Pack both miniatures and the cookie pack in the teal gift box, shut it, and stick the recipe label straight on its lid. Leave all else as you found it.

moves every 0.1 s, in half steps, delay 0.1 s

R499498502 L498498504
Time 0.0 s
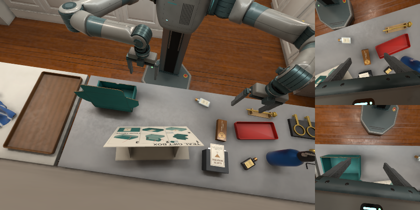C567 R490681366500600500596500473128e414622403 L620670314500600500596500473128e678614376

R516502499499494497500
R541510493498486495494
R574518485495476491500
R604522479492464489487
R624524473489456486500
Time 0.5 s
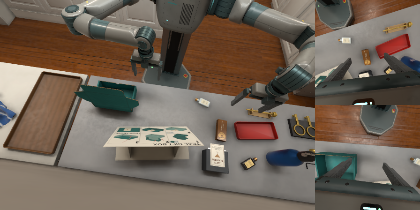C567 R497682365503600499598497481110e417624401 L620670315500600500596500473128e678614376

R636524472487450485487 L499496502
R638524472484446483500
R638524472482444482487e579530452
R641522471479442483500e580530454
R641520471478442485489 Le495500496
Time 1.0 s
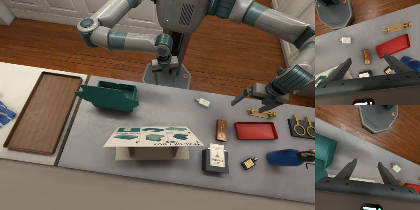C567 R524688359514599493598487517083e432630390 L620669314500600500596500473128e678614376

R641520471477440484500
R642520469474440485500
R641522471472442484500
R641524471471444486500
R639524470470444488500
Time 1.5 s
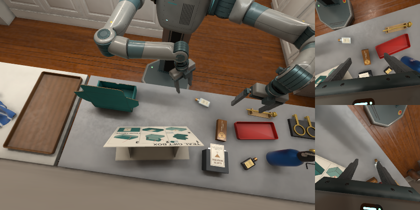C567 R552692352528595487581484556072e450636382 L620669314500600500596500473128e678614376

R639528470469446490500
R637534471469450490500
R631542473469454490500
R612550476471460490500
R584558483475466492500
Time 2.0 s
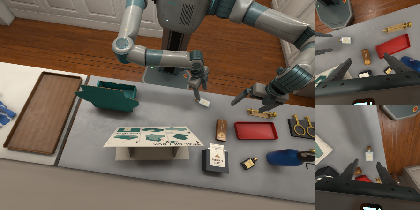C567 R580699346540590481555493583072e468642377 L620670314500600500596500473128e678614376

R552564490482478496500
R525566494
R507554499
R502534501496498498500
hold
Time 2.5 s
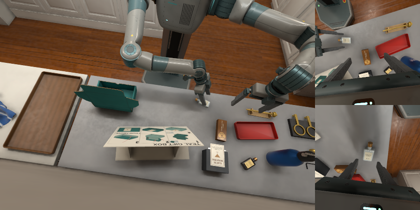C567 R589712344544587478544500590072e476651377 L620669314500600500596500473128e678614376

hold
R498500504500500500500
hold
hold
R497508501
R497524501e502524505
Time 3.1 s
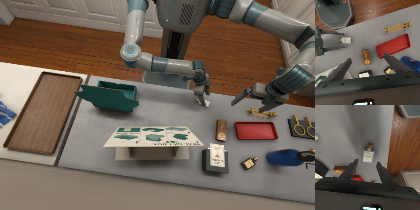C567 R589713344545587478544500590072e475652378 L620669314500600500596500473128e678614376

R497538501
R497546501
R497548501
R497544501
R498534504
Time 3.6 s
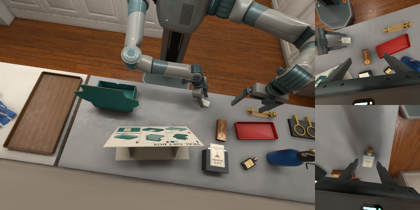C567 R589721344545587478544500590072e476657379 L620669314500600500596500473128e678614376

hold
hold
hold
R499500502500500500460
R499498502500500500460
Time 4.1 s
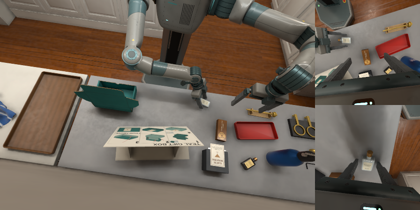C567 R589724344545587478544500590071e476660380 L620669314500600500596500473128e678614376

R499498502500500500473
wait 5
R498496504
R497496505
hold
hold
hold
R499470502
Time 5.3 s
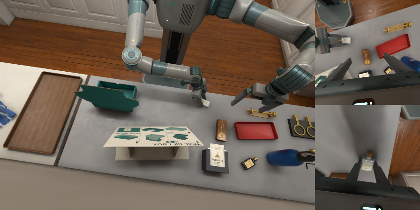C567 R588724344545587478544500590045e476660380 L620669314500600500596500473128e678614376

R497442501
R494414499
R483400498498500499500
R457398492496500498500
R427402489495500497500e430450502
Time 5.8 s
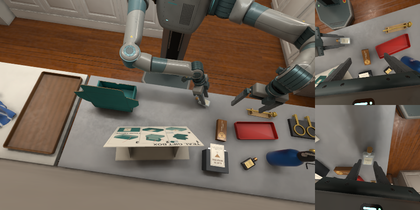C567 R587712344545586477544501590047e474653378 L620669314500600500596500473128e678614376

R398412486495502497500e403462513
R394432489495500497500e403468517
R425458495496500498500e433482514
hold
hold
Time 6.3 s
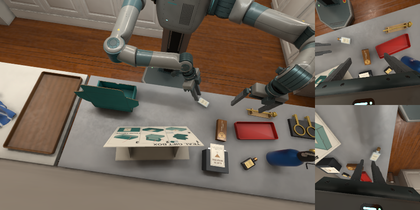C567 R570698341546585474545503589030e458645380 L620669314500600500596500473128e678614376

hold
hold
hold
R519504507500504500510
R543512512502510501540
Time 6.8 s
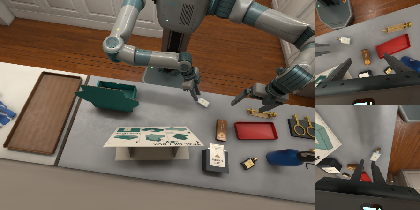C567 R570697341546585474545503589030e457644380 L620670314500600500596500473128e678614376

R575522519504516500532
R590530521506522501500
R582540520506522501500
R561550516504518502500
R533560509502512501500
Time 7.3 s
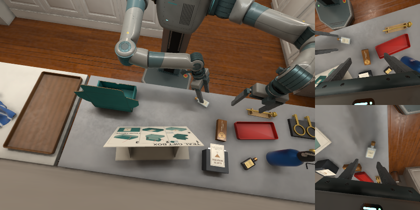C567 R584703344542586472555500584072e470647377 L620670314500600500596500473128e678614376

R516560508
R505544504
R501524503
hold
hold
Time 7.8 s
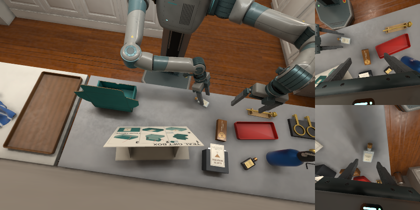C567 R587713345541587471558500581072e476653378 L620669314500600500596500473128e678614376

hold
hold
R499514502
R497532501
R498546499
R498550499
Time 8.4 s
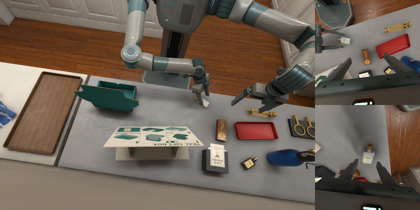C567 R587716345541587471558500582072e476654378 L620669314500600500596500473128e678614376

R497546501500500500500
R499540502
R498528504
hold
hold
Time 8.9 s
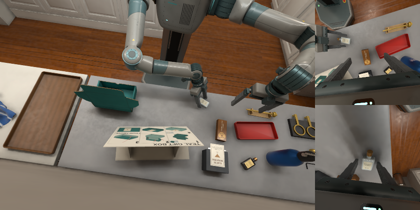C567 R587724345541587471558500582072e476660379 L620669314500600500596500473128e678614376

hold
R499498502500500500460
R499498502500500500460
R499498502500500500460
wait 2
R499496502500500500463
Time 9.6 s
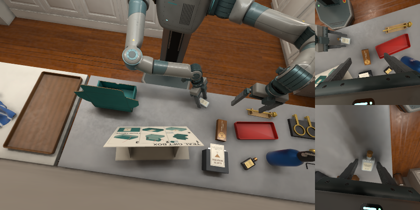C567 R587725344541587471558500582067e476660380 L620669314500600500596500473128e678614376

hold
hold
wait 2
R498470504e501494498
R498444504e501478494
R497426505e498462490
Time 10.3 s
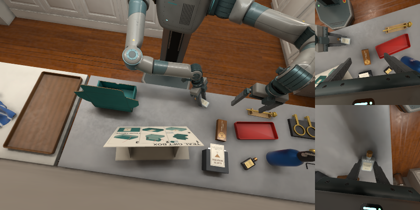C567 R587724344541587471558500582045e476660379 L620670314500600500596500473128e678614376

R493426510e494458490
R473438523502500501500
R449452537502502501500
R415462548504502502500
R389466555504504502500
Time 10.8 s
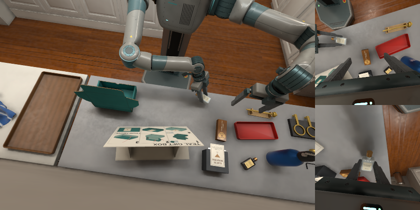C567 R584711347540587472558500581045e473653378 L620670314500600500596500473128e678614376

R370468553507508503500
R360470550509514504500
R355472543509522504500
R351472537508528506500
R347472530508532506500
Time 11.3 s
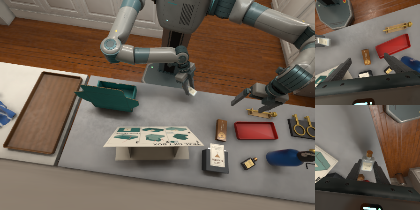C567 R560705356537589472564498577045e450648383 L620669314500600500596500473128e678614376

R347472526507534508500
R345474521507534508500
R346474519505536507500
R346476514504536506500
R344476511504538506500
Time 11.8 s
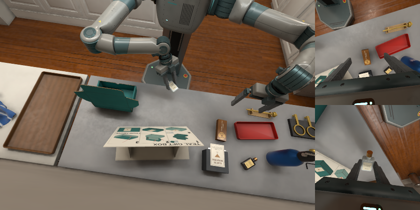C567 R530700361527591469579498561045e428642393 L620669314500600500596500473128e678614376

R344476509502538505500
R344476506500540504500
R344478505500540504500
R344480500498538504500
R343482497496538503500
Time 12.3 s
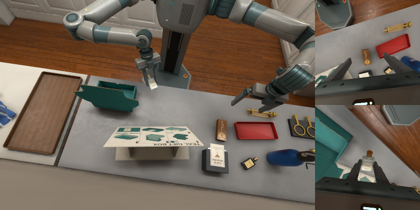C567 R499696362515592464593500538045e408638410 L620669314500600500596500473128e678614376

R343482493495538502500
R344486491494536504500
R344488487492536503500
R346492483491534500500
R346496479491534500500
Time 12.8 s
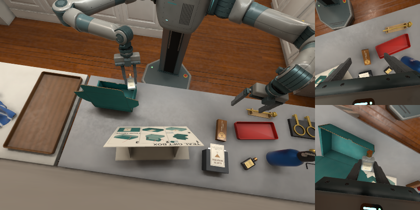C567 R469693360504591459599502513045e393636430 L620669314500600500596500473128e678614376

R348504475489532499500
R352512470489528499500
R369524468489524499500
R389534468489520499500e485512548
R426542478491516500500
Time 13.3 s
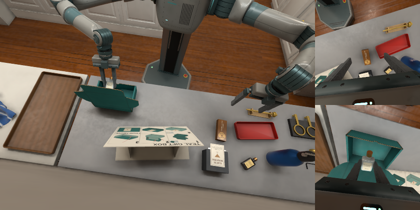C567 R439695354496589454600501492045e385638448 L620669314500600500596500473128e678614376

R458544486
R483532494
hold
hold
R501500503 L501498503
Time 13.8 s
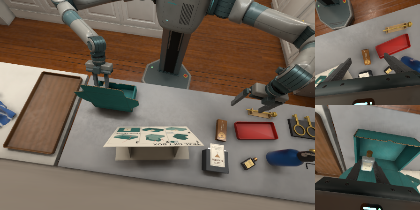C567 R429702351493587451599500486045e384640452 L620669314500600500596500473128e678614376

hold
hold
R501498503
hold
R503498504
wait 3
R500520504
R498542508
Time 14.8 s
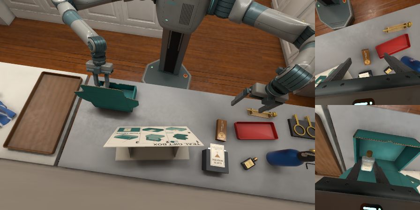C567 R430702351493587451599500486045e384640452 L620669314500600500596500473128e678614376

R498566508498500499500
R498578508
R500580504
R500576500
R499560497
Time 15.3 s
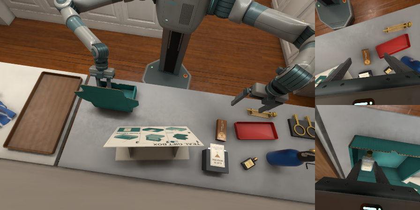C567 R430716352493586450599500485045e384646453 L620669314500600500596500473128e678614376

R501544494
R500524496
R502510496500500500510
R500502500500500500505
hold
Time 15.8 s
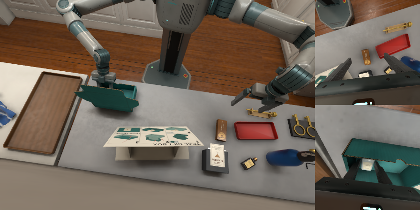C567 R430723350493586450599500485055e385650452 L620669314500600500596500473128e678614376

hold
hold
hold
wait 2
R501474503 L494520490496500500500
R500450504 L485546477490498502467
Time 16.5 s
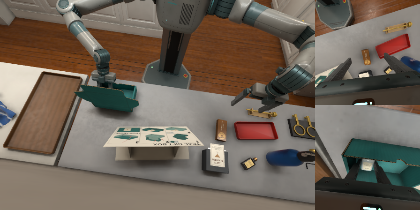C567 R429724350493587450599500485050e385650452 L620670314500600500596500473128e678614376

R500422504 L474580458485498504500
R501406507 L467602444479496506463
R501396507e493450501 L463616435474496507500
R501388507 L463624435471496508500
R500386504 L467628444471496508500e491548487
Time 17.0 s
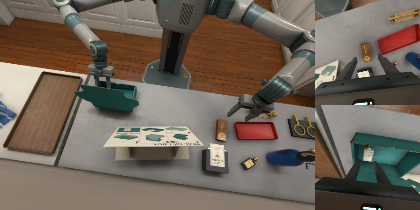C567 R429708351493586450599500485050e384644453 L614687305497599489597500475082e676620373

R501386503 L473628456474498507500e494550490
R501402503 L483614472479498506500e495542493
R501424503 L491594487
R501454503 L495560496
L497532501
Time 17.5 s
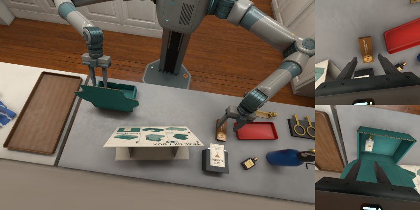C567 R430688352493586450599500486050e383635453 L610711297494597475597500477082e675629371

R499490502
hold
R499496502
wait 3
L501496503
L501494503
hold
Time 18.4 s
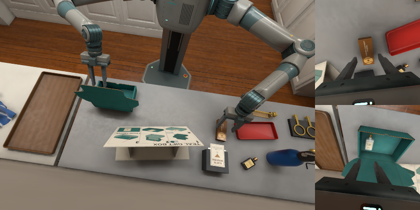C567 R429687351493587450599500485050e383634453 L610713297494597475597500477082e675630371

hold
hold
hold
L500516500
L500532500
L500546500
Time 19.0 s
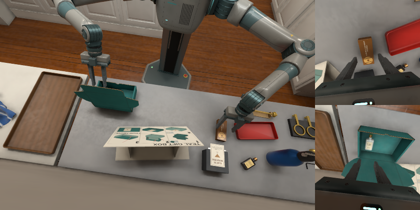C567 R429687352493587450599500485050e383634453 L610713297494597475597500477082e675630371

L499550502
L501548503
L501542503
L501528503500500500500
hold
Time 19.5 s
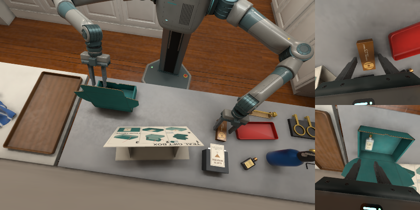C567 R429687351493587450599500485050e383634453 L610722297494597475597500477082e674634370

hold
hold
L501498503500500500460
L501498503500500500460
L501498503500500500460
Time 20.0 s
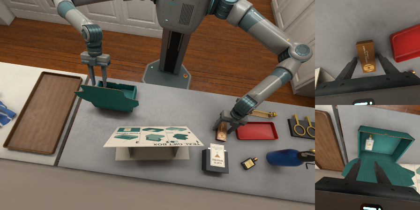C567 R429687352493587450599500485050e383634453 L610724297494597475597500477080e674635370

hold
hold
L500498500
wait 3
L501476503
L501450503
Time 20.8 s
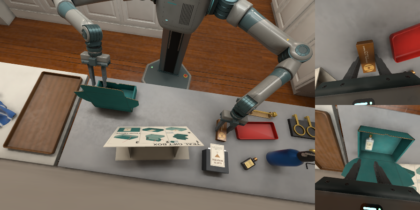C567 R429687352493587450599500485050e383634453 L610724297494597475597500477053e674635370

L501422503e507466503
L506406505
L520398514
L539398525
L562404537
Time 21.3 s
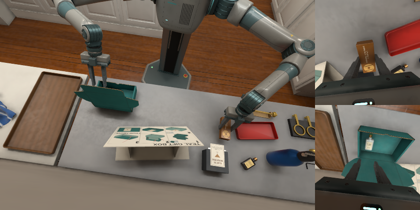C567 R429687351493587450599500485050e383634453 L611711297494597475597500477053e676629372

L577410544
L584416547
L579424547
L568436539
L550448531
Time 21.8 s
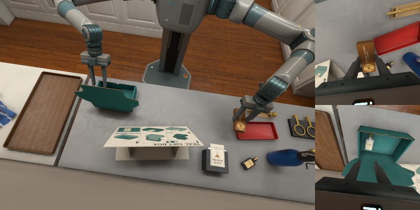C567 R430687352493587450599500485050e383634453 L625693305494597475597500477053e687626385

L531466519
hold
hold
hold
hold
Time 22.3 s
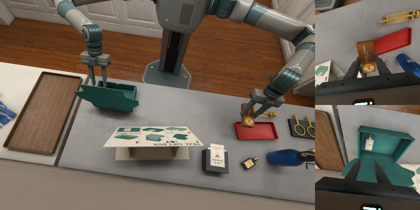C567 R429687351493587450599500485050e383634453 L631687309494597475597500477053e691625390

B501502496
B505506483
B510512465
B515517449
B517520440
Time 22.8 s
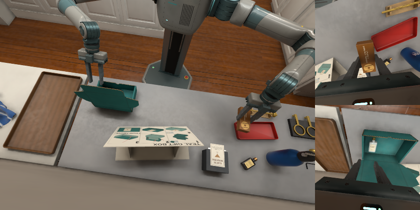C567 R423686357489586451598500478050e384634459 L621686300492597475595500470053e688625381

B518521438
B517520442
B514516452
B509510467
B504504485
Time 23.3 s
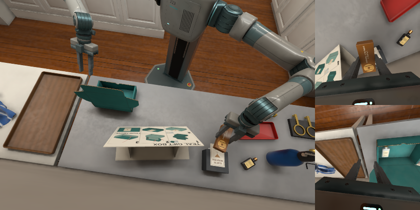C567 R407687373480587454591500459050e389634483 L589687277488597478587500451053e670625342

hold
hold
hold
hold
L500500500
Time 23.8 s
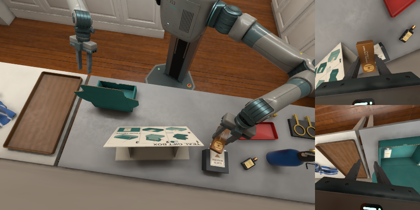C567 R405687375479587454591500458050e390634486 L587687277487597478587500450053e667625338

hold
hold
hold
hold
hold
R498492519 L495480524501498498500
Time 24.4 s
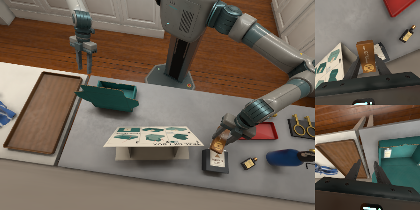C567 R405687375479587454591500458050e390634486 L587687277487597478587500450053e667625338

R492484540 L487462549504496495500
R486474566 L475454583505492494500
R481468589 L462458610506490492500
R480466597 L446474625507488490500
R480466597 L435490629509488491500
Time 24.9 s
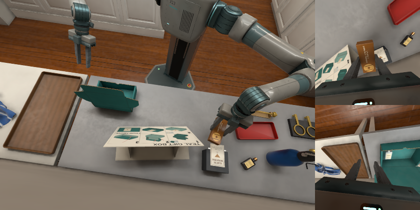C567 R403683385479586454591500458050e391633494 L583681289491597479589498454053e667623337

R482470583 L424502625509486491500e433478454
R486476565 L417508620508486493500e418472449
R493484541 L409508614506486492500
L404510611505486494500
L397510606505488494500
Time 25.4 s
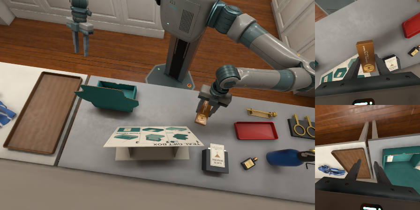C567 R400678399479586454591500458050e394630512 L565681315500599483593494463053e650618326

L391510601504488495500
R501498503 L389510595504488495500e347474448
L385508591502488496500e339474455
L383508585501488498500e334476466
L378506581501488498500e330482475
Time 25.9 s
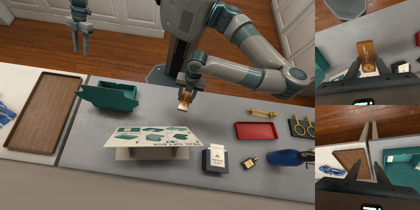C567 R400678399479587455591500458050e394630512 L542684333505599485595491471053e619613316

R502498501 L377508576500488500500e328486488
L374508572499488502500
L370508566499488502500
L368508561496490503500
L366508555496490503500
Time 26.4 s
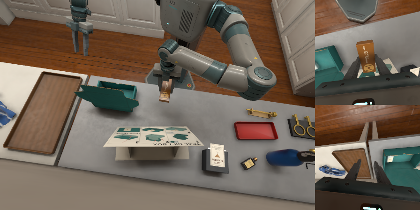C567 R400678399479587455591500458050e394630512 L519685346507599485597490479053e592611315

L363508549496492505500
L362510542496492505500
L359512534495494506500e367506545
L358514527495494506500
L356516517494494508500
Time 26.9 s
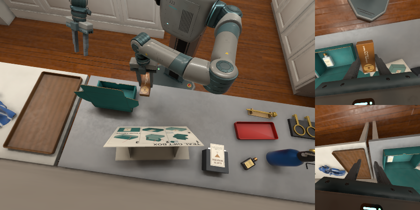C567 R400678399479587455591500458050e394630512 L491688354506598483598491485053e562611321

L356518508491496509500
L357520497491498509500
L358526485490500511500
L364532474492502512500e412530557
L382536465492504512500
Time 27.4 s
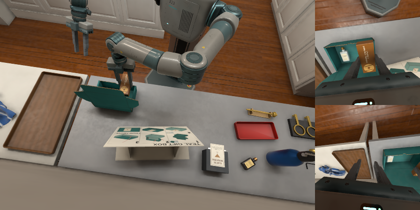C567 R400678399479587454591500458050e394630512 L462692355503598479599495488053e539615332

L403538462492504512500
L437542469494504508500
L468542478
L488530488496502503500
hold
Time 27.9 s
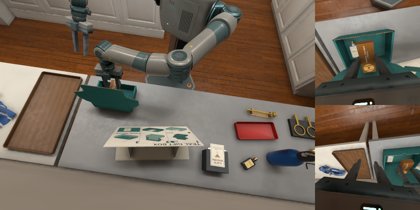C567 R400678399479587454591500458050e394630512 L446701350497597475599499486053e528621340

hold
hold
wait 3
L505498498
R504496500
hold
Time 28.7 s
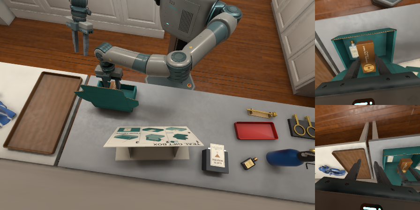C567 R400678399479587454591500458050e394630512 L446702349497597474599499486053e528623340

hold
hold
L504522502499502502500
L505548504
L505574504
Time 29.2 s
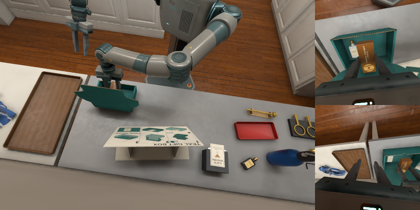C567 R400678399479587454591500458050e394630512 L446704349497597474599500485053e528623339

L504586502e493554505
L500582500e488548510
L494572499
L488552497
L487536496
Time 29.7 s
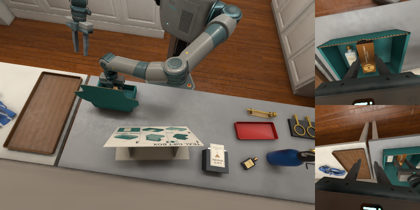C567 R400678399479587454591500458050e394630512 L445721349496597474599500485053e526634341

L489518495
L496508498501500503510
L500502500501500503505
hold
hold
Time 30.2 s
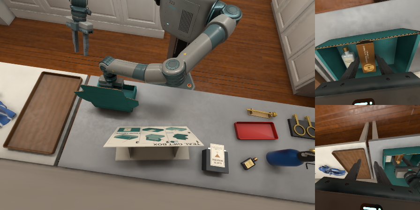C567 R400678399479587454591500458050e394630512 L444723348496597474599501485063e526636341

L502498501
hold
hold
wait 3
L504470502
L503440504
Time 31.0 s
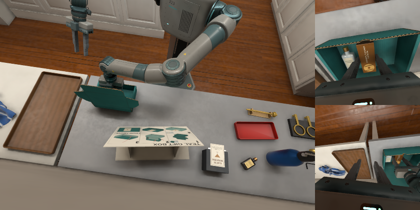C567 R400678399479587454591500458050e394630512 L443723348495597475599501485058e526636341

L504408506
L505396507e504438497
L511402505
L521420503
L547440500
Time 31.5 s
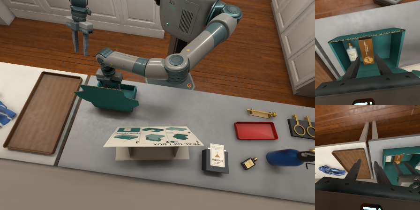C567 R400678399479587454591500458050e394630512 L444707349495597474599501485058e528625340

L578454496
L613464488e579466443
L633472482
L645478477
L648484474501500498506
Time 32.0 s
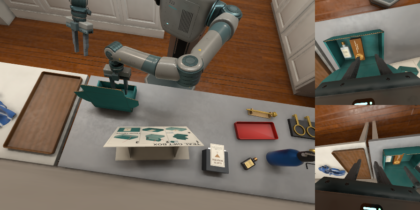C567 R400678399479587454591499458050e394630512 L459699348495596474599501485058e539619331

R502498501 L650488471e625484440
L652492467e628488447
L652492462e631484455
L651494460501498498508
L648496456501496498500
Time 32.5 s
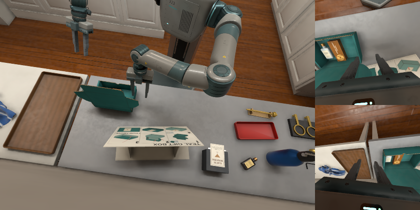C567 R400678399479587454591500458050e394630512 L488696342495596474599501484064e565615319

L646496455503492499500
L645498453504480500500
L646498451508468502500e655508488
L645500448510458503500e652508498
L644500446510452503500e655510506
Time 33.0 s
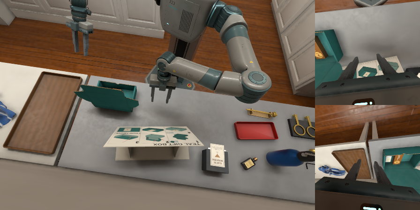C567 R400678399479587454591500458050e394630512 L516696333496597476600502493072e595616314

L643500443510448503500e655514515
L643500443510444503500e651516524
L642500440508442502500e647518531
L640502437508440502500e639514539
L639502434508440502500
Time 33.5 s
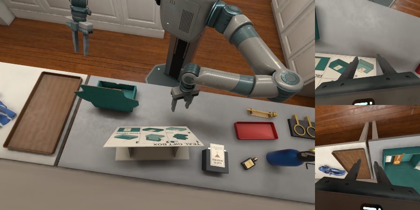C567 R400678399479587454591500458050e394630512 L544696321501598482596504529072e626618317

L635502432508438502500
L634504430507436499500
L632504429505436498500
L633504427506436496500
L631504423504436495500e569514540
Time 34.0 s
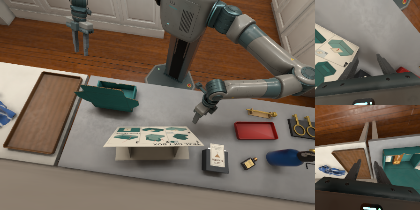C567 R400678399479587454591500458050e394630512 L571697307506599489575502566072e651622326

L630504421504434495500e558508537
L628506420503434495500e545506531
L625506416501436494500e533510523
L623506415501436494500e524508518
L622506413500438491500e510504507
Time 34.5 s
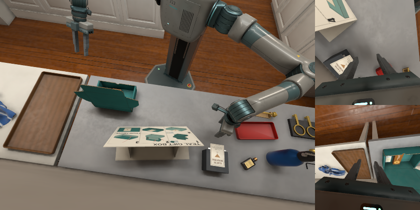C567 R400678399479587454591500458050e394630512 L597698291512599497539498592072e663624334

L621510410500438491500
L616508407498440490500
L615512405499442488500
L612512403497444488500
L608516401497446488500
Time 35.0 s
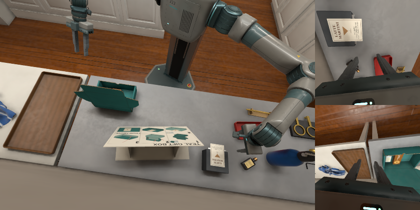C567 R400678399479587454591500458050e394630512 L620700273517598505497496600072e664626335

L602520400494450488500e437502456
L591526404494456488500
L572530421494464488500
L550536442495474491500
L527548467
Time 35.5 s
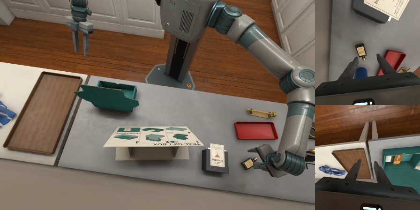C567 R400678399479587455591500458050e394631512 L641706253521597511461498592072e650628326

L512554484497494496500
L503542495
hold
hold
hold
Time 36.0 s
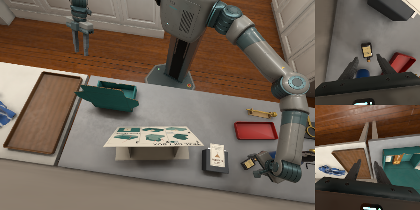C567 R400678399479587455591500458050e394630512 L644714250523597512457499590072e647631324

hold
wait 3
L498498504
L496498505
hold
hold
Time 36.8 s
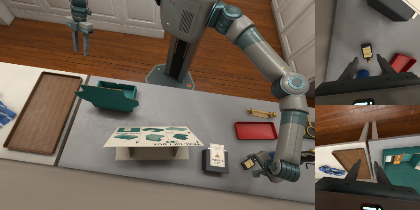C567 R400678399479587455591500458050e394630512 L643714250523597511457500590072e647632324

hold
hold
L501512503
L503526504
L503540504
L501544503
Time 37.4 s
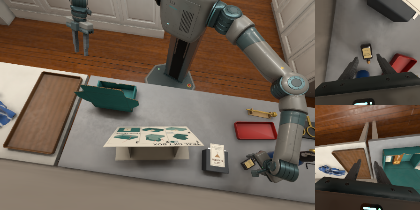C567 R400678399479587454591500458050e394630512 L643716250523597511457500590072e647632324

L501542503498498499500
L501536503
L501526503
hold
hold
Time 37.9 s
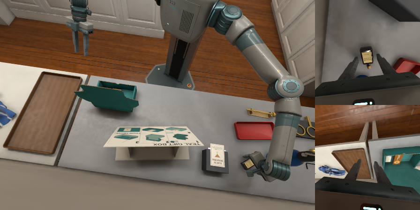C567 R400678399479587455591500458050e394630512 L643725250523597511456500590072e645637323

hold
L500498504500500500460
L500496504500500500460
L501496503500500500479
hold
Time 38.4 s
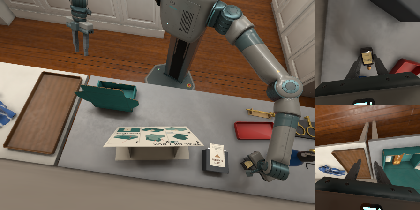C567 R400678399479587454591500458050e394630512 L643725250523597511456500590045e645637323

hold
hold
L499474502
L499448502
L501418503e510460503
L500398504
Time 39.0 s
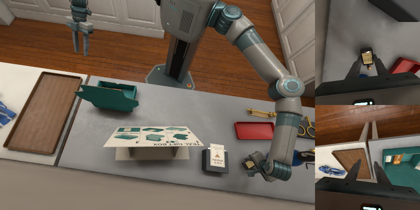C567 R400678399479587455591500458050e394630512 L643719250523597511456500590045e647634324

L500386504
L498386504
L499400502
L501422503
L501450503
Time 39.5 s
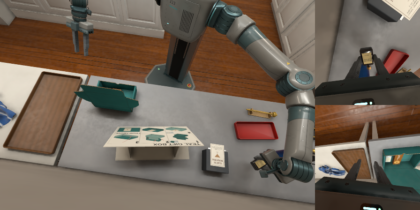C567 R400678399479587455591500458050e394630512 L643701250523597511456500590045e649627325

hold
hold
hold
hold
hold
B499495502
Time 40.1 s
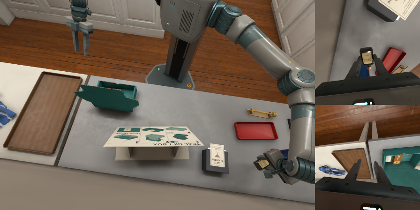C567 R400678399479587455591500458050e394630512 L643696250523597511456500590045e649625325

B498487506
B497478512
B495470516
B494461520
B493454524
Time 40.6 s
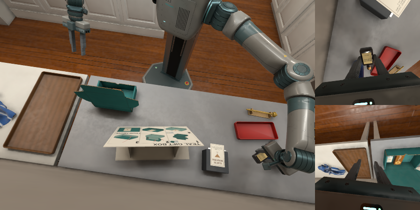C567 R395678400481587454592500461050e386630513 L644696261523597512453500588045e647624334

B492447527
B491442530
B491437533
B491434535
B491431535
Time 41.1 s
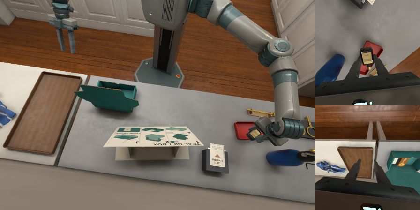C567 R378678402487587452596500473050e353630512 L642696295521597515442500582045e635624370

B491430536
B490431536
B490433536
B491435534
B492438532
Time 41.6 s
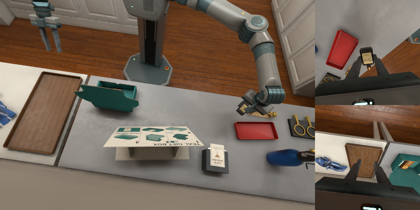C567 R360678402493587450599500485050e326630509 L635696327519597517433500574045e621625398

B492444529
B492450526
B493457523
B495464519
B496473514
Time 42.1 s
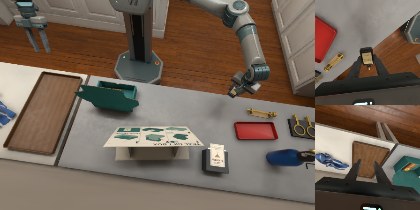C567 R345678400498587450600499496050e296630501 L626696355517597519425501567045e603625426

B497481509
B498491505
hold
hold
hold
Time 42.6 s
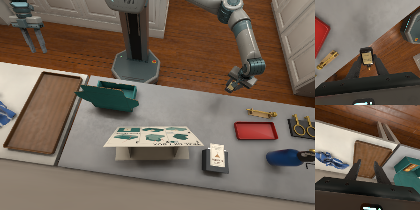C567 R343678399499587450600500497050e292630500 L625696359517597519424500565045e600625431

hold
hold
L465496503500514504500
L434498503498532508500
L397498510498552513500
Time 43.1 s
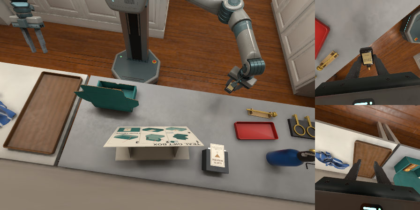C567 R343678399499587450600500497050e292630500 L623696359517597519426499568045e601625431

L372496516498568517500
L359496525498578519500e525496535
L352494530498586519500
L350494534498592517500
L349494536497596516500
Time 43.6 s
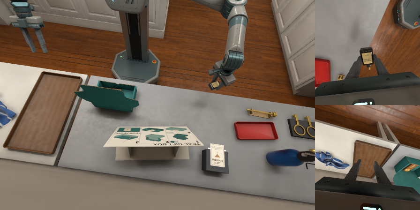C567 R343678399499587450600500497050e292630500 L595696363514599508474496596045e607624440

L349494536495598515500
L352494535496600513500
L351492532493602510500e497494496
L350492529492604507500e488488483
L347490526491604505500
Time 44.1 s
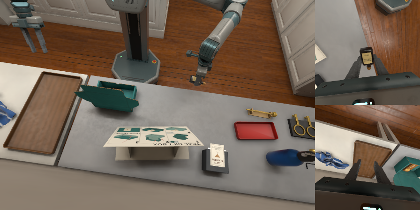C567 R343678399499587450600500497050e292630500 L568696368509600497534500594045e608625442

L346492523490604502500
L347490517488602501500
L347492513487600498500
L348492506487596496500
L348492502486594493500e440486426
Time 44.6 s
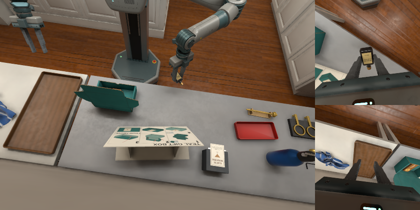C567 R343678399499587450600500497050e292630500 L535694371502599485590505543045e602623433

L347492495484588492500e431480422
L348492488484582492500
L349492482488566492500
L352494475490550493500
L354496467493530497500
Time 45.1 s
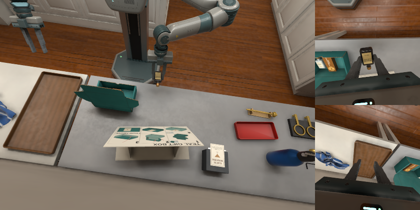C567 R343678399499587450600500497050e292630500 L508693369498597476600501495045e590620420

L356498461e375488415
L360500454497506501500
L363502447
L368508438
L375512433
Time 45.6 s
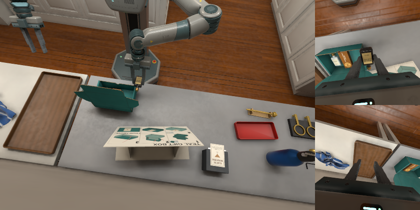C567 R342678399499587450600500497050e292630500 L477694358497597475599499485045e560618400

L390522433
L412528439
L443538457e433528478
L472542475e461526488
L492532489e485520495
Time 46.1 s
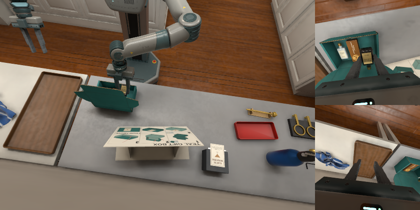C567 R342678399499587450600500497050e292630500 L460699348497597475599499485045e543622394

Le490510497
L502506501
hold
hold
hold
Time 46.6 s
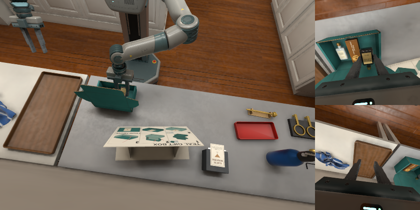C567 R342678399499587450600500497050e292631500 L460703347496597474599500485045e541624393

hold
hold
L504498500
L506498501
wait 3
L504500502
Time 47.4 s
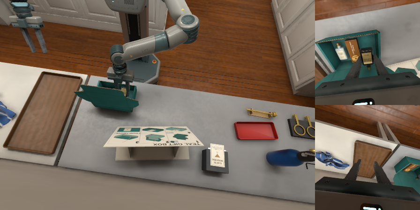C567 R342678399499587450600500497050e292631500 L460703347496597474599500485045e542624393

L504518497
L505540494
L503564493
L503576495
L504582497
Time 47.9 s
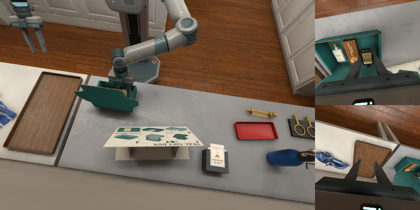C567 R342678399499587450600500497050e292631500 L461710346496597475599500485045e541627393

L503576499
L503562499e486538497
L502544496e487526498
L502524496e487516498
L501512498500500500510e494506499
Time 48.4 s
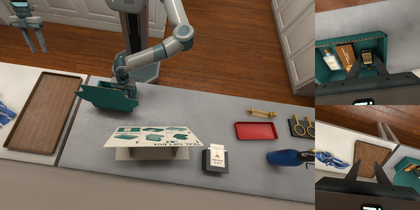C567 R342678399499587450600500497050e292630500 L461724345497597475599500485045e540636393

L500502500500500500505e492504498
L502500501
hold
hold
hold
hold
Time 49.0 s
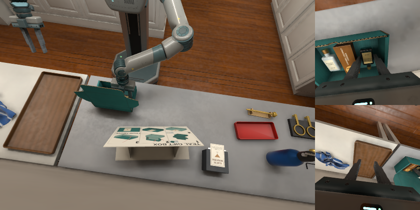C567 R342678399499587450600500497050e292630500 L461724344497597475599499485050e539636393

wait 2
R522492482502502496500 L501472503
R544484459505506494500 L502446505
R566468432507514490500 L502416505
R579456416508522488500 L504400506500502500500
R583442407510532485500 L507388508502514496500e513436504
R585434403511540483490 L516382512503528493500e513426506
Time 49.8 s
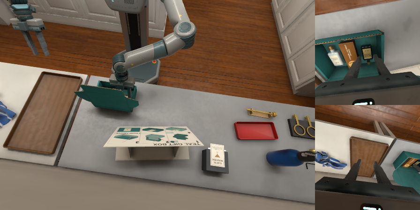C567 R350674391500588453599495491050e295629485 L461714345497597474599499485050e541631393

R587430404511550481500 L533378518508550488500
R588430405512556479500e587458349 L553380524511568483494
R592434407515564478500e597452356 L569386522511582481500
R594438408516570477500 L582392520512590479500
R598450408518574476500 L585400508513594482500
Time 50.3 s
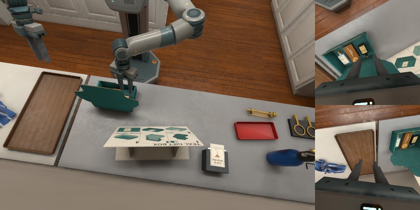C567 R367662371498592461589484458040e310622455 L467691348497598480588493453044e548616396

R603460408520578477500 L583402494515596483496
R608476410522582477500 L569410469516594486500
R612494412523586480500 L549416446515592487500
R612516416525588481500 L518434422514590489500
R607538421524588483500 L492450407513588491500e393490473
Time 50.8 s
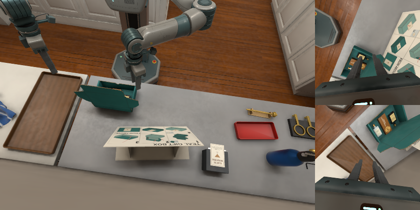C567 R390655351497598480546484413040e343614425 L483670343498600492535493407040e551608398

R596558431525586485500 L473476409510578494500e375498468
R582572442523582489500 L466498423507564495500
R557574461519564494500 L472520448504546497500
R535568479512544497500 L483534472501528498500
R515546492505524498500 L492530489
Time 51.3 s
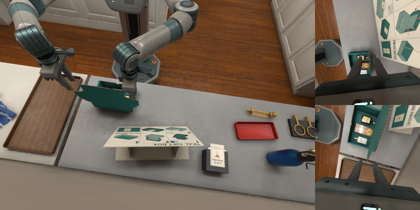C567 R406665338499600498496498400040e367617414 L479667328499600500491500400040e534609394

L496518498498506499500
hold
hold
hold
R499500502
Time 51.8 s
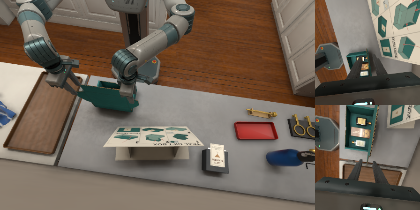C567 R408671337500600500485500401040e371620413 L478671327500600500485500401040e532611393

hold
hold
R498498504 L496498505
hold
R497500505
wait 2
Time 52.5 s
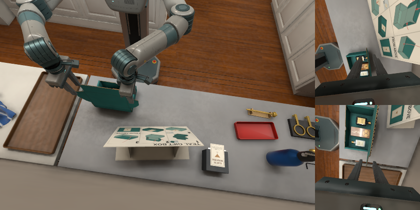C567 R408672337500600500485500401040e371620413 L477672327500600500485500401040e532611393

hold
R499514502 L498514504
R499534502499502502491 L498534504500502500491
R498550504 L497552501
R498558504500500500484 L497558501500502500491
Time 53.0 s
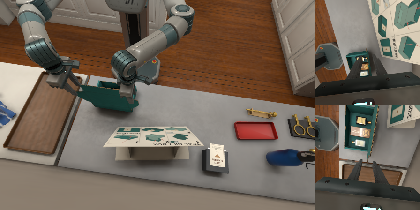C567 R408675337500600500485500401031e370622413 L477675327500600500485500401031e532614392

R500556504 L499556502
R500550504 L500550504
R500534504 L500534504
hold
hold
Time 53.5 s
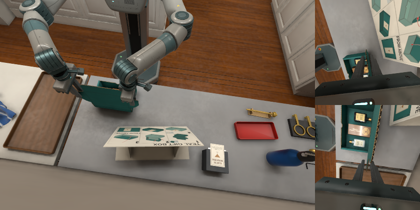C567 R408685337500600500485500401022e369627413 L477684327500600500484500401022e533619392

R499500502
R499498502498502499478 L499498502500500500478
hold
hold
R499498502500500500500
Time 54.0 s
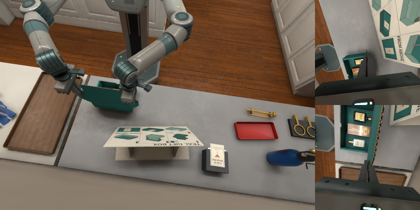C567 R408685337500600500485500401003e368628413 L477685326500600500484500401002e533619392

R501498503 L500498504500498500500
R501498507497508501500 L499498506498490499500
R502498510497520501500 L499498511497480501500e504494502
R502498514496532500500 L499498515497468501500
R505498518496540500500 L500498518497460501500
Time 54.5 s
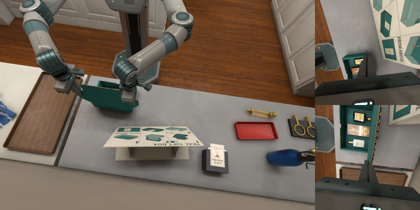C567 R408685338500600500481500402002e368628413 L477685327500600500488499401002e534619392

R506498519496546500500 L499498520497454501500
R506498519496548500500 L498498521496452503500
R508500520496550500500 L498498521496450503500
R508500520494550499500 L496498522496450503500
R510500520494550499500 L496500522496450503500
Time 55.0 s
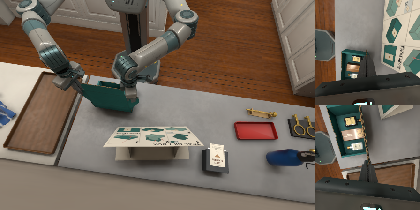C567 R408686340499600497453497412002e363629414 L477686330499600496518497402002e538617393

R511500519494550499500 L494500522496450505500
R511500519492550498500 L494500522496450505500e512494503
R513500520492550498500 L494500522493450505500
R514502518490550497500 L492500521493452505500
R514502518491550496500 L492500521495452506500
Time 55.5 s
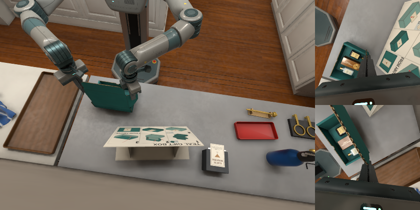C567 R410686344499600492426494433002e359630416 L476686334499600492551494414002e543616394

R514502516493548497500 L490500520495452506500
R515502514494548495500 L490500520497450507500
R514502513494548495500 L489500519497450507500
R514502513492550494500 L487500518496450509500
R514502511492550494500 L488500516496452509500
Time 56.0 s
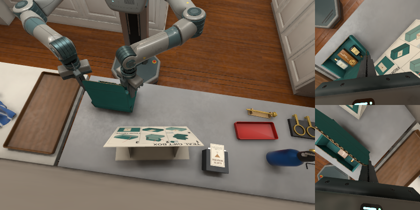C567 R413687346498599487408494462002e357632417 L475687337498599487577493436002e546616395

R514502511492548494500 L486500515496452509500e500500500
R514502511490548493500 L488502516493452510500e502496501
R516504512487546494500 L487504518490454511500
R515506514483546494500 L488504521488454512500
R516508517480544495500 L490506522485458513500
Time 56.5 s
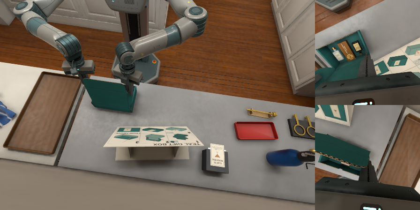C567 R416687348497598482400496495002e355634418 L472687340497598481594496465002e548615396

R514512522471536495500 L492512525475466515500
R512518526463526498500 L495518529467474513500
R508524530457516501500 L500524531460484514500
R508528530455508505500 L502528532456490512500
R505530531454504507500 L502530532455496509500e531534509
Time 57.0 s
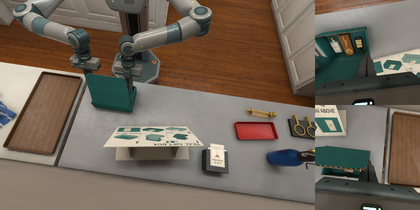C567 R419690352494592462402501518002e350639420 L471690344495592462599501487002e554616398

R504532529452502508500 L503532530454498509500e528538507
R505534527452502508500 L504534529454500509500
R503534526452502508500 L502536528454500509500
R503536521454502507500 L502536523455500509500
R502536519454500507500 L501536521456500508500
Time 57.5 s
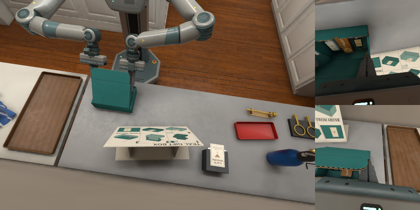C567 R420697357490574434402503519002e345648424 L472697349490574434599503488002e560625399

R504530515462500506500e504550511 L501530516463500507500
R505524513469500505500e514486489 L500524513471500506500
R502516510480500504500e518446477 L499516511480500504500
R501508507488500503512e513440477 L498508508490500502512
Re509464486
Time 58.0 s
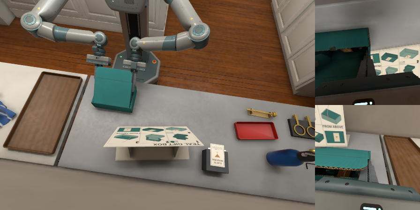C567 R420703360487554417402504518002e346652425 L472703352487554417599504488002e561639400

hold
R497498501
hold
hold
hold
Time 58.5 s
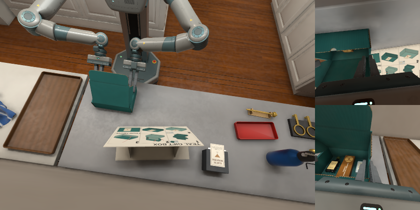C567 R420704360487552416402504518014e347648423 L472704352487553416599504488014e560640400

hold
hold
R500496500 L502498501
L503498499
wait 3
R499496506 L499496506
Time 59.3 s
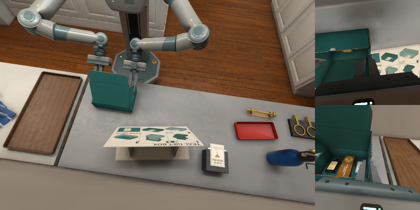C567 R420703360487552416402504518014e347648423 L472704352487553416599504488014e560640400

R503484526 L503484526e503488499
R508470548501500498500 L507468550e506486501
R512456568503500493500 L511452574504502500500e510470503
R511452579505498485500 L511444588514502498494e510458503
R500456573509496467500 L500436582529504494500
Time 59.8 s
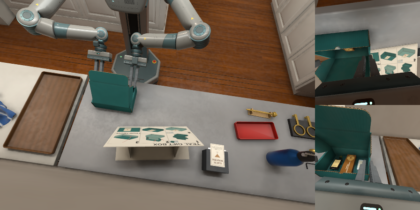C567 R421699367488554416402506518014e347647423 L473699359487554417599505487014e561638400

R486462565514494449505 L483432576543506490493
R473470551518496435500 L453432575548508488500e458396486
R463474540520496427505 L426434580546508487500e427400476
R460476527521496424500 L411426574529506490500e396408472
R458476517522498422506 L409418565510502494500
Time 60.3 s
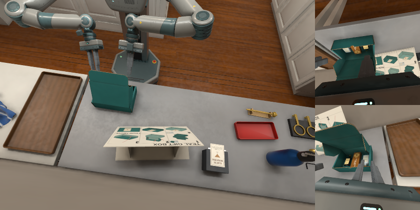C567 R418693378512562423410539518024e329646436 L467686374488575435599502484000e558622399

R460474509524500423500 L422424547490498497500
R459472502527500422506e404490634 L439438530482498500500
R461470494529500423500e423482618 L462460515484498501500
R464470487530500424504e442476596
R470470483529500432500e460470569
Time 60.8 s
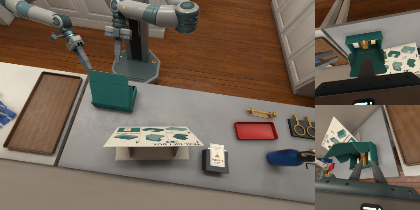C567 R410689379545561434440575529040e307645462 L453674381489572431599500484000e537610394

R477470480527498440500e475464543 L501496503497500501500
R479472479524498447500
R482472478524498451500e492494516
R483474476524500456500e497520512
R486474478523498458500e503550508
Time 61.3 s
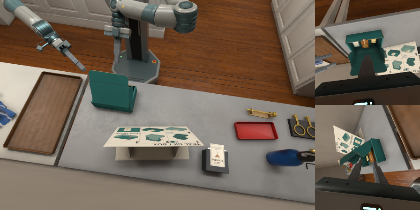C567 R405684375568550446472585544040e301640472 L453673382489571430599500484000e536610394

R492472476526496455500e511576501
R493468472532492447500e520590490
R494462466537488442500e533594474
R496454462540484437500e542584460
R503448462541482438500e551576445
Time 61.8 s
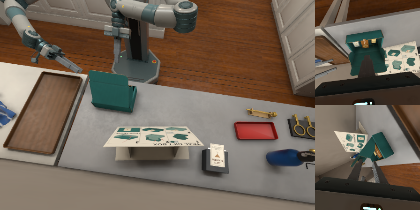C567 R402679369584535458497579562040e303653472 L453673382489571430599500484000e536610394

R511444463540480440500e557562432
R525446472538476445500
R541452484533474451500
R556464494524476460500
R563476497513484473500
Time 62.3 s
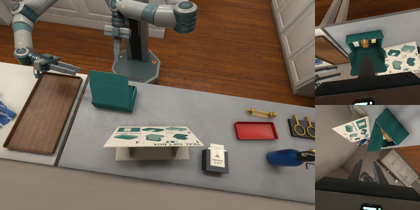C567 R406670363597509479513557581040e313665460 L453673381489571430599500484000e535610394

R556488498505490485500
hold
hold
R506498501498500499500
hold
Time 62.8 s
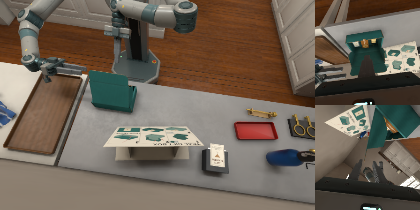C567 R414668362599500485513553584040e320669454 L453673382489571430599500484000e535610394

hold
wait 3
R505498503 L504500502
hold
hold
hold
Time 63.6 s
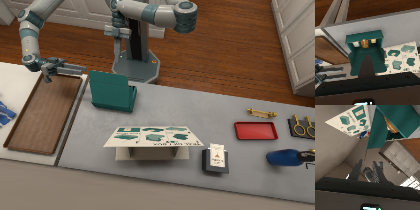C567 R414668362599500485513553584040e320670453 L453674381489571430599500484000e536610394

hold
R516494490504500500500
R530490479507500499500
R548490474507500499500
R557492479
R562494486504500500500
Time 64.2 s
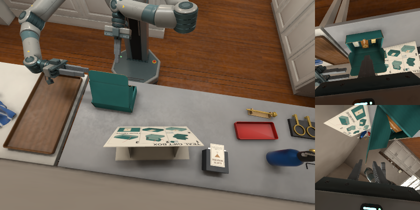C567 R420667359599500485513550585040e324669449 L453674381489571430599500484000e536610394

R555496491
R542498496
R522498500500502500500
hold
R504498502500502500460
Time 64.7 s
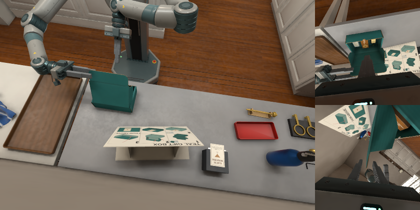C567 R427667357599500485513549586040e327670446 L453674381489571430599500484000e536610394

R501498503500500500500
hold
hold
R503498504497500501500
R503502508490500502500
R504508515479500503500
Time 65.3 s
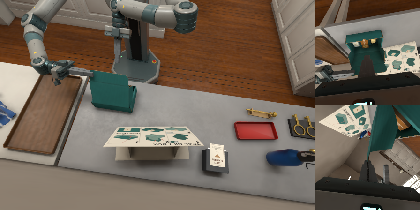C567 R427667357599500484514549586002e327670446 L453674381489571430599500484000e536610394

R506514525466500506500
R508520530457500506500
R507522532452500508500
R508524530449498509500
R507524528449498509500 L502498501
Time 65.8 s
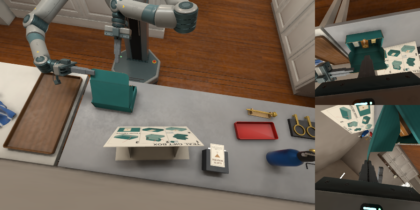C567 R428669361599500484512567573002e326674450 L453674382489571430599500484000e536610394

R506524525447498508500
R505524522446500510500
R506522521446502510500
R504522520446502510500
R505522518446500510500
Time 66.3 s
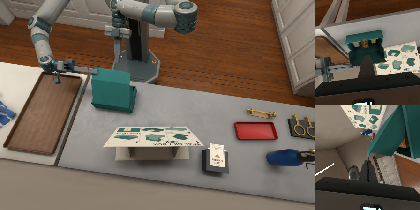C567 R429674366599500485507588546002e326680454 L453674381489571430599500484000e536610394

R504522515446500510500
R503524512446500510500
R504524511446500510500
R504524511446500510500
R503522508447500508500
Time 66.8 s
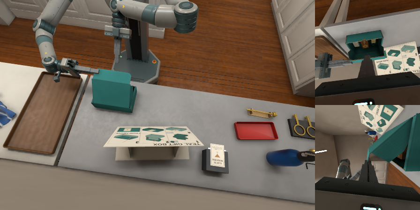C567 R429679369599500485502599512002e328687457 L453674381489571430599500484000e536610394

R502522505449500509500
R503522504449500509500
R502522501446500510500
R502520501446500510500
R501520498446500510500
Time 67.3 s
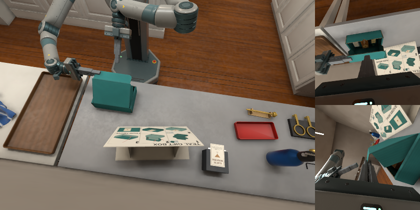C567 R429684370599500485497597477002e332693459 L453674381489571430599500484000e536610394

R502518496448502510500
R501518494448502510500
R501516494448500510500
R500516491448500510500
R501514489448500510500
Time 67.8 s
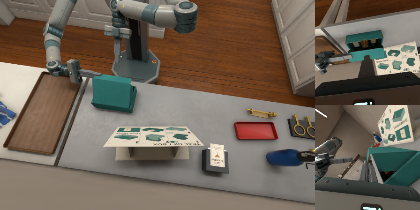C567 R429688368599500485491581442002e337698459 L453674381489571430599500484000e536610394

R501512489449500509500
R501510489456500508500
R502508492465500508500
R502502496485502504500
R503496504504502502500
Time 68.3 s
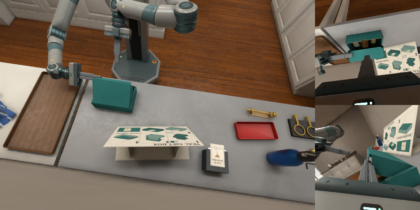C567 R429691366599500485488561422002e340700458 L453674381489571430599500484000e536610394

R504490506521502499500
R502486510533500496500
R502484510538500494500
R501484512543500494519
R503484512543500494500
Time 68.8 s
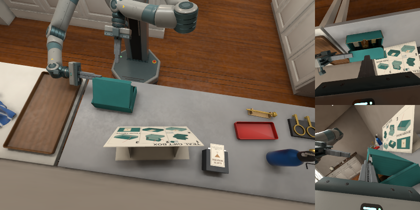C567 R429689367599500484489571430002e338699459 L453674381489571430599500484000e536610394

R502486510542500496510
R502488510536500495500
R503488508529500496500
hold
R502494505510500498500
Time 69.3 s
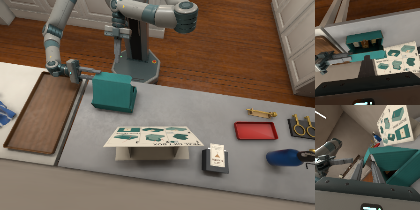C567 R429687369599500484492587452031e335696459 L453674381489571430599500484000e536610394

hold
R501498503
hold
hold
R479496507507500499500
R456492512516500499500
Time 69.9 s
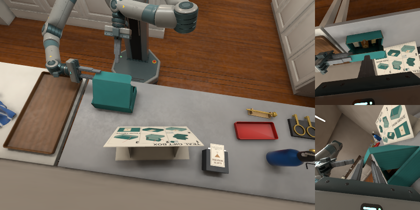C567 R429686369599500484493589456031e334696459 L453674381489571430599500484000e536610394

R436488513521500497500
R429486510521500497511
R425484486515500496500
R430482457507500499524
R444480417502500501500
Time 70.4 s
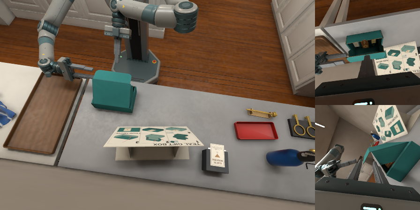C567 R416685369599500484495594467056e328691461 L453673382489571430599500484000e536610394

R467478390497498507523
R500480376488498521500
R534482374477498533511
R571488390468496547500
R598496408462492555500
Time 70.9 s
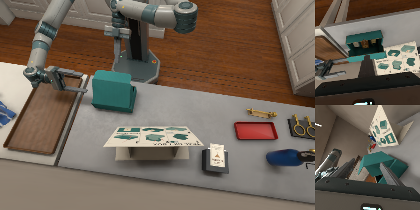C567 R412682350599507485488592462100e337682444 L453674381489571430599500485000e536610394

R618504431460488559500
R628514451460486559500
R622526473466486552500
R606534487472488544500
R572542497481490531500
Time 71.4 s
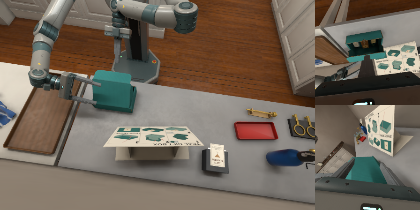C567 R436684335590541488461568438100e353666425 L453674381489571430599500484000e536610394

R542544500488494521500
R517534502
R505520503
hold
hold
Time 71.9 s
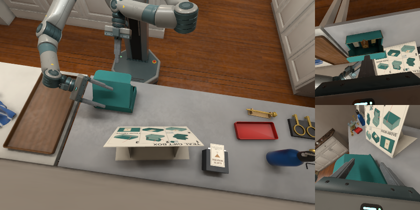C567 R443691335586550488456558432100e357665423 L453674381489571430599500484000e536610394

R501498503
hold
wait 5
R498514504498500499500
R500530504498498499500
R499544506
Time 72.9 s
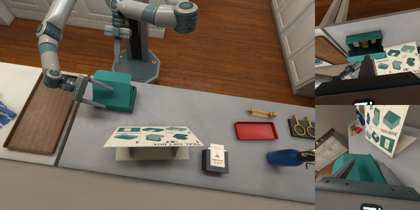C567 R443692335586550487456558431100e357666423 L453674381489571430599500484000e536610394

R500546509 L500502500
R502542514 L494518488500498500500
R503532517 L490540475
R504522515 L483560463500496500500
L481570457e489550490
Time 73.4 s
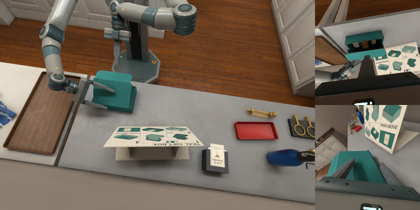C567 R443700337586550488457558431100e357670425 L452677379490571430599500485000e535612393

R501506507 L483570461
L489566468
L493560474
L496556476
L496552471
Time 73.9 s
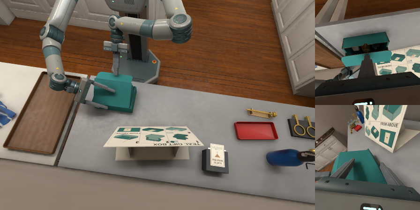C567 R443701337586550488457558431100e356672426 L449691372491571430599500487000e533621392

L498546468
L497534465e504522500
L498524468e497512501
R502502501 L498520477
R501506503500498500500 L499520488
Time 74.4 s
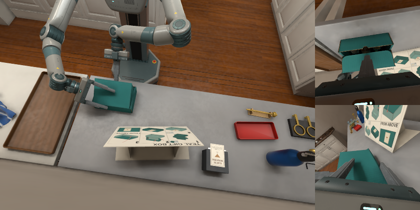C567 R443702337586550488457558431100e356672426 L449699366490571430599500486000e534627391

R501512503 L500520500
R501516503 L502522505
R501518503 L501522507
R503516504 L501520507
R503516504 L501514507
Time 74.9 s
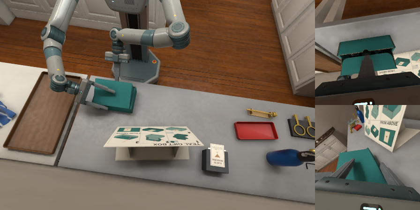C567 R443704337586549488457558431100e357673426 L449703366490571430599500486000e533630391

R503516504
R501518503
R501518503 L502496501
R501520503 L501480507
R500522504 L501462512
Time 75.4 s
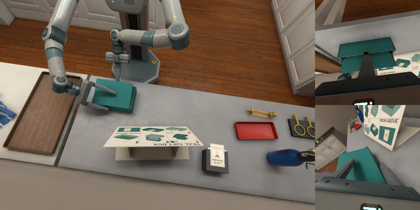C567 R443706337586549489458558431100e358674426 L449705367490571430599500486000e533632391

R500524504 L500448504e502464501
R500524504 L499446488
R500528504 L497464470
R501528503 L496490458
R501520503 L495518460
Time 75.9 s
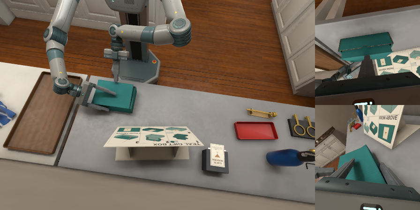C567 R443710337586549489458559431101e359675426 L449697365490571430599500486000e534627391

L497536470
L498542481e492528498
L500540491
L499534497
L502528501
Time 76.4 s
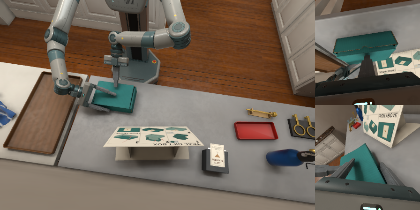C567 R443712337586549489458558431100e360676426 L448704360491571430599500487000e534630391

L499518502
hold
hold
hold
hold
R500474496 L500480509
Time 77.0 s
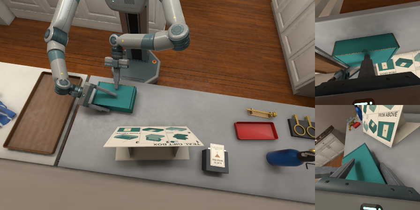C567 R443713337586550489457558431100e360676427 L448707359490571430599500486000e533633391

R498448490 L501458516
R497414488e507474486 L504428520e504452502
R498392490e493444479 L504408520e506438501
R501382494e491438478 L502398514e504430502
R498380495 L502396505e505432507
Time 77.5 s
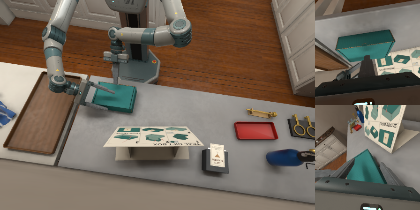C567 R443700335586550489457558431100e359672425 L448696362490571430599500486000e534627392

R500400500 L502412501
R499420502 L501430498
R501450503 L500458500
hold
L499490502
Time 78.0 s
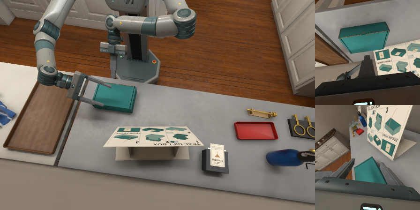C567 R443683334586550488457558431100e356661422 L448682362490571430599500486000e536616393

hold
hold
L501498503
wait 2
B500504500
B499514500
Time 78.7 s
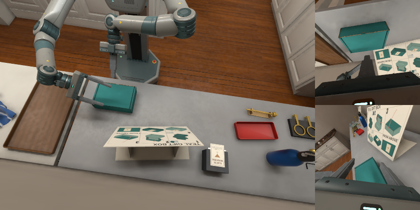C567 R443682334586550489457558431100e356661422 L448681362490571430599500486000e536615393

B499528501
B498541501
B498552501
B498559501
B498560501
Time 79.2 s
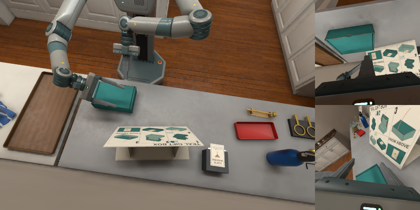C567 R463683332586550489457558430100e373661420 L469681360491571430599500487000e553616391

B498558501
B498552501
B498542501
B498529501
B499514501
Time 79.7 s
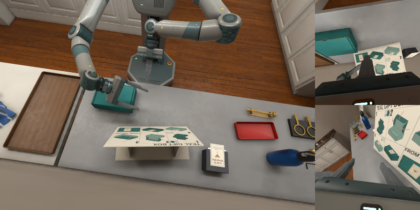C567 R492683329586550489457558430100e402661416 L497681356490571430599500487000e582616388

hold
hold
hold
L506498501500498500500
hold
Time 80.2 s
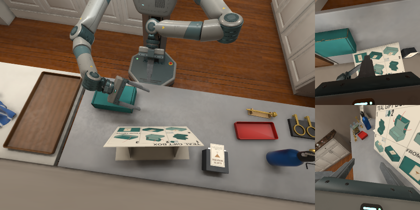C567 R492683329586550489458558430100e406661416 L498681357491571430599500487000e585616388

hold
hold
hold
L522504486
L548510470
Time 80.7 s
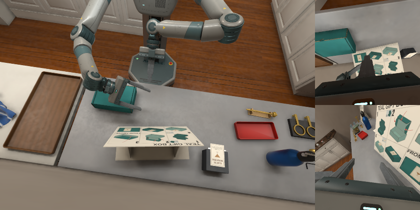C567 R493683329586550489458558430100e406661416 L498681356491571430599500488000e585615388

L580516450
L599520437500500500510e607516527
L612520430e618516535
L617520428498502499508e618518542
L619520429495506496500e613516546
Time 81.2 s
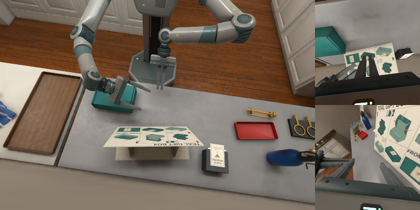C567 R493683329586550489458558430100e406661416 L515685345491571430599500488017e601618392

L620520427492512489508e603514548
L619516424485522477500e596510549
L619514424479534465511e586508551
L619514424473542456500e582510551
L619514424467546449500e576512550
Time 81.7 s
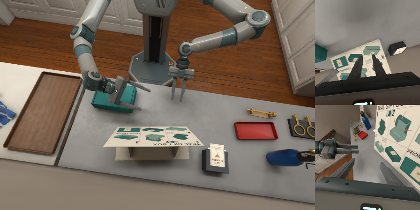C567 R493683329586550489458558430100e406661416 L539689330491566426596485475036e622620401

L619512424464548442500e568510548
L620514427463548438500e557512543
L619514424463546435500e548514539
L617512423462542432500e540516533
L615516423461540430500e538538532
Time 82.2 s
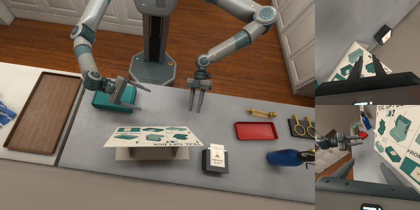C567 R493682329586550489458558430100e406660416 L562692314488551415569443456036e636622411

L614516422461538430500e532550526
L614518422461534430500e525552521
L610520420462530432500
L600526417464524436500
L583530416470520443500
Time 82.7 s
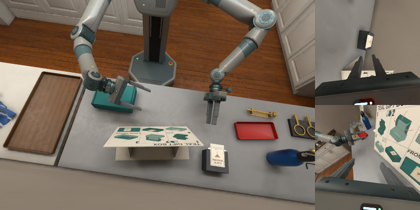C567 R494683329586550489458558430100e406661416 L585696298486533407523409464036e642630417

L555534424476514457500
L528532438484508472500
L509522462491504487500
hold
L498500495
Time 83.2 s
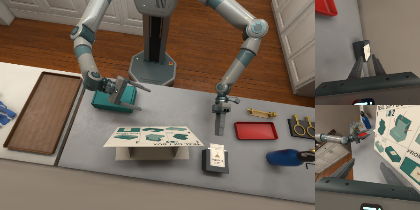C567 R493683329586550489458558430100e406661416 L595703285485525404497403475036e639640414

hold
hold
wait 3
L496494503
L495494502
hold
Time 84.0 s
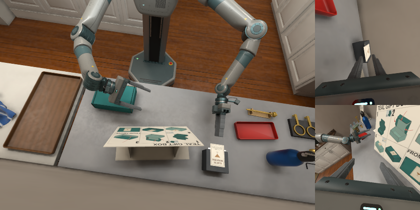C567 R493683329586550489458558430100e406661416 L595703284485524404497403476036e638641414

hold
hold
L496512485499500497500e476510482
L494526466
L490530451
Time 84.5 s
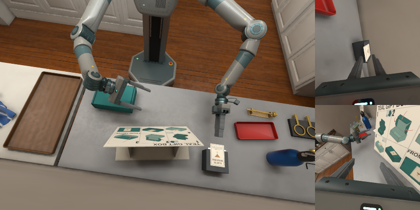C567 R493682329586550489458558430100e406661416 L594704282485524404496403476036e636642412

L491522445
L490512446
L492500452
L495496469
hold
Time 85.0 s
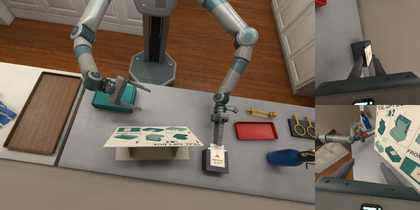C567 R493683329586550489458558430100e406661416 L593707272485524404496403476036e628647407

hold
L497498501
hold
L497498501500500500464
hold
L498496504
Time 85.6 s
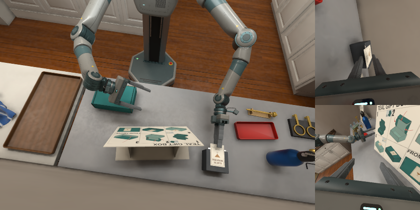C567 R493683329586550489458558430100e406661416 L592708270486524404496403476021e626648405

L498498504
hold
hold
R484500506507504508500 L499478506
R464504509514508516484 L499454511
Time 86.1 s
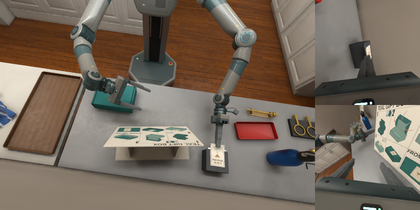C567 R493683329586550489458558430100e406661416 L592707270486524404496403477000e626648405

R443506512524514527500 L500420518e519432502
R425506517531520537469 L499394529
R416510517535526546500 L497382538502494496500
R413510515536530549474 L492380549506490492500e526386519
R411512514537534551500 L478388567509486491500e526396524
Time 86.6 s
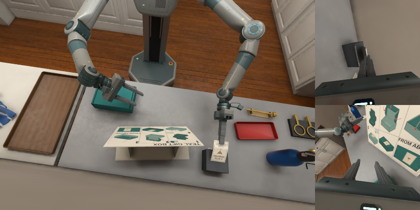C567 R483684331574566491441558445057e401652415 L592693274486524404496403476000e631635407

R410510516535536552489 L465402585512484490500e530420530
R412510517532540553500 L448422602513484491500e528450529
R410506516529540554500 L435436611514484489500e515460519
R410506516525542554500 L424450614514486489500e501460507
R408504515522542555500 L415460615513488491500e487456496
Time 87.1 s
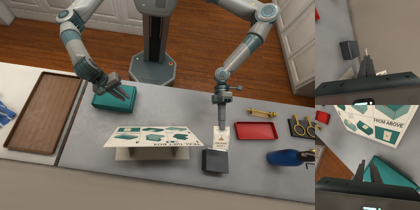C567 R466687333544590494412542476020e400638414 L586675290498531405493405469000e638619414

R407504517519542553500 L411472615512488493500e469460481
R410504516515540552500 L406478612512490494500e459460474
R421502515510534543500 L404484611512490494500
R436500513506528534500 L399488607512490494500
R457498510503518521500 L396492605512492494500
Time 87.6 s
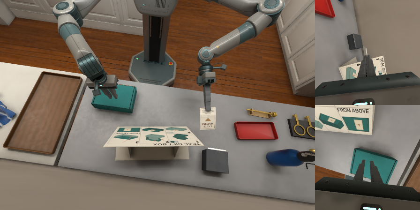C567 R449688336510600499401510506020e403628412 L568669311506539408491408461000e634611411

L390496602511492496500e407470444
L386500598510494498500
L383502594510494498500
L380506591509496500500
L378508587509498500500e369486445
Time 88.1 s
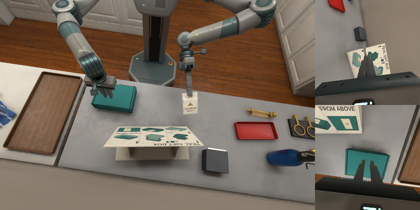C567 R443688337500600500401500514020e403626412 L547668331512545411491412454000e617605402

L376510582509498500500e357480451
L371510578508500502500e356482457
L369512572508500502500e354496462
L368516567508502502500e357506469
L365518559507504503500e361516475
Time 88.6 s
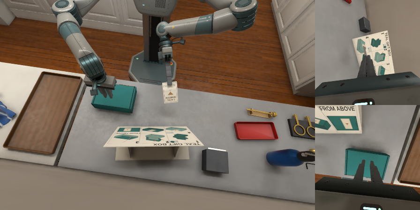C567 R443688337500600500401500514020e403626412 L523671347512550414492414449000e591602392

L363518553507506503500e367520482
L360518545506506505500e370524488
L359518538506508505500e374528494
R501498503 L356520530505508507500e380528500
L354520521505510509500e386528505
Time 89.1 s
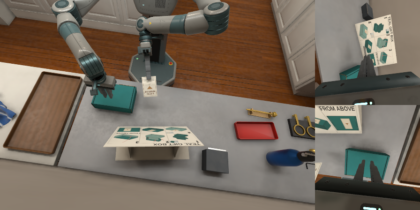C567 R443688337500600500401500514020e403626412 L495674356509554416493417445000e563605388

L354524512503512508500
L354522503503514508500
L355524492500516509500
L358524482499516511500
L373526474497516510500
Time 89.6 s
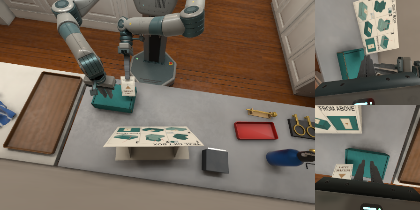C567 R443689337500600500401500514020e403626412 L466679358500557418492418443000e541611390

L393528468496516509500e445558509
L426532469e467554504
L459534475497508505500e484542501
L484526483
L495512491498504504500
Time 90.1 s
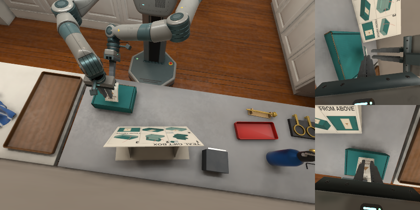C567 R443689337500600500401500514020e403626412 L445686352491555417492417445000e530621391

hold
hold
hold
hold
hold
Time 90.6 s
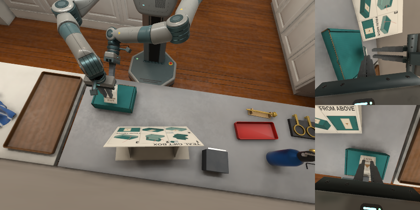C567 R443689337500600500401500514020e403626412 L445688351489555417492416446000e531622391

L504500502
R504498502 L506500501
hold
L506498501
hold
hold
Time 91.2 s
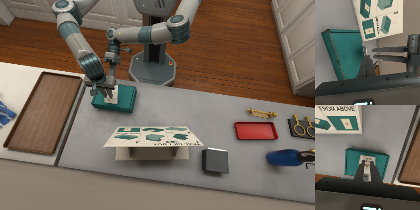C567 R443689336500600500401500514020e403626412 L445688351489555417492416446000e531622391

hold
R503508504 L505512509
R503520504 L506528514
R504528506 L507542521
R504532506 L507546526
R504532506 L507546528
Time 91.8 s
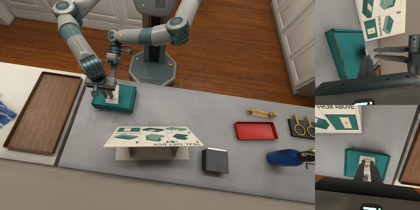C567 R443692337500600500401500514020e403628412 L446692353489555417492416446000e531625391

R502530505 L507546528
R502530505 L505544522
R502532505 L505540518
R502540505 L503538512
R502544505 L504534511e494524504
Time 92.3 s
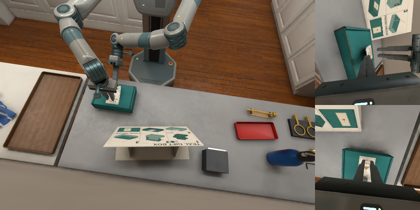C567 R443699337500600500401500514020e402631412 L446702357489555417492416446000e529631391

R503546504 L504524506e495514502
R503544504
R503538504 L503504504
R501526503
hold
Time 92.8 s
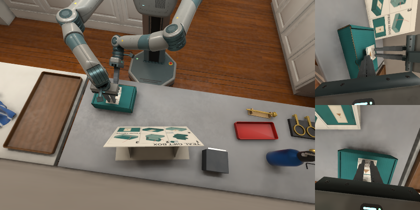C567 R444708338500600500401500514020e402636413 L447706358489555417492416446000e528634392

R501508503
hold
hold
L502492501498500499512
L502488505
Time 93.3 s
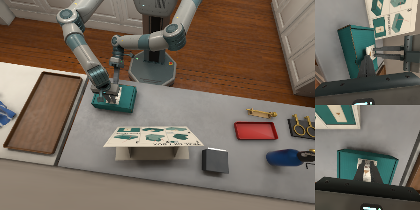C567 R444708338500600500401500514020e402637413 L447706358489555417492416446001e528634392

L506488525
L510492549
L512500571
L513514575500500500500
L510540563e480532510
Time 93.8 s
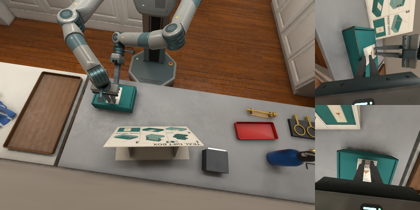C567 R443709338500600500401500514020e402637413 L448705365489554417492416447012e528634392

L507560541
L504564515
R502504505 L502556501
R506504521 L503534495
R508504537
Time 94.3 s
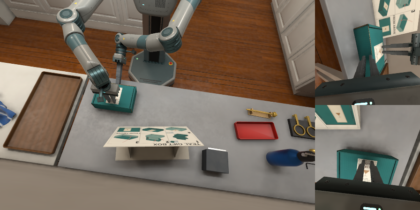C567 R444709338500600499401500514020e402637413 L448714371489553416492415447012e524641394

R509506551
R511506561
R511506563
R511506563
R511506563
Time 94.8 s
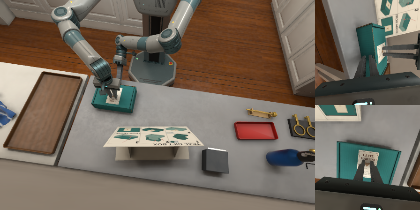C567 R445709347500600498401500514020e395637416 L448717371489554416492416447012e524643394

R511504563
R510504563 L501498498
R510504558
R509504542
R506504525
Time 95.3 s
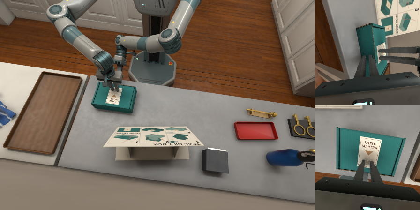C567 R446709358500600498401500514020e389638420 L448717371489554417492416446012e525643394

hold
hold
hold
hold
R503482504 L505498522
R503460504 L509498542
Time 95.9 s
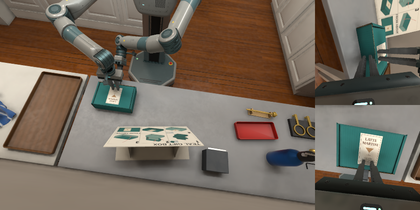C567 R447709360500600499401500514020e387638421 L448717371489554417492416446012e525643394

R502432501 L510496558
R499414502500502500540 L514488558497500501525e488504506
R485416504502500501540 L521470544e498488499
R466424506502500501540 L530452526495500502537e511472492
R445434509502500501517 L541442511e525460485
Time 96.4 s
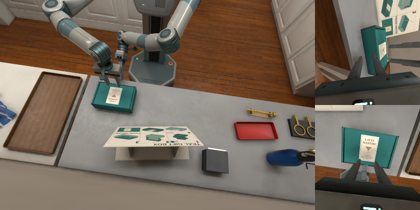C567 R445697360500600500401500514060e387632421 L451714380488553416492415447052e523643395

R432442512 L552442507496500500500
R434452512 L561456516498500499500
R446462511 L567474528501500498500
R468476507 L559484535504500500500
R484486506 L548486534504498500500
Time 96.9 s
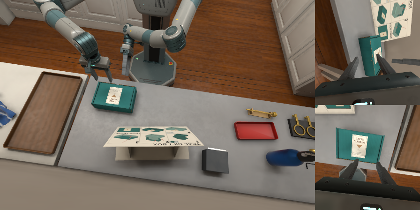C567 R433687362500600500401500514070e380627427 L461706383488552416492415448070e529637392

R496494503 L530488526504498500500
L517492515
hold
hold
hold
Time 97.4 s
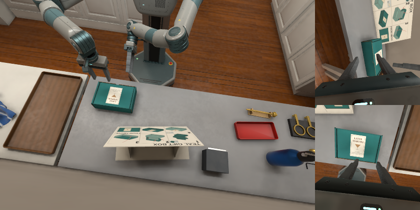C567 R432686362500600501401500514070e379626428 L466704387488554417492416446070e532637391

hold
hold
hold
hold
hold
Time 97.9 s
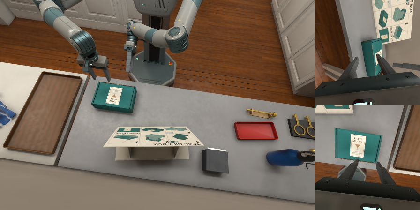C567 R432686362500600501401500514070e379626428 L466704387488554417492416446070e532637391

hold
hold
hold
hold
hold
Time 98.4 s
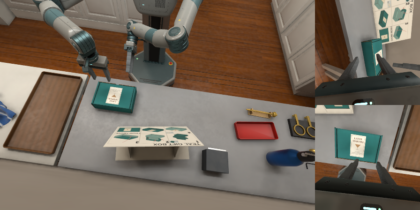C567 R432686362500600501401500514070e379626428 L466704387488554417492416446070e532637391

done
